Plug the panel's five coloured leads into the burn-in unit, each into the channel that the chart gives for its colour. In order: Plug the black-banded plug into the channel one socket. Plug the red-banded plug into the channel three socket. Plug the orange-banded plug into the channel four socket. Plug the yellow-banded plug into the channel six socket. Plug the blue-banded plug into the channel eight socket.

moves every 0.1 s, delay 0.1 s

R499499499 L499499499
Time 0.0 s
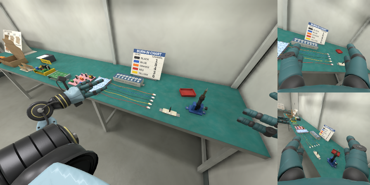C541 R584552292456507589586474545112t519434631i519566631m481566631r481434631e601606195 L449578349558507581576462448111t519566631i519434631m481434631r481566631e448625256 E536541

hold
hold
L500500499
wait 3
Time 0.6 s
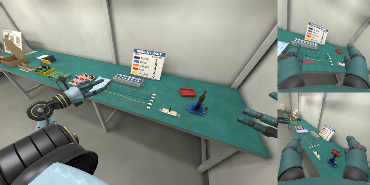C541 R584552292456507589586474545112t519434631i519566631m481566631r481434631e601606195 L449578349558507581576462448111t519566631i519434631m481434631r481566631e448625256 E536541

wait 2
L501499500t500499500i500501500m500501500r500499500
L508495503t500488500i500512500m500512500r500488500
L512492506i500512500m500512500r500488500
L510493505t500489500i500511500m500511500r500489500
Lt500489500i500511500m500511500r500489500
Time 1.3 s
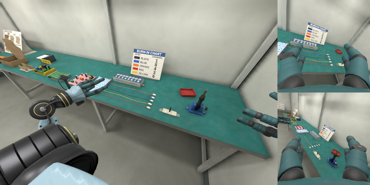C541 R584552292456507589586474545112t519434631i519566631m481566631r481434631e601606195 L452577350558507581576462448098t519557631i519442632m481442632r481558632e448625257 E536541

Lt500489497i500511499m500511499r500489499
Lt500489493i500511495m500511495r500489495
Lt500486485i500511488m500511488r500489488
Lt500485483i500517482m500517482r500483482
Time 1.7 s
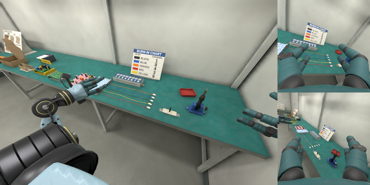C541 R583552292456507589586474545112t519434631i519566631m481566631r481434631e601606195 L453576351558507581576462448072t519543628i519455630m481455630r481545630e448625258 E536541

R500500499 Lt500488487i500514485m500514485r500486485
Lt500491491i500511488m500511488r500489488
Lt500491496i500508493m500508493r500492493
Lt500491498i500508496m500508496r500492496
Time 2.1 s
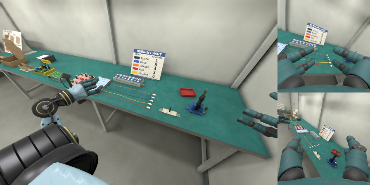C541 R584552292456507589586474545112t519434631i519566631m481566631r481434631e601606195 L453576351558507581576462448039t519527611i519472613m481472613r481528613e448625258 E536541

Lt500495499i500508498m500508498r500492498
Lt500496499i500503498m500503498r500497498
Lt500493496i500508494m500508494r500492494
Lt500498499i500503498m500503498r500497498
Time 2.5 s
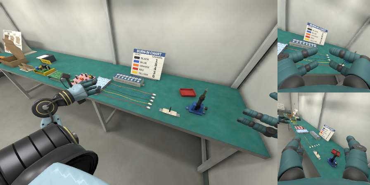C541 R584552292456507589586474545112t519434631i519566631m481566631r481434631e601606195 L453576351558507581576462448023t519519609i519480609m481480609r481520609e448625258 E536541

Lt500497498i500508497m500508497r500492497
R499497499 L499497499t500503502i500499503m500499503r500501503
R499491499e500492500 L499491499e500492501
R499483499e500483500 L499483499e500483501
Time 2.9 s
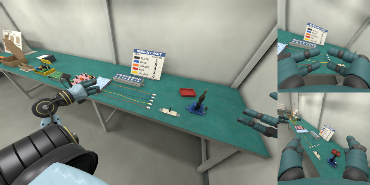C541 R584551292456507589586474545112t519434631i519566631m481566631r481434631e601606195 L453576351558507581576462448013t519515607i519485606m481485606r481515606e448625258 E536541

R499474499e501475501 L499474499e499476501
R499469499e502472502 L499469499e497474503
R500469499e502471502 L499469499e497473503
R500470499e501472501 L499471499e499473502
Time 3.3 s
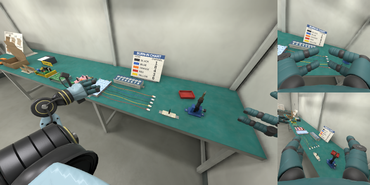C541 R583551292456507589586474545112t519434631i519566631m481566631r481434631e602606195 L453575351558507581576461448019t519518609i519482609m481482609r481518609e447625259 E536541

R500473499e500473500 L500473499e500473500
R499475499e499475499 L500474499e501474499
R499480499e496478497 L500479499e504474496
R499487499e496485497 Le505482496
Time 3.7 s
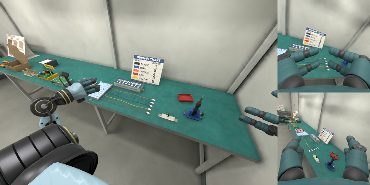C541 R584550292456507589586474545112t519434631i519566631m481566631r481434631e602605195 L453575351558507581576462448019t519518609i519482609m481482609r481518609e447625259 E536541

hold
hold
hold
hold
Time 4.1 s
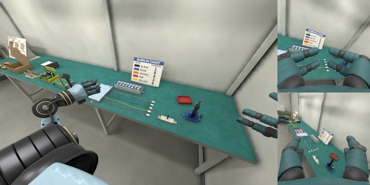C541 R584552292456507589586474545112t519434631i519566631m481566631r481434631e601606195 L453577351558507581576461448019t519518609i519482609m481482609r481518609e448625258 E536541

hold
hold
B504504502
L499499499 B510511507
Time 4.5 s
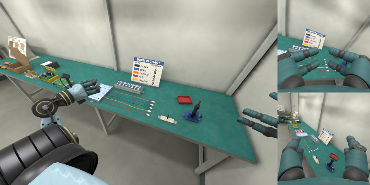C541 R583552292456507589586474545112t519434631i519566631m481566631r481434631e601606195 L453576351558507581576462448019t519518609i519482609m481482609r481518609e448625258 E536541

B518519512
B525527516
B532535520
B537540524
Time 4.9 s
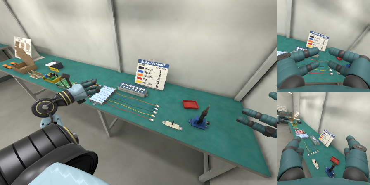C541 R583552293456507589586474545112t519434631i519566631m481566631r481434631e601606193 L452576351558507581576462448019t519518609i519482609m481482609r481518609e448625257 E536541

B540544527
B542548528
B544549528
B544549529
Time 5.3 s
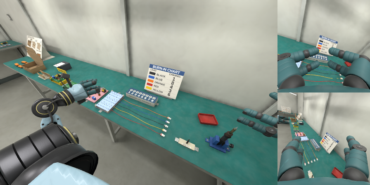C541 R583552292456507589586474545112t519434631i519566631m481566631r481434631e601606190 L453576351558507581576462448019t519518609i519482609m481482609r481518609e449625255 E536541

B542547528
B539543526
B535538523
B529532519
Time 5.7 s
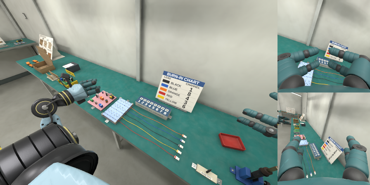C542 R583552292456507589586474545112t519434631i519566631m481566631r481434631e602606190 L453577350559507581576461448019t519518609i519482609m481482609r481518609e449625255 E536541

B523525515
B516517510
B508509505
hold
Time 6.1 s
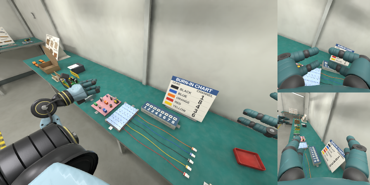C542 R583552292456507589586474545112t519434631i519566631m481566631r481434631e602606192 L453577350559507581576461448019t519518609i519482609m481482609r481518609e449625256 E536541

hold
hold
hold
hold
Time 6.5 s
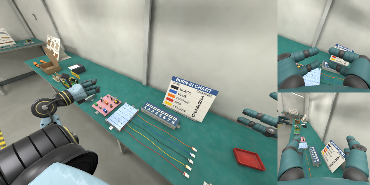C541 R583552292456507589586474545112t519434631i519566631m481566631r481434631e601606195 L453576351558507581576462448019t519518609i519482609m481482609r481518609e448625259 E536541

hold
hold
hold
hold
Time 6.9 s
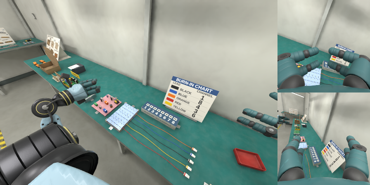C541 R583552292456507589586474545112t519434631i519566631m481566631r481434631e601606195 L453576351558507581576462448019t519518609i519482609m481482609r481518609e448625258 E536541

hold
hold
E490504
E464515
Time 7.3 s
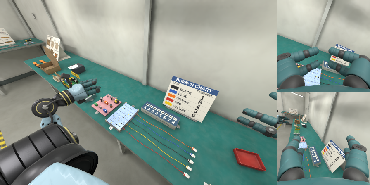C542 R583552292455507589586474545112t519434631i519566631m481566631r481434631e601606195 L452576351558507581576462448019t519518609i519482609m481482609r481518609e448625258 E535541

E431529
E403541
E391546
E398543
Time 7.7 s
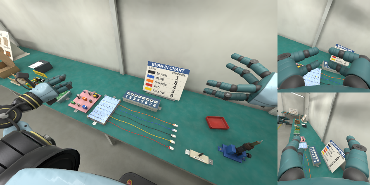C549 R560549314431507572569474568112t519434631i519566631m481566631r481434631e606603226 L418573332532507594588462473019t519518609i519482609m481482609r481518609e441622242 E518548

E425531
hold
hold
hold
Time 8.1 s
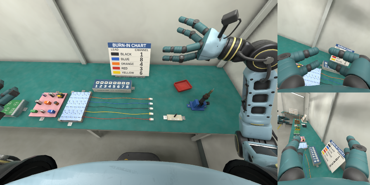C556 R531546329412507548545474586112t519434631i519566631m481566631r481434631e601600260 L390570302502507600592462501019t519518609i519482609m481482609r481518609e439619224 E501556

hold
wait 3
L501499500
L503496505502501501500e498500498
L507491514505503503500e495499495
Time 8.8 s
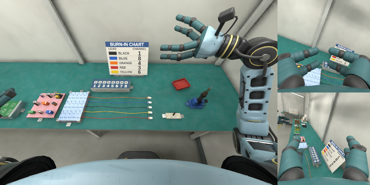C556 R530546330412507547544474586112t519434631i519566631m481566631r481434631e601600261 L389570301501507600592462502019t519518609i519482609m481482609r481518609e439619223 E500556

L514487524509505504500e491498492
L523483534513507504500e489497488
L533483542516509503500e486496485
L544486546518509501500e483493481
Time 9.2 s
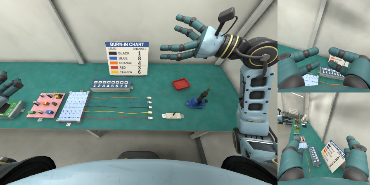C556 R530546330412507547544474586112t519434631i519566631m481566631r481434631e601600261 L395565311507496600594466492019t519518609i519482609m481482609r481518609e436618221 E500556

L553493546518509498500e482492478
L560505542516507494500e481490476
L564519535513505489500e481488475
L565534526508503486500e481486474
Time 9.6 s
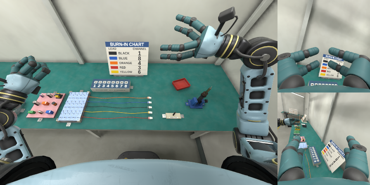C556 R530545330412507547544474586112t519434631i519566631m481566631r481434631e601600261 L413563327516476596591466477019t519518609i519482609m481482609r481518609e430616214 E500556

L563548514502500484500e481484474
L558559502496496484500e481483475
L552565491491494485500e482483477
L545565482488493488500e484484480
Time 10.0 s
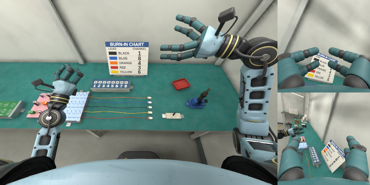C556 R530546330412507547544474586112t519434631i519566631m481566631r481434631e601600261 L434579332509471595584451477019t519518609i519482609m481482609r481518609e424611205 E500556

L537559477487494491500e487485483
L528549476488495494500e490488487
L519536480490496496500e493491491
L510521487
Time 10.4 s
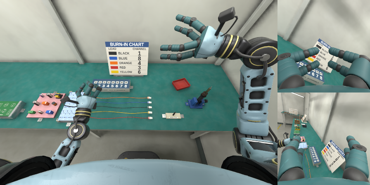C556 R530546330412507547544474586112t519434631i519566631m481566631r481434631e601600261 L446599325499484599579440491019t519518609i519482609m481482609r481518609e420606199 E500556

L504509493497499499500
L501503497
hold
hold
hold
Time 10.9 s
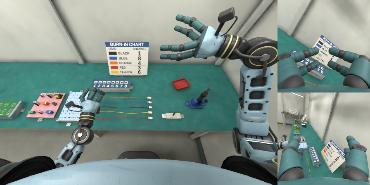C556 R530546330412507547544474586112t519434631i519566631m481566631r481434631e601600261 L447603323498488599579438495019t519518609i519482609m481482609r481518609e419605198 E500556

L500499499500500499500
L501499502500500495500e500503504
L502501507500498487500e502507511
L505503514498497477500e504513519
L511506521496496466500e507518529
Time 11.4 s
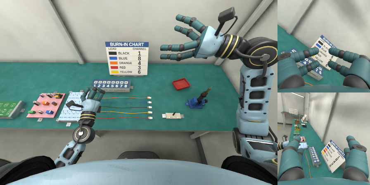C556 R530546330412507547544474586112t519434631i519566631m481566631r481434631e601600261 L448603325495489599573431496019t519518609i519482609m481482609r481518609e419606199 E500556

L521512526493497457500e509522539
L534518530489498451500e511523549
L551524532483501447500e512522558
L570528529476505447500e513518567
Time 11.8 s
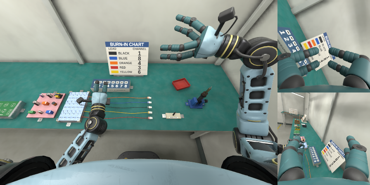C556 R530546330412507547544474586112t519434631i519566631m481566631r481434631e601600261 L456608334489501599530405505019t519518609i519482609m481482609r481518609e422612211 E500556

L589530521469509450500e513512574
L602530508463513457500e513504579
L607528492459517467500e513496580
L602526475457520477500e512488578
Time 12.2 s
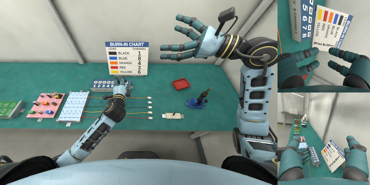C556 R530546330412507547544474586112t519434631i519566631m481566631r481434631e601600261 L486619341508537593476411538019t519518609i519482609m481482609r481518609e428618235 E500556

L588524461457521488500e511481574
L568522453459520498500e510476568
L547519451464517505500e509474560
L528515455470514509500e508474550
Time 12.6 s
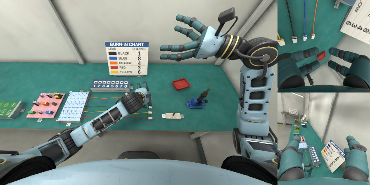C556 R529546329412507547544474586112t519434631i519566631m481566631r481434631e601600260 L516628328532572562478443579019t519518609i519482609m481482609r481518609e432613259 E500556

L514512463476511511500e507476539
L504508473482509510500e505481528
L500505483488506507500e504487518
L499502491
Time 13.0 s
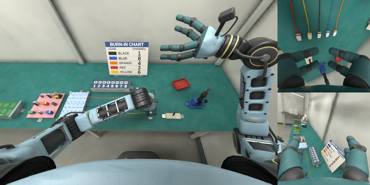C556 R529546329412507547544474586112t519434631i519566631m481566631r481434631e601600260 L521633316529588537494463593019t519518609i519482609m481482609r481518609e434605274 E500556

hold
hold
hold
hold
hold
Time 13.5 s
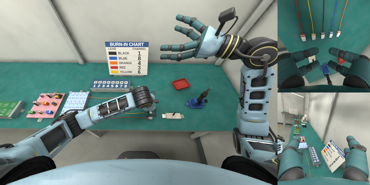C556 R530546329412507547544474586112t519434631i519566631m481566631r481434631e601600260 L521633314528590533496467594019t519518609i519482609m481482609r481518609e435604276 E500556

hold
L498499499
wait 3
L499500500
L497505502499500501500
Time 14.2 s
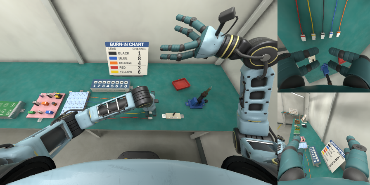C556 R530546329412507547544474586112t519434631i519566631m481566631r481434631e601600260 L521633314528590533496467594019t519518609i519482609m481482609r481518609e435604276 E500556

L494510504497500503500
L491515507492500507500
L489518509487501511500
L488520510484501514500
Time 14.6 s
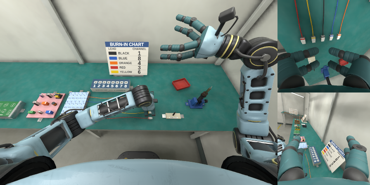C556 R530546329412507547544474586112t519434631i519566631m481566631r481434631e601600260 L519636316525592529497471596019t519518609i519482609m481482609r481518609e435603276 E500556

L488520510482501515500
L488522509483501515500
L489523508485501513500
L492522505490501509500
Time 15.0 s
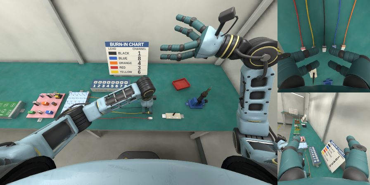C556 R529546329412507547544474586112t519434631i519566631m481566631r481434631e601600260 L515644319508599510502490600019t519518609i519482609m481482609r481518609e442600281 E500556

L494519503495500505500
L497512501
hold
L499501499500500500500
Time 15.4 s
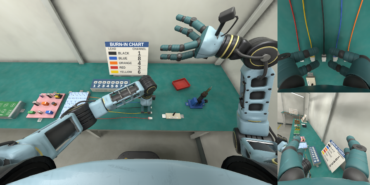C556 R529546329412507547544474586112t519434631i519566631m481566631r481434631e600600260 L513651321500600500503500600019t519518609i519482609m481482609r481518609e446598282 E500556

hold
L499500499
hold
L499502499
L500506499500498500500
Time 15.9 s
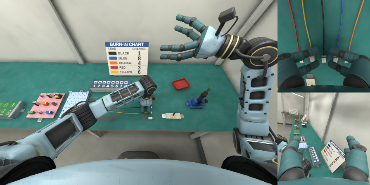C556 R529546329412507547544474586112t519434631i519566631m481566631r481434631e600600260 L513651321500600500503500600019t519518609i519482609m481482609r481518609e447598282 E500556

L501510499
L500512499
L500512499
L499511499
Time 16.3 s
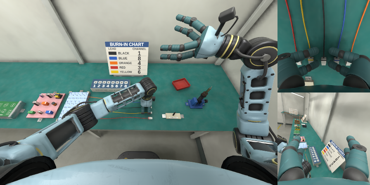C556 R529546329412507547544474586112t519434631i519566631m481566631r481434631e600600260 L513655321499600500501500600019t519518609i519482609m481482609r481518609e447599281 E500556

L500509499
L499507499
L499505499
L499504499
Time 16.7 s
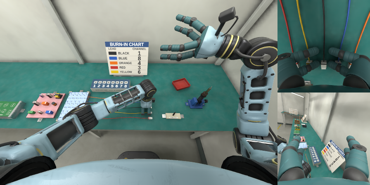C556 R529546329412507547544474586112t519434631i519566631m481566631r481434631e601600260 L513658321500600500501500600019t519518609i519482609m481483609r481517609e448600281 E500556

L499504500
hold
Lm500498502
Lt500501501r500502502
Lm500497502
Lr500503502
Lm500497502
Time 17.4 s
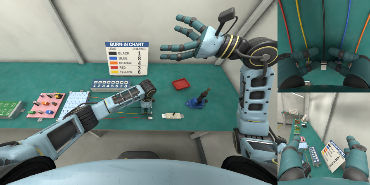C556 R530546330412507547544474586112t519434631i519566631m481566631r481434631e601600261 L513658321500600500501500600019t519517608i519482608m481483608r481517608e448600281 E500556

Li500499501r500503502
Lt500501502i500499502
Lt500496501i500504501m500503502r500497502
Lm500504501r500496501
Lt500495500i500505500m500505500r500495500
Lt500495500i500505500m500505500r500495500
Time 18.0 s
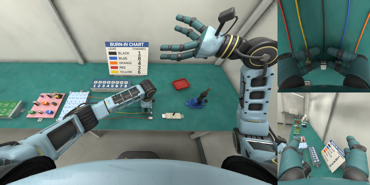C556 R530546330412507547544474586112t519434631i519566631m481566631r481434631e601600261 L513658321500600500501500600012t519514609i519485609m481485609r481514609e448599281 E500556

Lt500496500i500504500m500500501r500500501
Lt500496501i500504501
Lt500496501i500504501
Lt500496501i500504501
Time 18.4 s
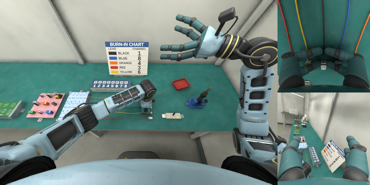C556 R530546330412507547544474586112t519434631i519566631m481566631r481434631e601600261 L514658321500600500501500600002t519508609i519490608m481486608r481513608e448600281 E500556

Lt500496501i500504501
Lt500499499i500503499m500503499r500497499
Lt500494495i500509493m500511493r500489493
Lt500491491i500515486m500517487r500483487
L498502499t500490491i500516485m500518486r500482486
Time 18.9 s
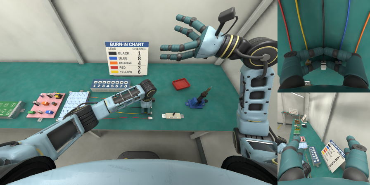C556 R529546330412507547544474586112t519434631i519566631m481566631r481434631e601600261 L514658321500600500501500600000t519505608i519493608m481487608r481513608e448600281 E500556

L496495499r500483487
L492487499i500515487m500517487
L483476500501500500500
L471468501502501501500
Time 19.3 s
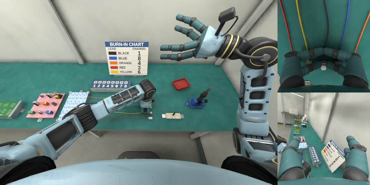C556 R529546329412507547544474586112t519434631i519566631m481566631r481434631e600600260 L512657321500600500501500600000t519505608i519494607m481488608r481512608e447599281 E500556

L455463502504504504500
L442462505507507507500
L433463507511511511500
L429466509514515516500
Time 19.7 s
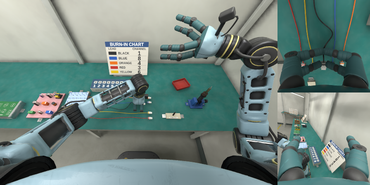C556 R529545329412507547544474586112t519434631i519566631m481566631r481434631e600600260 L500645322497600505505495600000t519505608i519494607m481488608r481512608e435598282 E500556

L431469510517518519500
L434473511519519521500e453479494
L437475511520520522500
L439477511521521522500
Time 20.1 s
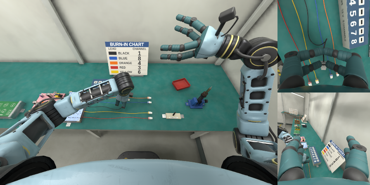C556 R530546329412507547544474586112t519434631i519566631m481566631r481434631e601600260 L476634326481595526526479594000t519505608i519494607m481488608r481512608e417591281 E500556

L440478510521521522500
L440480510521521522500
L441482510521521522500
L442484510521521522500
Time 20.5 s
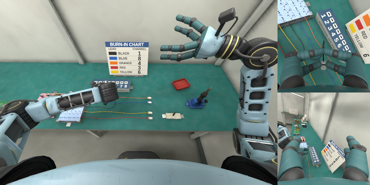C556 R530546329412507547544474586112t519434631i519566631m481566631r481434631e601600260 L455627331469578555555467577000t519505607i519494608m481488608r481512608e400583275 E500556

L444486510522521521500
L444488511522521521500
L445490511522521521500
L446492512521521521500
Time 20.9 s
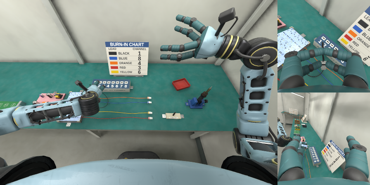C556 R530546329412507547544474586112t519434631i519566631m481566631r481434631e601600260 L436621336470552580579468552000t519505607i519494608m481488608r481512608e385573261 E500556

L447496515521521521500
L448501519521521521500
L454509529520520520500
L464517539518519519500
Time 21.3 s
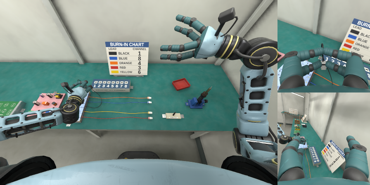C556 R530546330412507547544474586112t519434631i519566631m481566631r481434631e601600260 L418619342482524595595480523000t519505607i519494608m481488608r481512608e378565248 E500556

L490524547515515515500
L516527550511511511500
L535523545507507506500
L541517536
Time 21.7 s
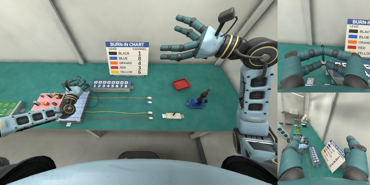C556 R530546330412507547544474586112t519434631i519566631m481566631r481434631e601600260 L412625357498503600600497502000t519505607i519494608m481488608r481512608e382572254 E500556

L537510525501501501500
L528505516
L517502509
hold
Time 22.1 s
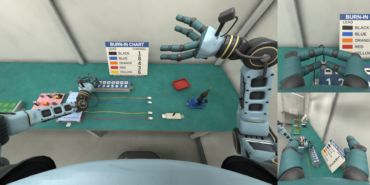C556 R530546329412507547544474586112t519434631i519566631m481566631r481434631e601600260 L424630367501500600600501499000t519505607i519494608m481488608r481512608e390581263 E500556

hold
hold
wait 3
L501499499
hold
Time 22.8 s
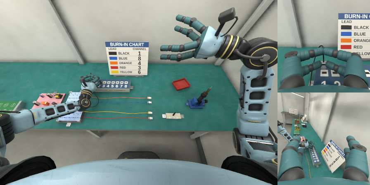C556 R530546329412507547544474586112t519434631i519566631m481566631r481434631e601600260 L426630368501500600600500499000t519505607i519494608m481488608r481512608e391581264 E500556

L501499499
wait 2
L501500500t500489490i500516484m500518484r500482484
L501502500i500517484m500519484r500481484
L501505501e503500505
L501506500499500500500
L501506500
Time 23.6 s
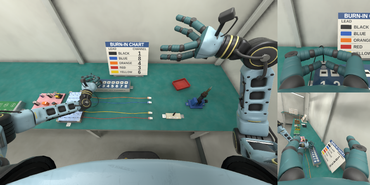C556 R530546329412507547544474586112t519434631i519566631m481566631r481434631e601600260 L426631369501500600600500499000t519505607i519495607m481488608r481512608e392582265 E500556

L501506500
L501506500
L501506499
L501506499
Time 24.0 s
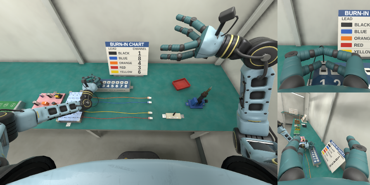C556 R530545329412507547544474586112t519434631i519566631m481566631r481434631e601600260 L426633369501501600600500499000t519505607i519495607m481488608r481511608e393582266 E500556

L500506499
L500506499
L500507499
L501508499
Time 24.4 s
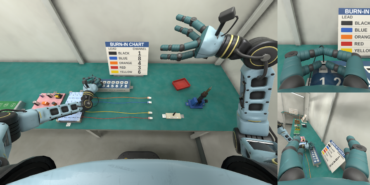C556 R530545329412507547544474586112t519434631i519566631m481566631r481434631e601600261 L426635369501501600600500499000t519505607i519495607m481488608r481511608e394583267 E500556

L501509500
L501508501
hold
L500506502
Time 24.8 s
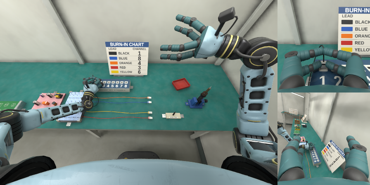C556 R530545330412507547544474586112t519434631i519566631m481566631r481434631e601600261 L426637370501501600600500499000t519505607i519495607m481488608r481511608e395584268 E500556

hold
hold
hold
L500504501500500500500
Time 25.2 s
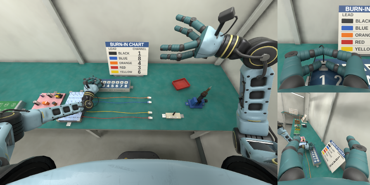C556 R530545330412507547544474586112t519434631i519566631m481566631r481434631e601600261 L426637370501502600600500499000t519505607i519495607m481488608r481511608e395585268 E500556

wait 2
L500501500
L501499499
L501498499
L501497499
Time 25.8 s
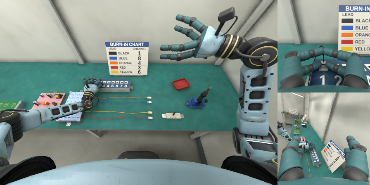C556 R530545330412507547544474586112t519434631i519566631m481566631r481434631e601600261 L426637370501502600600501499000t519505607i519495607m481488608r481511608e395584268 E500556

hold
hold
hold
Lt500491492i500515486m500517486r500483486
L501498499t500499497i500505494m500509493r500491493
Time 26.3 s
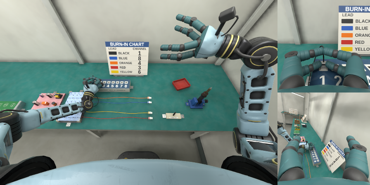C556 R530545329412507547544474586112t519434631i519566631m481566631r481434631e601600260 L427637369501502600600500499000t519505607i519495607m481488608r481511608e394584267 E500556

Lt500509501i500492500m500498499r500502499
Lt500513502i500488502m500494501r500506501
Lm500494501r500507501
L500499498m500495501r500506501
Lm500498501r500503501
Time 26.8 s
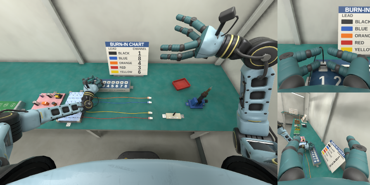C556 R530545329412507547544474586112t519434631i519566631m481566631r481434631e601600260 L427636369501501600600500499014t519516609i519486609m481483609r481516608e394584267 E500556

Lr500500501
Li500499500m500501500r500499500
L500500497
L500500493
L500500488
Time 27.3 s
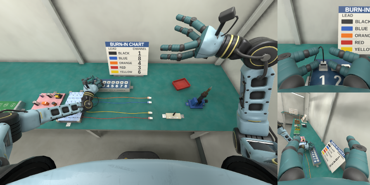C556 R530545329412507547544474586112t519434631i519566631m481566631r481434631e601600260 L426636369501501600600500499019t519518609i519482609m481482609r481518609e394584267 E500556

L500499482
L500499477
L504496471
L511490466500500500500
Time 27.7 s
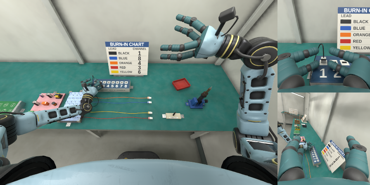C556 R530545329412507547544474586112t519434631i519566631m481566631r481434631e601600260 L426636363501502600600500499019t519518609i519482609m481482609r481518609e392583264 E500556

L523484462497497497500
L537483459493493493500
L545485461488487488500
L546490465484483484500e511511508
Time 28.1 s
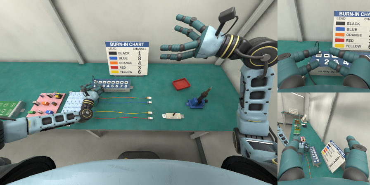C556 R530545329412507547544474586112t519434631i519566631m481566631r481434631e601600260 L433633351498505600600497502020t519518609i519482609m481482609r481518609e388581259 E500556

L543494470481480481500e517515514
L539498473479479480500e522518518
L537500475478479479500
L537501476478479479500
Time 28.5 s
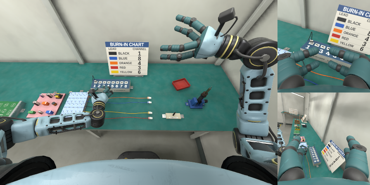C556 R530546330412507547544474586112t519434631i519566631m481566631r481434631e601600260 L447631340480528594594479526020t519518609i519482609m481482609r481518609e392586262 E500556

L538502476478478479500
L538503476478478479500
L538503476478478479500
L539504476478478479500
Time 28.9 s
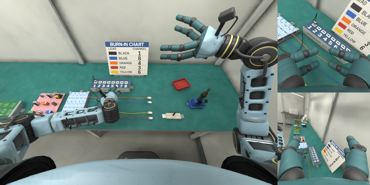C556 R530546329412507547544474586112t519434631i519566631m481566631r481434631e601600260 L459632332469556577577468555020t519518609i519482609m481482609r481518609e403593268 E500556

L539505476478478479500
L539506476478479479500
L539507476479479479500
L539507476479479479500
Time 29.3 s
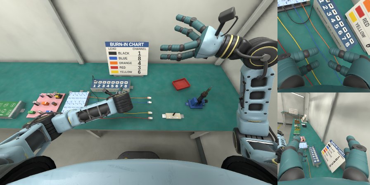C556 R529546329412507547544474586112t519434631i519566631m481566631r481434631e601600260 L472635324470581550551469580020t519518609i519482609m481482609r481518609e417601272 E500556

L541508475479478479500
L543509475479478479500
L549513473479480480500e543517486
L556517471481482482500e545516484
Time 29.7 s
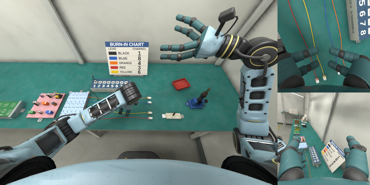C556 R530546329412507547544474586112t519434631i519566631m481566631r481434631e601600260 L487638315483596522522482596020t519518609i519482609m481482609r481518609e430607270 E500556

L558521472486486486500e543512484
L553525476491491491500
L541525483
L528523490
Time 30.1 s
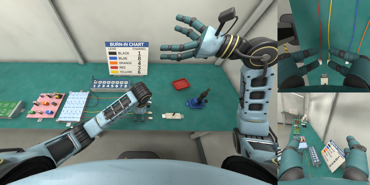C556 R529546329412507547544474586112t519434631i519566631m481566631r481434631e600600260 L506645306498600501502499600020t519518609i519482609m481482609r481518609e445611265 E500556

L515516495
L506509498501500499500
hold
L499501499501500499500
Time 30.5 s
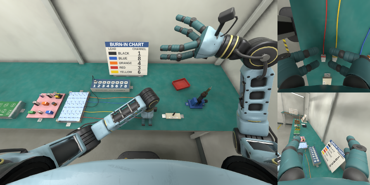C556 R529546329412507547544474586112t519434631i519566631m481566631r481434631e600600260 L514651303499600499501501600020t519518609i519482609m481482609r481518609e450612264 E500556

hold
hold
hold
hold
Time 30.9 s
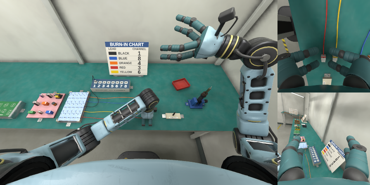C556 R529546329412507547544474586112t519434631i519566631m481566631r481434631e600600260 L514652303500600500501500600020t519518609i519482609m481482609r481518609e450612264 E500556

hold
L498500500
hold
hold
L499499499
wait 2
L499503498
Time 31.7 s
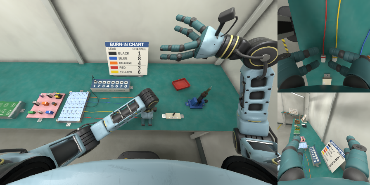C556 R529546329412507547544474586112t519434631i519566631m481566631r481434631e600600260 L513652303500600500501500600020t519518609i519482609m481482609r481518609e449612264 E500556

L499508498
L499511498
L499512499
L499511499
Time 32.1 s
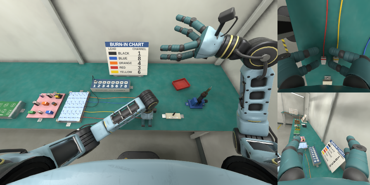C556 R529546329412507547544474586112t519434631i519566631m481566631r481434631e600600260 L513654303500600500501500600020t519518609i519482609m481482609r481518609e449612263 E500556

L499510499
L499508499
L499507499
L499505499
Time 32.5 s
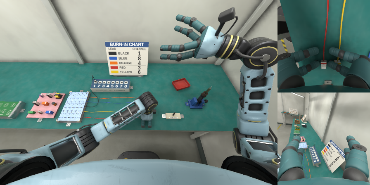C556 R529546329412507547544474586112t519434631i519566631m481566631r481434631e600600260 L513658303500600500501500600020t519518609i519482609m481482609r481517608e449612263 E500556

L499505499
Lr500502502
L499504500
Lm500499501
Lt500500501r500503502
Li500499501r500503503
hold
Lt500500501
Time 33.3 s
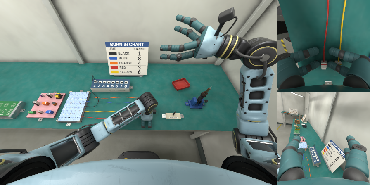C556 R530546330412507547544474586112t519434631i519566631m481566631r481434631e601600261 L513658303500600501501499600019t519518609i519482608m481482608r481517608e449613263 E500556

Lt500495501i500504501m500504501r500496502
Lr500496501
Lt500495500m500504500r500496500
Lt500495500i500504500m500504500r500495500
Lt500496501i500504501m500499501r500500501
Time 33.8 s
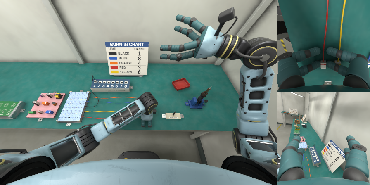C556 R529546330412507547544474586112t519434631i519566631m481566631r481434631e600600261 L513658303500600500501500600011t519513609i519486608m481485609r481513609e449613263 E500556

Lt500496501i500504501
Lt500496501i500504501
Lt500496501i500504501
Li500504501
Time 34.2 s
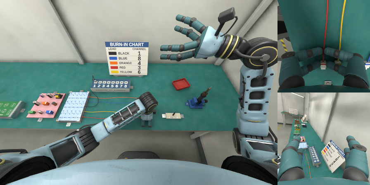C556 R529546330412507547544474586112t519434631i519566631m481566631r481434631e600600261 L513658303500600500501500600001t519507609i519490608m481485608r481512608e449613263 E500556

Lt500497501i500504501
Lt500495501i500505501
Lt500495500i500505500
Lr500501500
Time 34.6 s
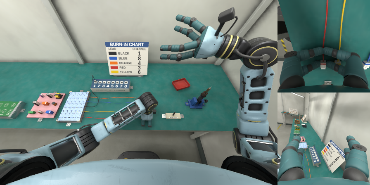C556 R529546330412507547544474586112t519434631i519566631m481566631r481434631e600600261 L513658303500600500501500600000t519504610i519493610m481485609r481513609e449612263 E500556

Li500506499
hold
Lt500497497i500505496m500504497r500495497
Lt500492493i500511491m500511492r500488492
Lt500489490i500517485m500517487r500483487
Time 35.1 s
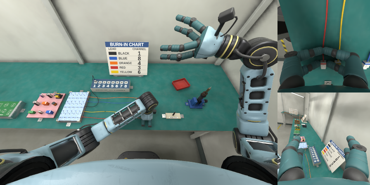C556 R529546330412507547544474586112t519434631i519566631m481566631r481434631e600600261 L513658303499600500501500600000t519504610i519493610m481485609r481513609e449612263 E500556

L497500499t500488490i500518485m500517487r500484487
L496493499
L490481501i500517485
L481468504501501501500
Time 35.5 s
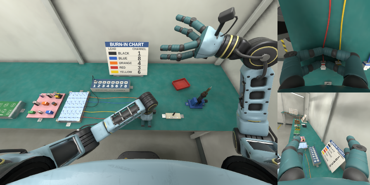C556 R529546330412507547544474586112t519434631i519566631m481566631r481434631e600600260 L513658303499600500501500600000t519503609i519493609m481487608r481511608e448612263 E500556

L468459508504504504500e482497508
L454455514509509509500e473493514
L446456519513513513500e459482527
L443461522517517518500e449468539
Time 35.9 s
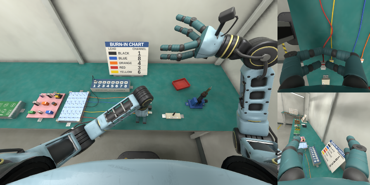C556 R529545329412507547544474586112t519434631i519566631m481566631r481434631e600600260 L504645306496600505505495600000t519503609i519493609m481487608r481511608e442611265 E500556

L445467523519519521500e448460539
L448471522520521522500e453461530
L451474522521521522500
L453477521521521522500
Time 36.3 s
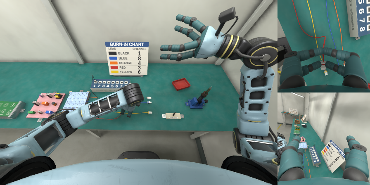C556 R530546329412507547544474586112t519434631i519566631m481566631r481434631e601600260 L485633314479593529529477593000t519503609i519493609m481487608r481511608e426600276 E500556

L455479522521521522500
L456481522521521522500
L457484522521521521500
L458486522521521521500
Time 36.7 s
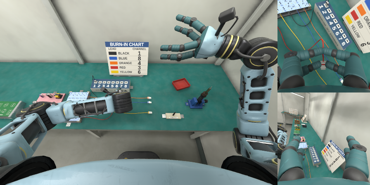C556 R530546329412507547544474586112t519434631i519566631m481566631r481434631e601600260 L469625323468575558558467574000t519503609i519493609m481487608r481511608e411590279 E500556

L459488523521521521500
L460491523522521521500
L462494524522521521500
L463497525522521521500
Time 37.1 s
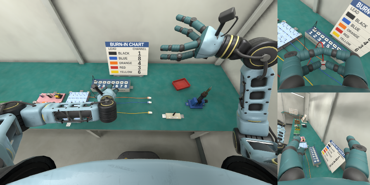C556 R530546329412507547544474586112t519434631i519566631m481566631r481434631e601600260 L455621332470549582582469548000t519503609i519493609m481487608r481511608e397581274 E500556

L465501529522521521500
L467506533522521521500
L471514540520520520500
L478522548517518518500
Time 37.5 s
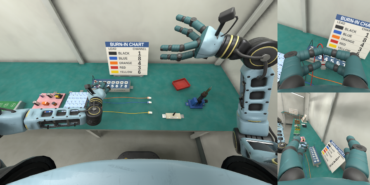C556 R530546329412507547544474586112t519434631i519566631m481566631r481434631e601600260 L443620342484520597597483520000t519503609i519493609m481487608r481511608e388575266 E500556

L488526553512514513500
L500527552507509508500
L507522543
L511516532501502501500
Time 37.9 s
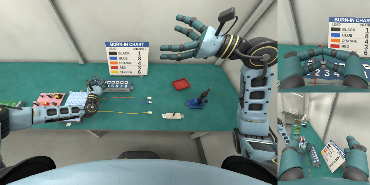C556 R530546329412507547544474586112t519434631i519566631m481566631r481434631e601600260 L439627360499501600600499501000t519503609i519493609m481487608r481511608e392577269 E500556

L509510519
L506504509
hold
L501500501
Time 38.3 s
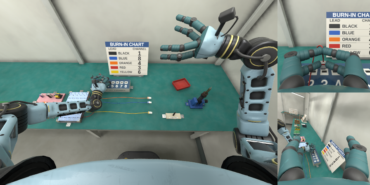C556 R530546329412507547544474586112t519434631i519566631m481566631r481434631e601600260 L441632368501500600600501499000t519503609i519493609m481487608r481511608e398581274 E500556

hold
hold
hold
Lt500488489i500518483m500517486r500484486
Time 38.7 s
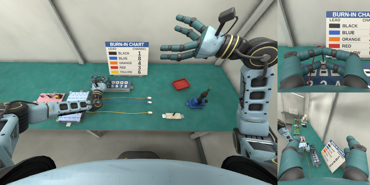C556 R530546329412507547544474586112t519434631i519566631m481566631r481434631e601600260 L442632369501500600600500499000t519503609i519493609m481487608r481511608e399581274 E500556

L501501499t500488488i500519482m500517485r500483485
L501504499499500501500t500487488r500483484
L501506499
L500506498m500518485
L500506498499501500500
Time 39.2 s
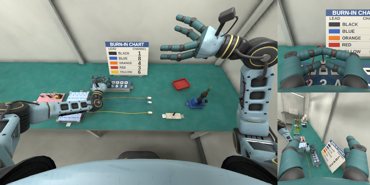C556 R530546329412507547544474586112t519434631i519566631m481566631r481434631e601600260 L442634369501501600600501499000t519503609i519493609m481487607r481511607e399582275 E500556

L500506499
L500506499
L500506499
L500507499
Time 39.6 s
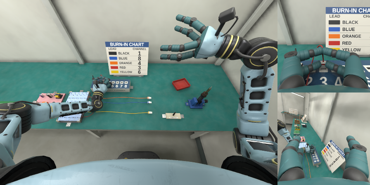C556 R530546329412507547544474586112t519434631i519566631m481566631r481434631e601600260 L442636369502502600600501498000t519503609i519493609m481487607r481511607e400583275 E500556

L500508500
L500508500
L500507501
L500507501
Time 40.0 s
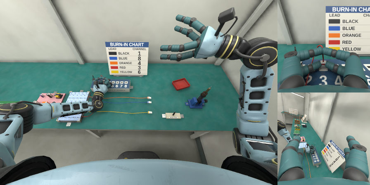C556 R530546330412507547544474586112t519434631i519566631m481566631r481434631e601600261 L442637369502502600600501498000t519503609i519493609m481487607r481511607e400584276 E500556

L500506502
Lr500483485
hold
hold
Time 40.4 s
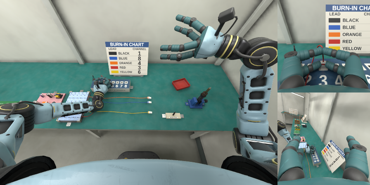C556 R530546330412507547544474586112t519434631i519566631m481566631r481434631e601600261 L442638370502502600600501498000t519503609i519493609m481487607r481511607e401584276 E500556

hold
L500501499
L500499499
L500498498
L500498498
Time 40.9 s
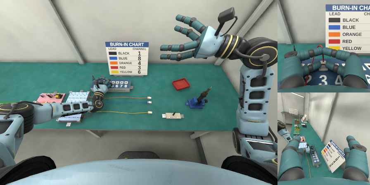C556 R530546330412507547544474586112t519434631i519566631m481566631r481434631e601600261 L442637369502503600600501498000t519503609i519493609m481487608r481511607e401584275 E500556

L500498498
hold
hold
Lt500488488
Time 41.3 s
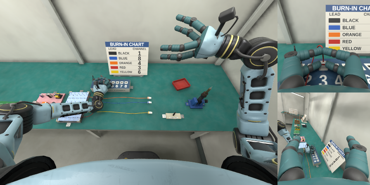C556 R530546329412507547544474586112t519434631i519566631m481566631r481434631e601600260 L442637369502502600600501498000t519503609i519493609m481487608r481511607e401583275 E500556

Lt500493493i500513488m500513490r500488490
Lt500505498i500500496m500503497r500498497
Lt500511500i500490500m500496501r500506501
Lt500512501i500489502m500495502r500507502
Lt500510502i500490502m500495502r500507502
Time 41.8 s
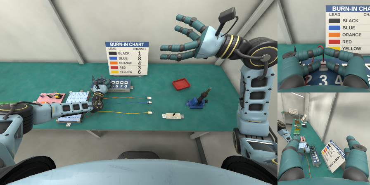C556 R530546329412507547544474586112t519434631i519566631m481566631r481434631e601600260 L442637368502502600600501498004t519510608i519489607m481485608r481514608e401584275 E500556

Li500495501r500504501
L500500499m500499500r500501500
Lt500501500
L500500497e501498503
L500500495
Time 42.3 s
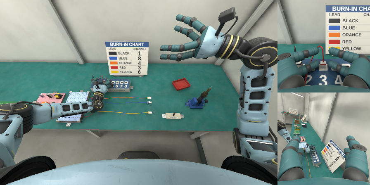C556 R530546329412507547544474586112t519434631i519566631m481566631r481434631e601600260 L442637369502502600600501498019t519518609i519482609m481482609r481518609e400583275 E500556

L500500491
L500499486
L500499479
L501498474
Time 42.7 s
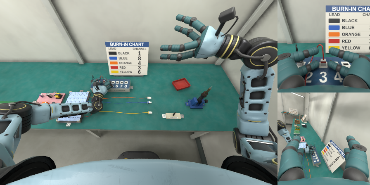C556 R530545329412507547544474586112t519434631i519566631m481566631r481434631e601600260 L442637366502502600600501498019t519518609i519482609m481482609r481518609e400583274 E500556

L508491470500499499500
L518484468498497497500
L531482471493491492500
L539484476487485487500
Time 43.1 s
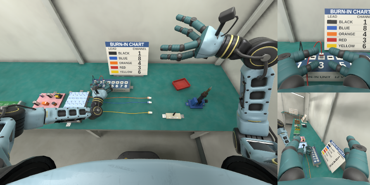C556 R530545329412507547544474586112t519434631i519566631m481566631r481434631e601600260 L445635357501503600600499499019t519518609i519482609m481482609r481518609e396582271 E500556

L542489483482481482500
L539493487479479480500
L535497490478478479500
L533499491478478479500
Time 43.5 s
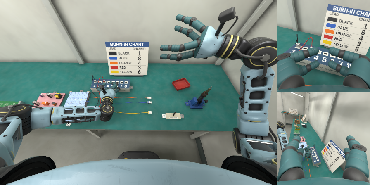C556 R530546329412507547544474586112t519434631i519566631m481566631r481434631e601600260 L457631350483523596596483521019t519518609i519482609m481482609r481518609e401585274 E500556

L532501492478478478500
L533502492478478478500
L533503493478478478500
L533503493478478478500
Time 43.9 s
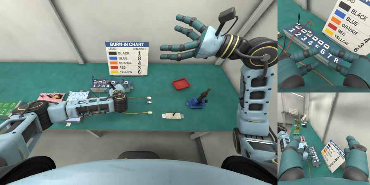C556 R530546329412507547544474586112t519434631i519566631m481566631r481434631e601600260 L467632347470552580580469551019t519518609i519482609m481482609r481518609e413590280 E500556

L533504493478478479500
L533506492478478479500
L533507492478478478500
L534508492478478478500
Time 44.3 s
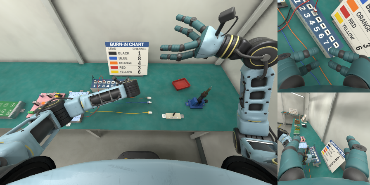C556 R529546329412507547544474586112t519434631i519566631m481566631r481434631e601600260 L479634345468578554555469577019t519518609i519482609m481482609r481518609e426594283 E500556

L534509492478478478500
L536510492479478478500
L540513492479478478500
L546517492480480480500
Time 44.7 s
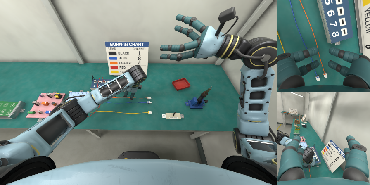C556 R529546329412507547544474586112t519434631i519566631m481566631r481434631e601600260 L491638342481595524525481595019t519518609i519482609m481482609r481518609e439595285 E500556

L548523493485484484500
L546526494490490489500
L535526496
L522522498499498497500
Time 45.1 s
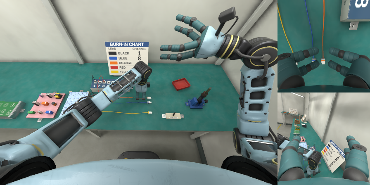C556 R529546329412507547544474586112t519434631i519566631m481566631r481434631e601600260 L507646339498600501502499600019t519518609i519482609m481482609r481518609e454594285 E500556

L510514499
hold
hold
hold
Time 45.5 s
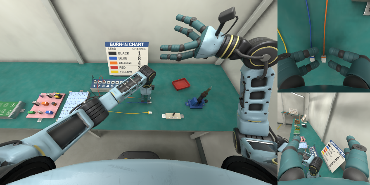C556 R529546329412507547544474586112t519434631i519566631m481566631r481434631e600600260 L513652338500600499500501600019t519518609i519482609m481482609r481518609e459593284 E500556

hold
L500503499
L500507499
L500510499
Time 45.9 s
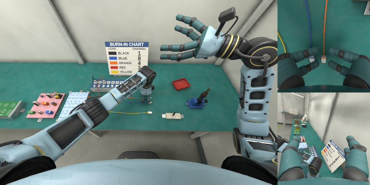C556 R529546329412507547544474586112t519434631i519566631m481566631r481434631e600600260 L514652339500600500501500600019t519518609i519482609m481482609r481518609e459593284 E500556

L499511499
L499511499
L499510499
L499508499
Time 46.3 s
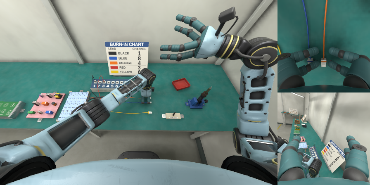C556 R529546329412507547544474586112t519434631i519566631m481566631r481434631e600600260 L514656339500600500501500600019t519518609i519482609m481482609r481518609e460593284 E500556

L499506500
L499505499
L499504499
hold
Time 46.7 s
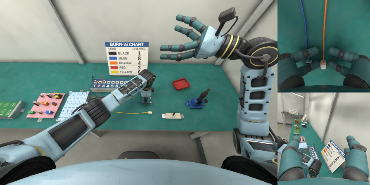C556 R529546329412507547544474586112t519434631i519566631m481566631r481434631e600600260 L514658339500600500501500600019t519518609i519482609m481483608r481518609e461593284 E500556

L499504499m500498502
hold
Lt500501501r500500501
Li500500501
Lm500498502
hold
Lt500501502i500499502m500497503
Lt500496501i500504501m500504501r500496501
hold
Lt500495500i500505500m500505500r500495500
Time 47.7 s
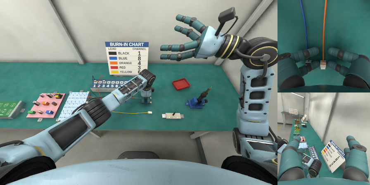C556 R529546330412507547544474586112t519434631i519566631m481566631r481434631e601600261 L514658339500600500501500600016t519516609i519484609m481484609r481516609e462593284 E500556

Lt500495500i500504500m500505500r500495500
L498504498t500496501i500504501m500499501r500501501
Lt500496501i500504501
Lt500496501i500504501
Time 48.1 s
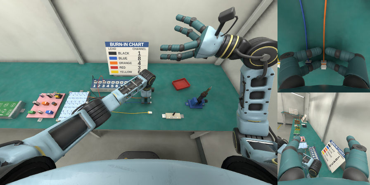C556 R529546330412507547544474586112t519434631i519566631m481566631r481434631e600600261 L514658339500600500501500600004t519510608i519489608m481487608r481514608e461593284 E500556

Lt500496501i500504501
Lt500496501i500504501m500499501r500501501
Lt500496501i500504501
Lt500495501i500504501
Lt500495500i500505500
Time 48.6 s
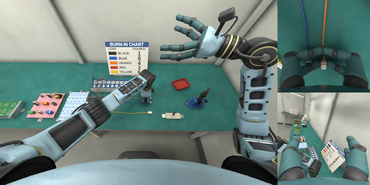C556 R529546330412507547544474586112t519434631i519566631m481566631r481434631e600600261 L514658339500600500501500600000t519505609i519493609m481486609r481514609e461593284 E500556

hold
hold
Lt500498499i500502499
Lt500495495i500508494m500507495r500492495
Lt500491492i500514489m500514490r500486490
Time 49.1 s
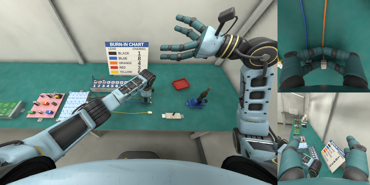C556 R529546330412507547544474586112t519434631i519566631m481566631r481434631e600600261 L514658339500600500501500600000t519504610i519492610m481485609r481515609e462593284 E500556

Lt500488489i500518484m500518486r500483486
L497500499m500516487
L495492499
L488481499500500500500
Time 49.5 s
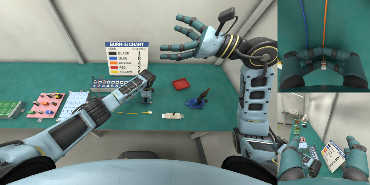C556 R529545329412507547544474586112t519434631i519566631m481566631r481434631e600600261 L514658339500600500501500600000t519503608i519493608m481488608r481512608e461593284 E500556

L477469498501501501500
L463462497504504504500
L448458497508508508500
L438459498512512513500
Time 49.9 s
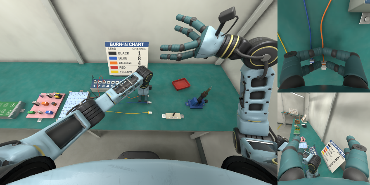C556 R529545329412507547544474586112t519434631i519566631m481566631r481434631e600600260 L507650339499600502502498600000t519503608i519493608m481488608r481512607e453595284 E500556

L435462500516516518500
L438467501519519521500
L442471502520520523500
L445474502520521523500
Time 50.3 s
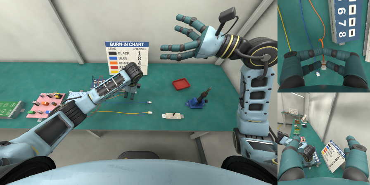C556 R530545329412507547544474586112t519434631i519566631m481566631r481434631e601600260 L486636339483596522520482596000t519503608i519493608m481488608r481512607e434596283 E500556

L446476502521521524500
L446478502521521523500
L447481501521521523500
L448483501521520523500
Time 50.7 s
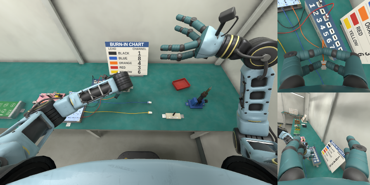C556 R530545329412507547544474586112t519434631i519566631m481566631r481434631e601600260 L468628341468580551550468581000t519503608i519493608m481488608r481512607e416591281 E500556

L449484501521520523500
L450486502522520523500
L450489503522520523500
L451493504522521522500
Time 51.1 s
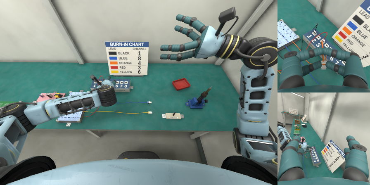C556 R530545329412507547544474586112t519434631i519566631m481566631r481434631e601600260 L450622343466555576575468557000t519503608i519493608m481488608r481512607e398584272 E500556

L452496507521521522500
L458503514521521522500
L466512524521521522500
L487522534520520521500
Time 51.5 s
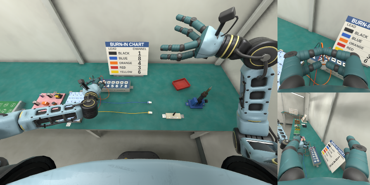C556 R530545329412507547544474586112t519434631i519566631m481566631r481434631e601600260 L434619346476525594593479529000t519503608i519493608m481488608r481512607e386576260 E500556

L515529541517517518500
L537529541512513513500
L547523537507508508500
L544516528
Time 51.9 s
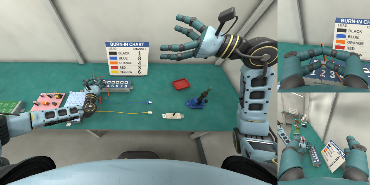C556 R530545330412507547544474586112t519434631i519566631m481566631r481434631e601600260 L436627360493501600600497507000t519503608i519493608m481488608r481512607e392582264 E500556

L535509519
L523505511500500500500
L512502506
L505500502
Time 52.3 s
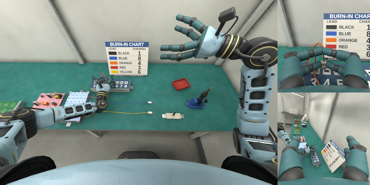C556 R530545329412507547544474586112t519434631i519566631m481566631r481434631e601600260 L448632367497498600600500503000t519503608i519493608m481488608r481512607e402589272 E500556

hold
hold
hold
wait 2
L500501499t500488489i500518483m500517485r500483485
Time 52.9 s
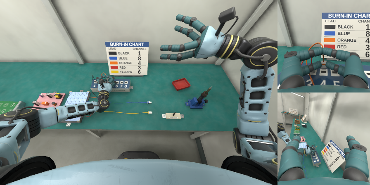C556 R530546329412507547544474586112t519434631i519566631m481566631r481434631e601600260 L449632368497498600600500503000t519503608i519493608m481488608r481512607e403589272 E500556

L500503500499500501500t500487489
L500505500
L500506500499500501500
L500507499i500519482
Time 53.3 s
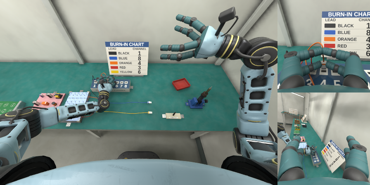C556 R530545329412507547544474586112t519434631i519566631m481566631r481434631e601600260 L449633368497499600600501503000t519503608i519493608m481488608r481512607e403590272 E500556

L500506499
L500506499
L500506499
L500507499
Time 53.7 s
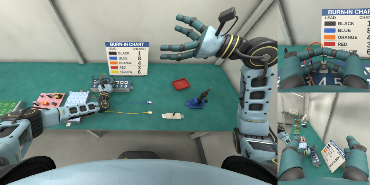C556 R530545329412507547544474586112t519434631i519566631m481566631r481434631e601600260 L449635369497499600600501503000t519503608i519493608m481488607r481512607e404591273 E500556

L500508499
L500508500
L499508501
L499507501
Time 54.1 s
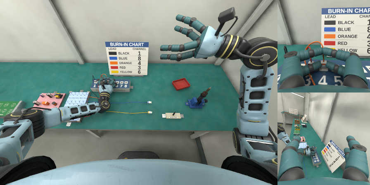C556 R530546330412507547544474586112t519434631i519566631m481566631r481434631e601600261 L449636369497499600600501503000t519503608i519493608m481488607r481512607e405591274 E500556

L499507501
L499507502
hold
hold
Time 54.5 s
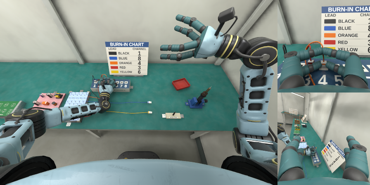C556 R529546330412507547544474586112t519434631i519566631m481566631r481434631e601600261 L449637369497499600600501503000t519503608i519493608m481488607r481512607e406592274 E500556

hold
hold
L499501500
L499499499
L500498499
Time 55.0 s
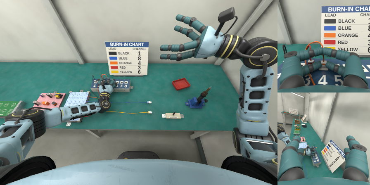C556 R530546330412507547544474586112t519434631i519566631m481566631r481434631e601600261 L449637369497500600600501503000t519503608i519493608m481488607r481512607e406592274 E500556

L500497498
hold
hold
hold
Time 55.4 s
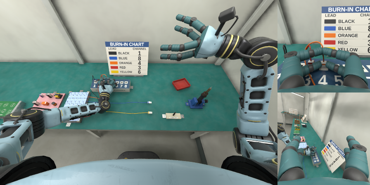C556 R530545329412507547544474586112t519434631i519566631m481566631r481434631e601600260 L449637368497499600600501503000t519503608i519493608m481488607r481512607e405591272 E500556

hold
Lt500494492i500513488m500513490r500488490
Lt500505498i500500497m500503498r500497498
Lt500511500i500490500m500495501r500505501
Lt500512502i500488502m500493502r500506502
L500499499t500510502r500506502
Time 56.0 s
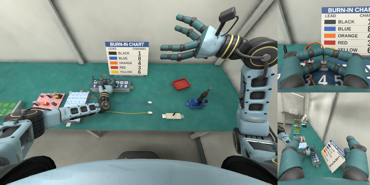C556 R530545329412507547544474586112t519434631i519566631m481566631r481434631e601600260 L449637368497499600600501503000t519508607i519492607m481487608r481513608e405591272 E500556

Li500495501m500494502
Lr500501500
Lm500495502
L498501498m500495502
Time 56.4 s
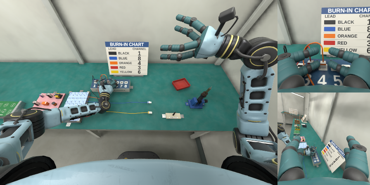C556 R530546329412507547544474586112t519434631i519566631m481566631r481434631e601600260 L449637368496499600600501504019t519518609i519482609m481483608r481519609e405591273 E500556

L498501496
L498500491
L499500486m500496502
L499499479
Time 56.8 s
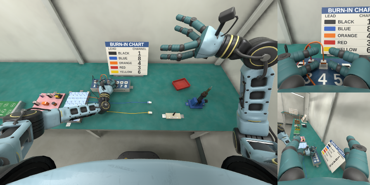C556 R530546329412507547544474586112t519434631i519566631m481566631r481434631e601600260 L449637367496499600600501504019t519518609i519482609m481481609r481518609e405591272 E500556

L501498474m500502500
L506493468500499500500m500503499
L512487465499498498500
L521483463494493493500m500502499e496500495
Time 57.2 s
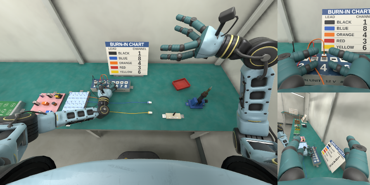C556 R530545329412507547544474586112t519434631i519566631m481566631r481434631e601600260 L450636359496500600600501504019t519518609i519482609m481480610r481518609e401591269 E500556

L529484464489488488500
L532488468484484484500
L531492473482482481500
L528496477481481480500
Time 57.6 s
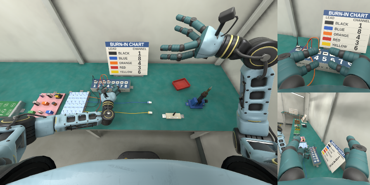C556 R530546329412507547544474586112t519434631i519566631m481566631r481434631e601600260 L458631347486511598598491515019t519518609i519482609m481482609r481518609e402592267 E500556

L526498479480480479500
L525500480480480479500
L526501480479480479500
L526502481480480479500
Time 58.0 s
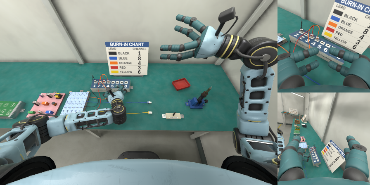C556 R530546329412507547544474586112t519434631i519566631m481566631r481434631e601600260 L466631340470539587587474541019t519518609i519482609m481482609r481518609e410598269 E500556

L527503481480480479500
L527503481480480479500
L527504481479480479500
L528505481479480480500
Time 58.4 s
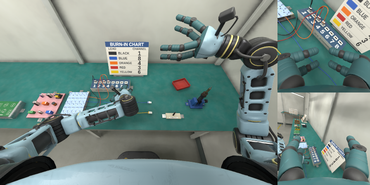C556 R529546329412507547544474586112t519434631i519566631m481566631r481434631e601600260 L475633333465566567567467567019t519518609i519482609m481482609r481518609e422604271 E500556

L528506480480480480500
L529507480480480480500
L529508480480480479500
L530509480480480479500
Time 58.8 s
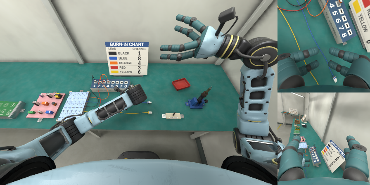C556 R529546329412507547544474586112t519434631i519566631m481566631r481434631e601600260 L485636326471587540541473587019t519518609i519482609m481482609r481518609e435608270 E500556

L532510480480480479500
L538514478481481480500
L543519477483483481500
L544523479488487486500
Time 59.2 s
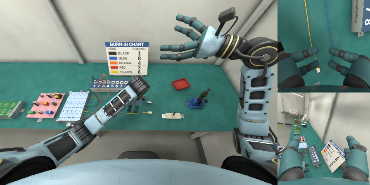C556 R529546329412507547544474586112t519434631i519566631m481566631r481434631e601600260 L497640319487598513513489599019t519518609i519482609m481482609r481518609e447610267 E500556

L539526483493492491500
L528525489
L517520494499499498500
L508512497
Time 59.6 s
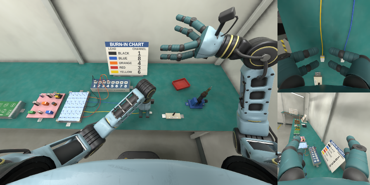C556 R529546329412507547544474586112t519434631i519566631m481566631r481434631e600600260 L511648312499600500500500600019t519518609i519482609m481482609r481518609e455611263 E500556

hold
hold
hold
L499504499
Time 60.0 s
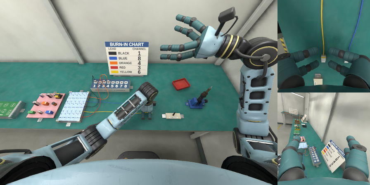C556 R529546329412507547544474586112t519434631i519566631m481566631r481434631e600600260 L513652312500600500500500600019t519518609i519482609m481482609r481518609e457611263 E500556

L499508499501501500500
L499511499
L499512499
L499512499
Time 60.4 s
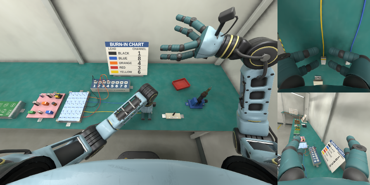C556 R529546329412507547544474586112t519434631i519566631m481566631r481434631e600600260 L513654312500600500501500600019t519518609i519482609m481482609r481518609e456612262 E500556

L499510499
L499508499
L499506499
L499505499
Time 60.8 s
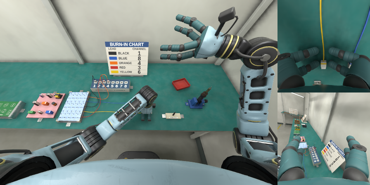C556 R529546329412507547544474586112t519434631i519566631m481566631r481434631e600600260 L513658312500600500501500600019t519518609i519482609m481482609r481518609e456612262 E500556

L499504499
hold
Li500500501m500500501r500500501
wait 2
Lt500496501i500504501m500504501r500496501
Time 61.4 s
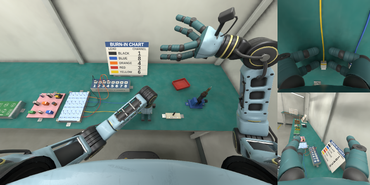C556 R529546330412507547544474586112t519434631i519566631m481566631r481434631e601600261 L513658312500600501501499600019t519518608i519482608m481482608r481518608e456612262 E500556

hold
L499504499t500496501i500504501m500504501r500496501
Lt500496501i500504501m500504501r500496501
Lt500496501i500504501m500502501r500498501
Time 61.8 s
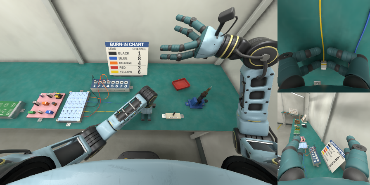C556 R529546330412507547544474586112t519434631i519566631m481566631r481434631e600600261 L513658312500600501501499600011t519513609i519486608m481486608r481514609e456612262 E500556

Lt500495501i500504501m500499501r500501501
Lt500495500i500505500r500501500
Lt500495500i500505500
Li500504501
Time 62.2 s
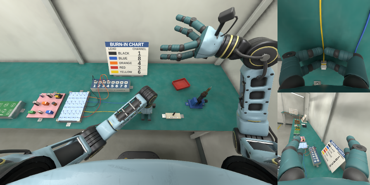C556 R529546330412507547544474586112t519434631i519566631m481566631r481434631e600600261 L514658312500600501501499600000t519507608i519492608m481486608r481514608e456612262 E500556

Lt500499499i500502499m500502499r500498499
Lt500495496i500508494m500510494r500490494
Lt500491492i500514488m500516489r500484489
L498499499t500490491i500515486m500517487r500483487
L497491499t500491492i500515487m500516488r500484488
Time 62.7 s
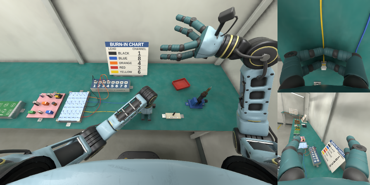C556 R529546330412507547544474586112t519434631i519566631m481566631r481434631e600600261 L513659312500600501501499600000t519505607i519494607m481488607r481512607e456612262 E500556

L491478501501501501500e498500501
L483463503503503502500
L473454508507507507500
L463450513512512512500t500490492e475492521
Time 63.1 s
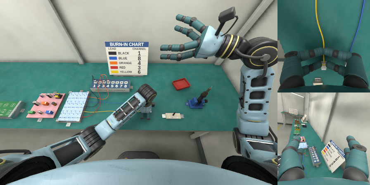C556 R529545329412507547544474586112t519434631i519566631m481566631r481434631e600600260 L511652312499600502503498600000t519505607i519494607m481489607r481512607e454612262 E500556

L458453517517517518500e458479540
L458460519520520521500e448467549
L460467519521521522500e450461547
L461472519521521522500e457464535
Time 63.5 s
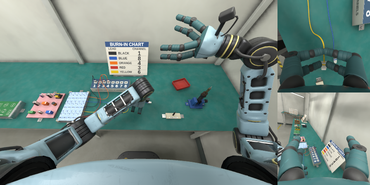C556 R529546329412507547544474586112t519434631i519566631m481566631r481434631e600600260 L498636318484596522522482596000t519505607i519494607m481489607r481512607e442607273 E500556

L462475519521521522500
L464477519521521522500
L465480520521521522500
L467483520521522522500
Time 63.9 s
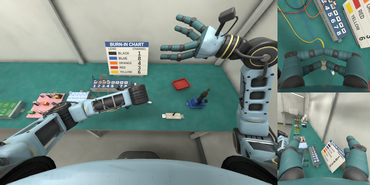C556 R530546329412507547544474586112t519434631i519566631m481566631r481434631e601600260 L485627326470581551551468580000t519505607i519494607m481489607r481512607e428596282 E500556

L468486522522522522500
L469489522522521522500
L471493523522521522500
L473496524522521522500
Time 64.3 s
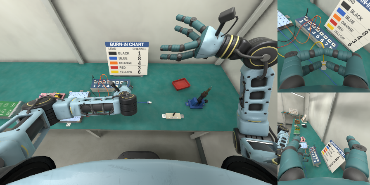C556 R530546329412507547544474586112t519434631i519566631m481566631r481434631e601600260 L474621334469556577577468555000t519505607i519494607m481489607r481512607e416588283 E500556

L476500526522522522500
L479505527522522521500
L483511532521522521500
L486518540521521520500
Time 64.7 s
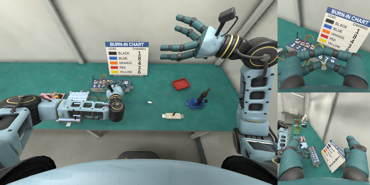C556 R530546329412507547544474586112t519434631i519566631m481566631r481434631e601600260 L466620344480526594594480526000t519505607i519494607m481489607r481512607e406581281 E500556

L491524545518518517500
L497526548512513512500
L502524543506508507500
L505518533
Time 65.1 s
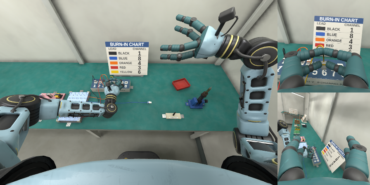C556 R530546329412507547544474586112t519434631i519566631m481566631r481434631e601600260 L463627359498502600600497502000t519505607i519494607m481489607r481512607e407581282 E500556

L505511521
hold
hold
L500500500
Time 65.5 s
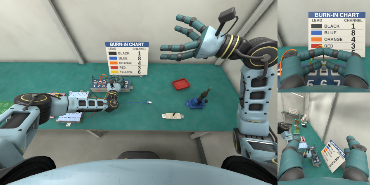C556 R530546329412507547544474586112t519434631i519566631m481566631r481434631e601600260 L465632368501500600600501499000t519505607i519494607m481489607r481512607e412584284 E500556

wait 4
L500499499
hold
hold
L500500499t500489491i500516485m500517485r500482485
L500503499m500518485
L500505499499500501500
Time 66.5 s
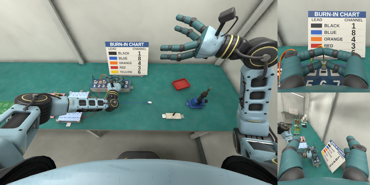C556 R530546329412507547544474586112t519434631i519566631m481566631r481434631e601600260 L465632368501501600600500499000t519505607i519494607m481489607r481512607e412584284 E500556

L500506499
L500506499
L500506499i500517484
L499506499
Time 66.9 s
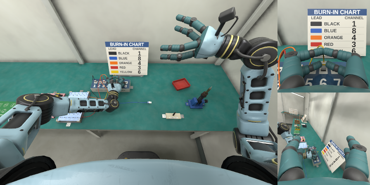C556 R530546329412507547544474586112t519434631i519566631m481566631r481434631e601600260 L465634368501501600600501499000t519505607i519494607m481489607r481512607e413584284 E500556

L499506499
L500506499
L500507500
L500508500
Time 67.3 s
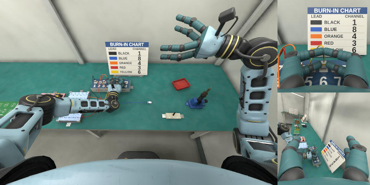C556 R530546329412507547544474586112t519434631i519566631m481566631r481434631e601600261 L465636369501501600600501499000t519505607i519494607m481489607r481512607e414585284 E500556

L500508501
L500507501
L500507502
hold
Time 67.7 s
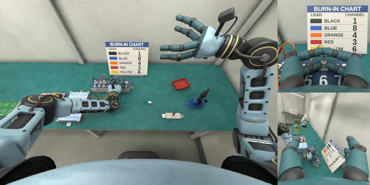C556 R530546330412507547544474586112t519434631i519566631m481566631r481434631e601600261 L465637369501501600600501499000t519505607i519494607m481489607r481512607e415586285 E500556

hold
hold
hold
L500502500
L500499499
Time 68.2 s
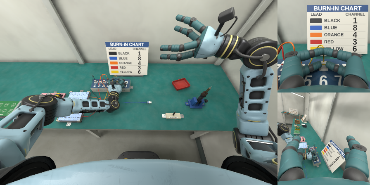C556 R530546330412507547544474586112t519434631i519566631m481566631r481434631e601600261 L465637370501502600600501499000t519505607i519494607m481489607r481512607e415586285 E500556

L500498498
L500498498
hold
hold
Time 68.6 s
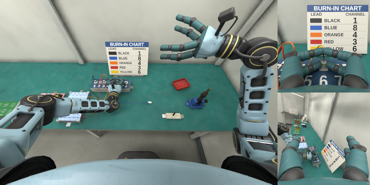C556 R530546330412507547544474586112t519434631i519566631m481566631r481434631e601600260 L465637369501502600600501499000t519505607i519494607m481489607r481512607e414586284 E500556

L500498499
hold
hold
Lt500491492i500515487m500516487r500484487
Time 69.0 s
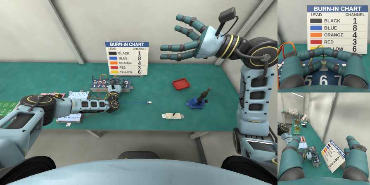C556 R530546329412507547544474586112t519434631i519566631m481566631r481434631e601600260 L465637368501502600600501499000t519505607i519494607m481489607r481512607e414586284 E500556

Lt500499497i500505494m500508494r500491494
L500499498t500509501i500493500m500498500r500502500
Lt500513502i500488502m500494502r500506502
Li500488503m500494502r500506502
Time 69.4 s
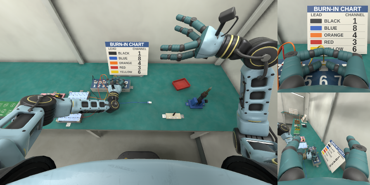C556 R530546329412507547544474586112t519434631i519566631m481566631r481434631e601600260 L465637368501501600600501499000t519507607i519494606m481487608r481513608e414586284 E500556

Lm500494501r500506501
Lm500497500r500502500
Lm500499500
Lm500501500r500499500
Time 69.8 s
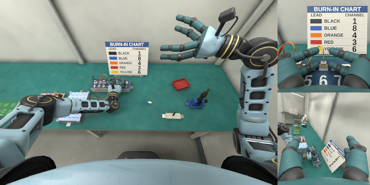C556 R530546329412507547544474586112t519434631i519566631m481566631r481434631e601600260 L465637368501501600600501499019t519518609i519482609m481481609r481519609e414586284 E500556

L500500497
L500500493
L500500488
L499499482
L499499477
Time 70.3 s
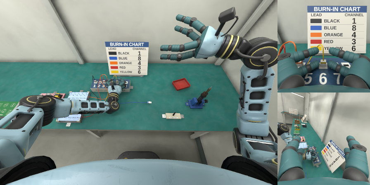C556 R530546329412507547544474586112t519434631i519566631m481566631r481434631e601600260 L465637367501502600600501499019t519518609i519482609m481482609r481518609e414586283 E500556

L502495472500499499500
L508487467499497497500e492498496
L514483466494493494500e496498499
L521483470488487488500
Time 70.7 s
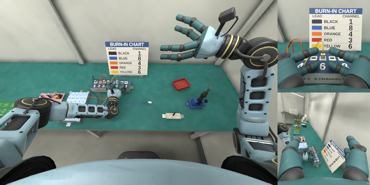C556 R530546329412507547544474586112t519434631i519566631m481566631r481434631e601600260 L466636358500503600600500500020t519518609i519482609m481482609r481518609e410586281 E500556

L524487476484483483500
L524491481481480480500
L522495484480479480500
L521497486479478480500
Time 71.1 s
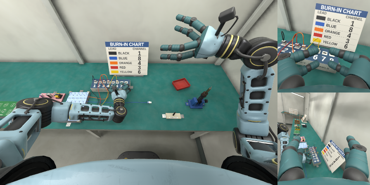C556 R530545329412507547544474586112t519434631i519566631m481566631r481434631e601600260 L473631349485520597597484518020t519518609i519482609m481482609r481518609e413587282 E500556

L521499487479478479500
L521501488479478479500
L521502488479479479500
L522503488479479479500
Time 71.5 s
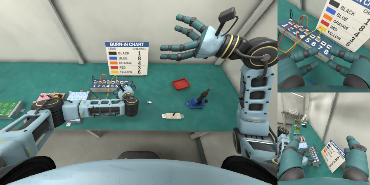C556 R530545329412507547544474586112t519434631i519566631m481566631r481434631e601600260 L479632344470549582582470548020t519518609i519482609m481482609r481518609e422592284 E500556

L522504488479479479500
L523505488479479479500
L523506487479479479500
L524507488479479479500
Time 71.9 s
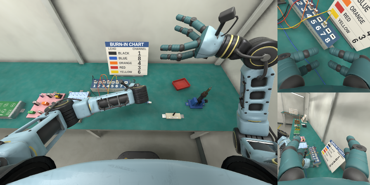C556 R529545329412507547544474586112t519434631i519566631m481566631r481434631e601600260 L487634340468575558559468574020t519518609i519482609m481482609r481518609e432595284 E500556

L524509488479479479500
L524510488479479479500
L526512487479479479500
L529514487479479479500
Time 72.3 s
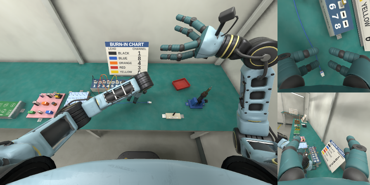C556 R529546329412507547544474586112t519434631i519566631m481566631r481434631e601600260 L496637335477593530530478593020t519518609i519482609m481482609r481518609e442598283 E500556

L533520487482481481500
L535526489486485485500
L531528491491491490500
L523525494
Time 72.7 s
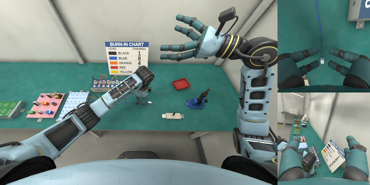C556 R529546329412507547544474586112t519434631i519566631m481566631r481434631e601600260 L507644331495600504505496600020t519518609i519482609m481482609r481518609e451599281 E500556

L513518497499498497500
hold
hold
hold
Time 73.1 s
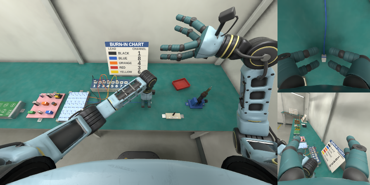C556 R529546329412507547544474586112t519434631i519566631m481566631r481434631e600600260 L514651330500600499500501600020t519518609i519482609m481482609r481518609e456599279 E500556

L499500499
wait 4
L498500499
hold
hold
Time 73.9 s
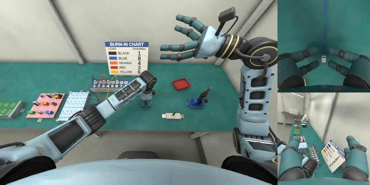C556 R529546329412507547544474586112t519434631i519566631m481566631r481434631e600600260 L514652330500600500500500600020t519518609i519482609m481482609r481518609e455600279 E500556

L499499499
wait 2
L499503499
L500507500
L500511499
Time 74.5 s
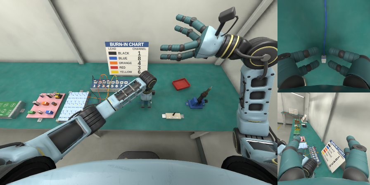C556 R529546329412507547544474586112t519434631i519566631m481566631r481434631e600600260 L513652330500600500500500600020t519518609i519482609m481482609r481518609e455600279 E500556

L499511499
L499511499
L499510499
L499508499
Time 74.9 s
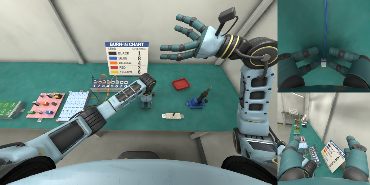C556 R529546329412507547544474586112t519434631i519566631m481566631r481434631e600600260 L514656330500600500500500600020t519518609i519482609m481482609r481518609e456600279 E500556

L499506499
L499505499
L499504499
hold
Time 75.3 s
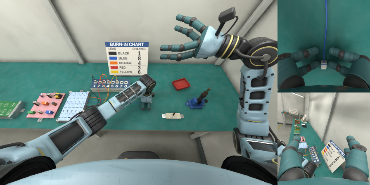C556 R529545329412507547544474586112t519434631i519566631m481566631r481434631e601600261 L514658330500600500500500600019t519518609i519482609m481482609r481518609e456600279 E500556

hold
Lt500495501i500504501m500505501r500495501
hold
Li500504500
L498504499t500495500i500505500m500505500r500495500
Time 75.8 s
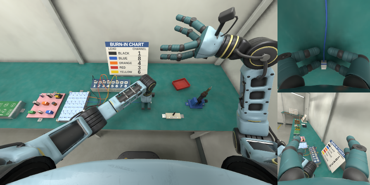C556 R529546330412507547544474586112t519434631i519566631m481566631r481434631e601600261 L514658330500600500500500600013t519514609i519485609m481485609r481515609e457600279 E500556

Lt500495500i500505500m500499500r500501500
L498504499t500495500
Lt500496500i500504500
Lt500496501i500504501
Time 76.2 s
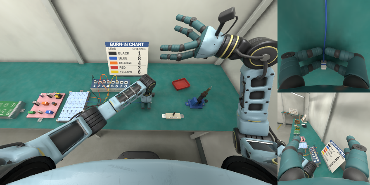C556 R529546330412507547544474586112t519434631i519566631m481566631r481434631e600600261 L514658330500600500500500600002t519509608i519490608m481486608r481514608e456600279 E500556

Lt500497501i500504501
Lt500496501i500504501
Lt500496501i500504501
Lt500495501i500504501
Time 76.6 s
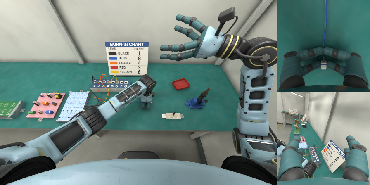C556 R529545330412507547544474586112t519434631i519566631m481566631r481434631e600600261 L514658330500600500500500600000t519505609i519493609m481486608r481514608e457600279 E500556

Li500505500
hold
Lt500496499i500506499
Lt500497498i500504497m500503499r500497499
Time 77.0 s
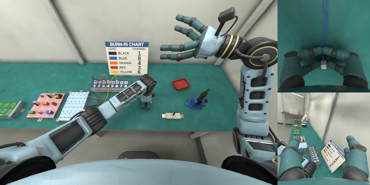C556 R529546330412507547544474586112t519434631i519566631m481566631r481434631e600600261 L514658330500600500500500600000t519504610i519492610m481485609r481515609e457600279 E500556

Lt500493494i500511492m500510494r500490494
Lt500489490i500516485m500516488r500484488
L498503499t500488489i500518484m500516486r500484486
L497496499m500515487r500485487
L495487499500500500500
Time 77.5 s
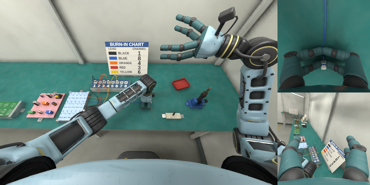C556 R529545330412507547544474586112t519434631i519566631m481566631r481434631e600600261 L514658330500600500500500600000t519503609i519493609m481488607r481512607e457600279 E500556

L491472500503502502500
L485459500506506506500
L479453502512511511500
L475452504516516516500
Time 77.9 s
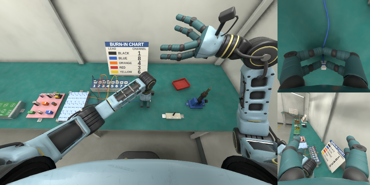C556 R529545329412507547544474586112t519434631i519566631m481566631r481434631e600600260 L511651330497600503503497600000t519503609i519493609m481488607r481512607e453600279 E500556

L474457506519519520500
L475463506520521522500e483490511
L475468507520521522500
L474471508521521522500
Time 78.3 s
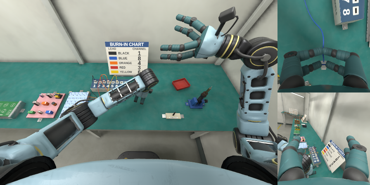C556 R529545329412507547544474586112t519434631i519566631m481566631r481434631e601600260 L503636332481595526526479594000t519503609i519493609m481488607r481512607e446597283 E500556

L474474508521521522500
L474477509521521521500
L474481510521521521500
L474485512521520521500
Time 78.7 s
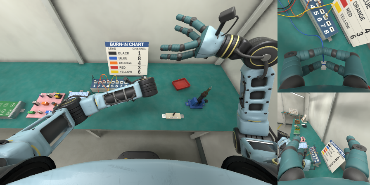C556 R529545329412507547544474586112t519434631i519566631m481566631r481434631e601600260 L494626336469577555555467577000t519503609i519493609m481488607r481512607e438593286 E500556

L476489514521520521500
L478493515520520521500
L480498517520521521500
L483502518521521521500
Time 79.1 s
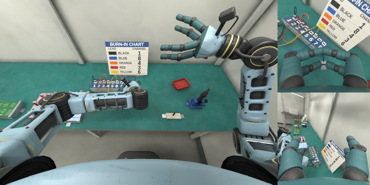C556 R530545329412507547544474586112t519434631i519566631m481566631r481434631e601600260 L486621342469552579579468552000t519503609i519493609m481488607r481512607e427588288 E500556

L486505519521521521500
L490509521521521521500
L492514525521521521500
L494518530520520519500
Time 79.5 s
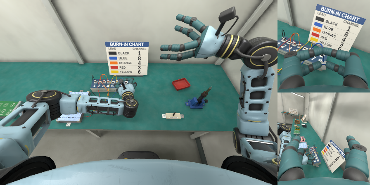C556 R530545329412507547544474586112t519434631i519566631m481566631r481434631e601600260 L481622349481524595595481524000t519503609i519493609m481488607r481512607e420584288 E500556

L496522535515517515500
L497523538510512511500
L498519534506507506500
L499513526
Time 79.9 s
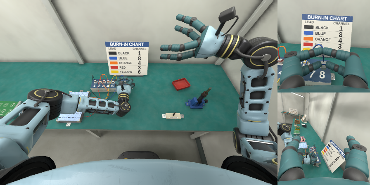C556 R530545329412507547544474586112t519434631i519566631m481566631r481434631e601600260 L480628361498502600600498502000t519503609i519493609m481488607r481512607e421583289 E500556

L500507514
hold
L500500501
hold
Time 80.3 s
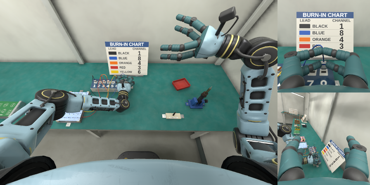C556 R530545329412507547544474586112t519434631i519566631m481566631r481434631e601600260 L480632368501499600600500499000t519503609i519493609m481488607r481512607e424585289 E500556

hold
hold
L499501499499500500500t500487488i500519482m500516486r500484486
L499503499498500501500m500517485r500483485
L499505499498500502500
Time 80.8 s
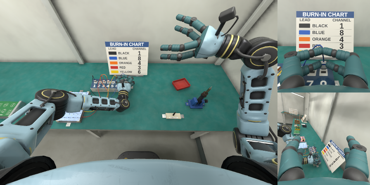C556 R530545329412507547544474586112t519434631i519566631m481566631r481434631e601600260 L480632368501500600600500499000t519503609i519493609m481488607r481512607e424585289 E500556

L500506499
L500507499
L500506499
L500506499
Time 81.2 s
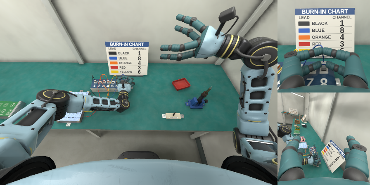C556 R530545329412507547544474586112t519434631i519566631m481566631r481434631e601600260 L480634368501502600600502499000t519503609i519493609m481488607r481512607e425585289 E500556

L499506499
L499507499
L499507499
L499508500
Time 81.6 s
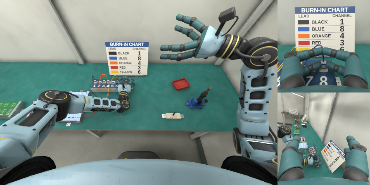C556 R530545329412507547544474586112t519434631i519566631m481566631r481434631e601600261 L480636369501502600600502499000t519503609i519493609m481488607r481512607e426586289 E500556

L499507501
L499507502
hold
L499504501
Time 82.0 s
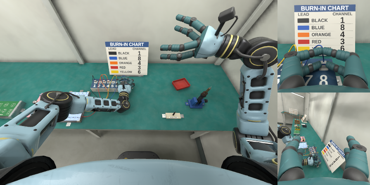C556 R529545330412507547544474586112t519434631i519566631m481566631r481434631e601600261 L480637369501502600600502499000t519503609i519493609m481488607r481511607e427587289 E500556

hold
hold
hold
L499501500
L499499499
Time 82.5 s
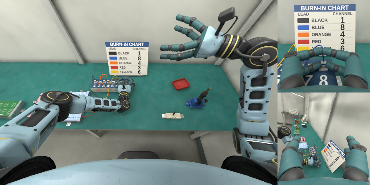C556 R530545330412507547544474586112t519434631i519566631m481566631r481434631e601600261 L480637369501502600600502499000t519503609i519493609m481488607r481511607e427587289 E500556

L499498498
L499497498
hold
hold
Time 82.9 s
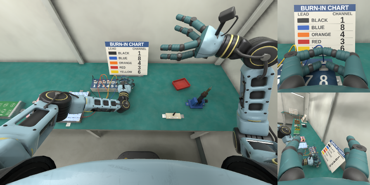C556 R530545329412507547544474586112t519434631i519566631m481566631r481434631e601600260 L480637368501502600600502499000t519503609i519493609m481488607r481512607e426587288 E500556

hold
Lt500489490i500517484m500515488r500485488
Lt500499495i500507492m500508494r500493494
L500499498t500511499i500494499m500498500r500502500
Lt500514501i500489501m500494502r500506502
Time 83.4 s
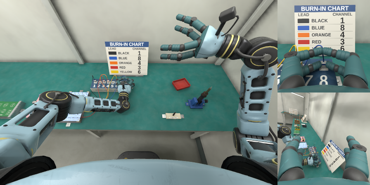C557 R530545329412507547544474586112t519434631i519566631m481566631r481434631e601600260 L480637368501502600600502499000t519503608i519493608m481488607r481512607e426587288 E500556

Lt500512502m500494502r500506502
Lm500494502r500506502
Lm500498501r500502501
hold
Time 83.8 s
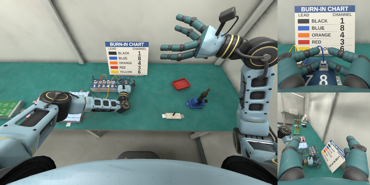C556 R530545329412507547544474586112t519434631i519566631m481566631r481434631e601600260 L480637368501502600600502499017t519517609i519484609m481482609r481518609e426587288 E500556

Lm500501500r500499500
L499500497
L499500493
L499499488
L499499482
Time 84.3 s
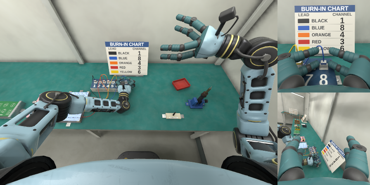C556 R530545329412507547544474586112t519434631i519566631m481566631r481434631e601600260 L480637367501502600600502499019t519518609i519482609m481482609r481518609e426587288 E500556

L499499477
L499496470
L499489464499499499500
L496479460496496495500
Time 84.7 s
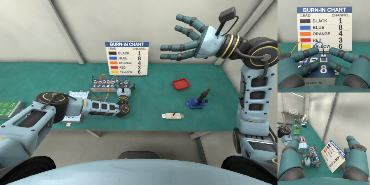C556 R530545329412507547544474586112t519434631i519566631m481566631r481434631e601600260 L480636360501502600600502499019t519518609i519482609m481482609r481518609e423587287 E500556

L492469460491492488500
L488464464486487482500e475488495
L485465471483484478500
L482469477481483477500
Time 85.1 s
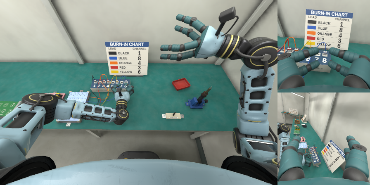C556 R530545329412507547544474586112t519434631i519566631m481566631r481434631e601600260 L478628347495512599599491507019t519518609i519482609m481482609r481518609e414584285 E500556

L479471482481482476500
L475473484480482476500
L472475486480482476500
L469478487480482476500
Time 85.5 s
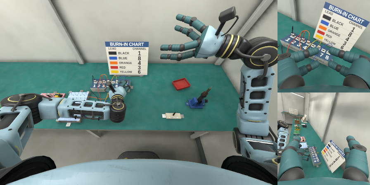C556 R530545329412507547544474586112t519434631i519566631m481566631r481434631e601600260 L471619340482538591590468531019t519518609i519482609m481482609r481518609e406581282 E500556

L466480489480482475500
L464483491480481475500
L462486492479482475500
L461490494479482476500
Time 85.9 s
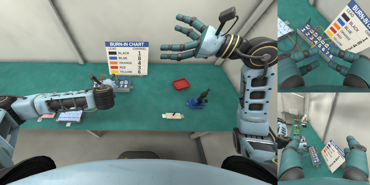C556 R530545329412507547544474586112t519434631i519566631m481566631r481434631e601600260 L460613336480564574569455557019t519518609i519482609m481482609r481518609e397576276 E500556

L459492494479482476500
L456494495480482477500
L452495496482484479500
L453496498487488483500
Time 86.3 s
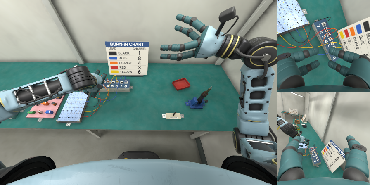C556 R530545329412507547544474586112t519434631i519566631m481566631r481434631e601600260 L446611333487584552542457580019t519518609i519482609m481482609r481518609e387568266 E500556

L460497499492492489500
L472498500496496494500
L485499500
hold
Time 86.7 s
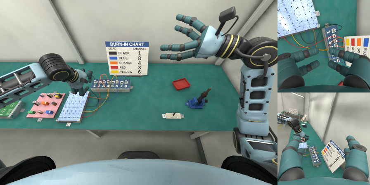C556 R530545329412507547544474586112t519434631i519566631m481566631r481434631e601600261 L432610333496591541526462589019t519518609i519482609m481482609r481518609e380562256 E500556

hold
hold
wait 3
L502499499
hold
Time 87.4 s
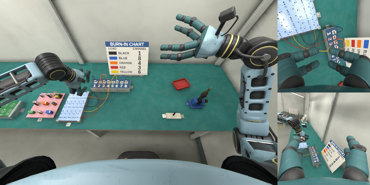C556 R530545329412507547544474586112t519434631i519566631m481566631r481434631e601600261 L431610333497592540526462589019t519518609i519482609m481482609r481518609e380562255 E500556

hold
hold
hold
hold
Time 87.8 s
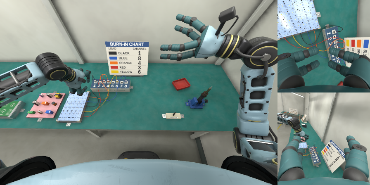C556 R530545329412507547544474586112t519434631i519566631m481566631r481434631e601600260 L431610333497592540526462589019t519518609i519482609m481482609r481518609e380562255 E500556

hold
hold
hold
hold
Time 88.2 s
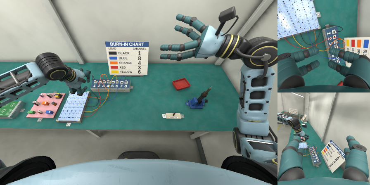C556 R530545329412507547544474586112t519434631i519566631m481566631r481434631e601600260 L431610333497592540526462589019t519518609i519482609m481482609r481518609e380562255 E500556

hold
hold
hold
hold
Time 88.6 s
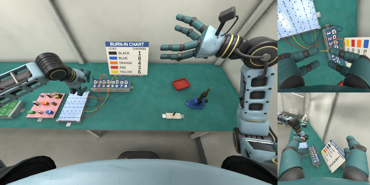C556 R530545329412507547544474586112t519434631i519566631m481566631r481434631e601600260 L431610333497592540526462589019t519518609i519482609m481482609r481518609e380562255 E500556

done
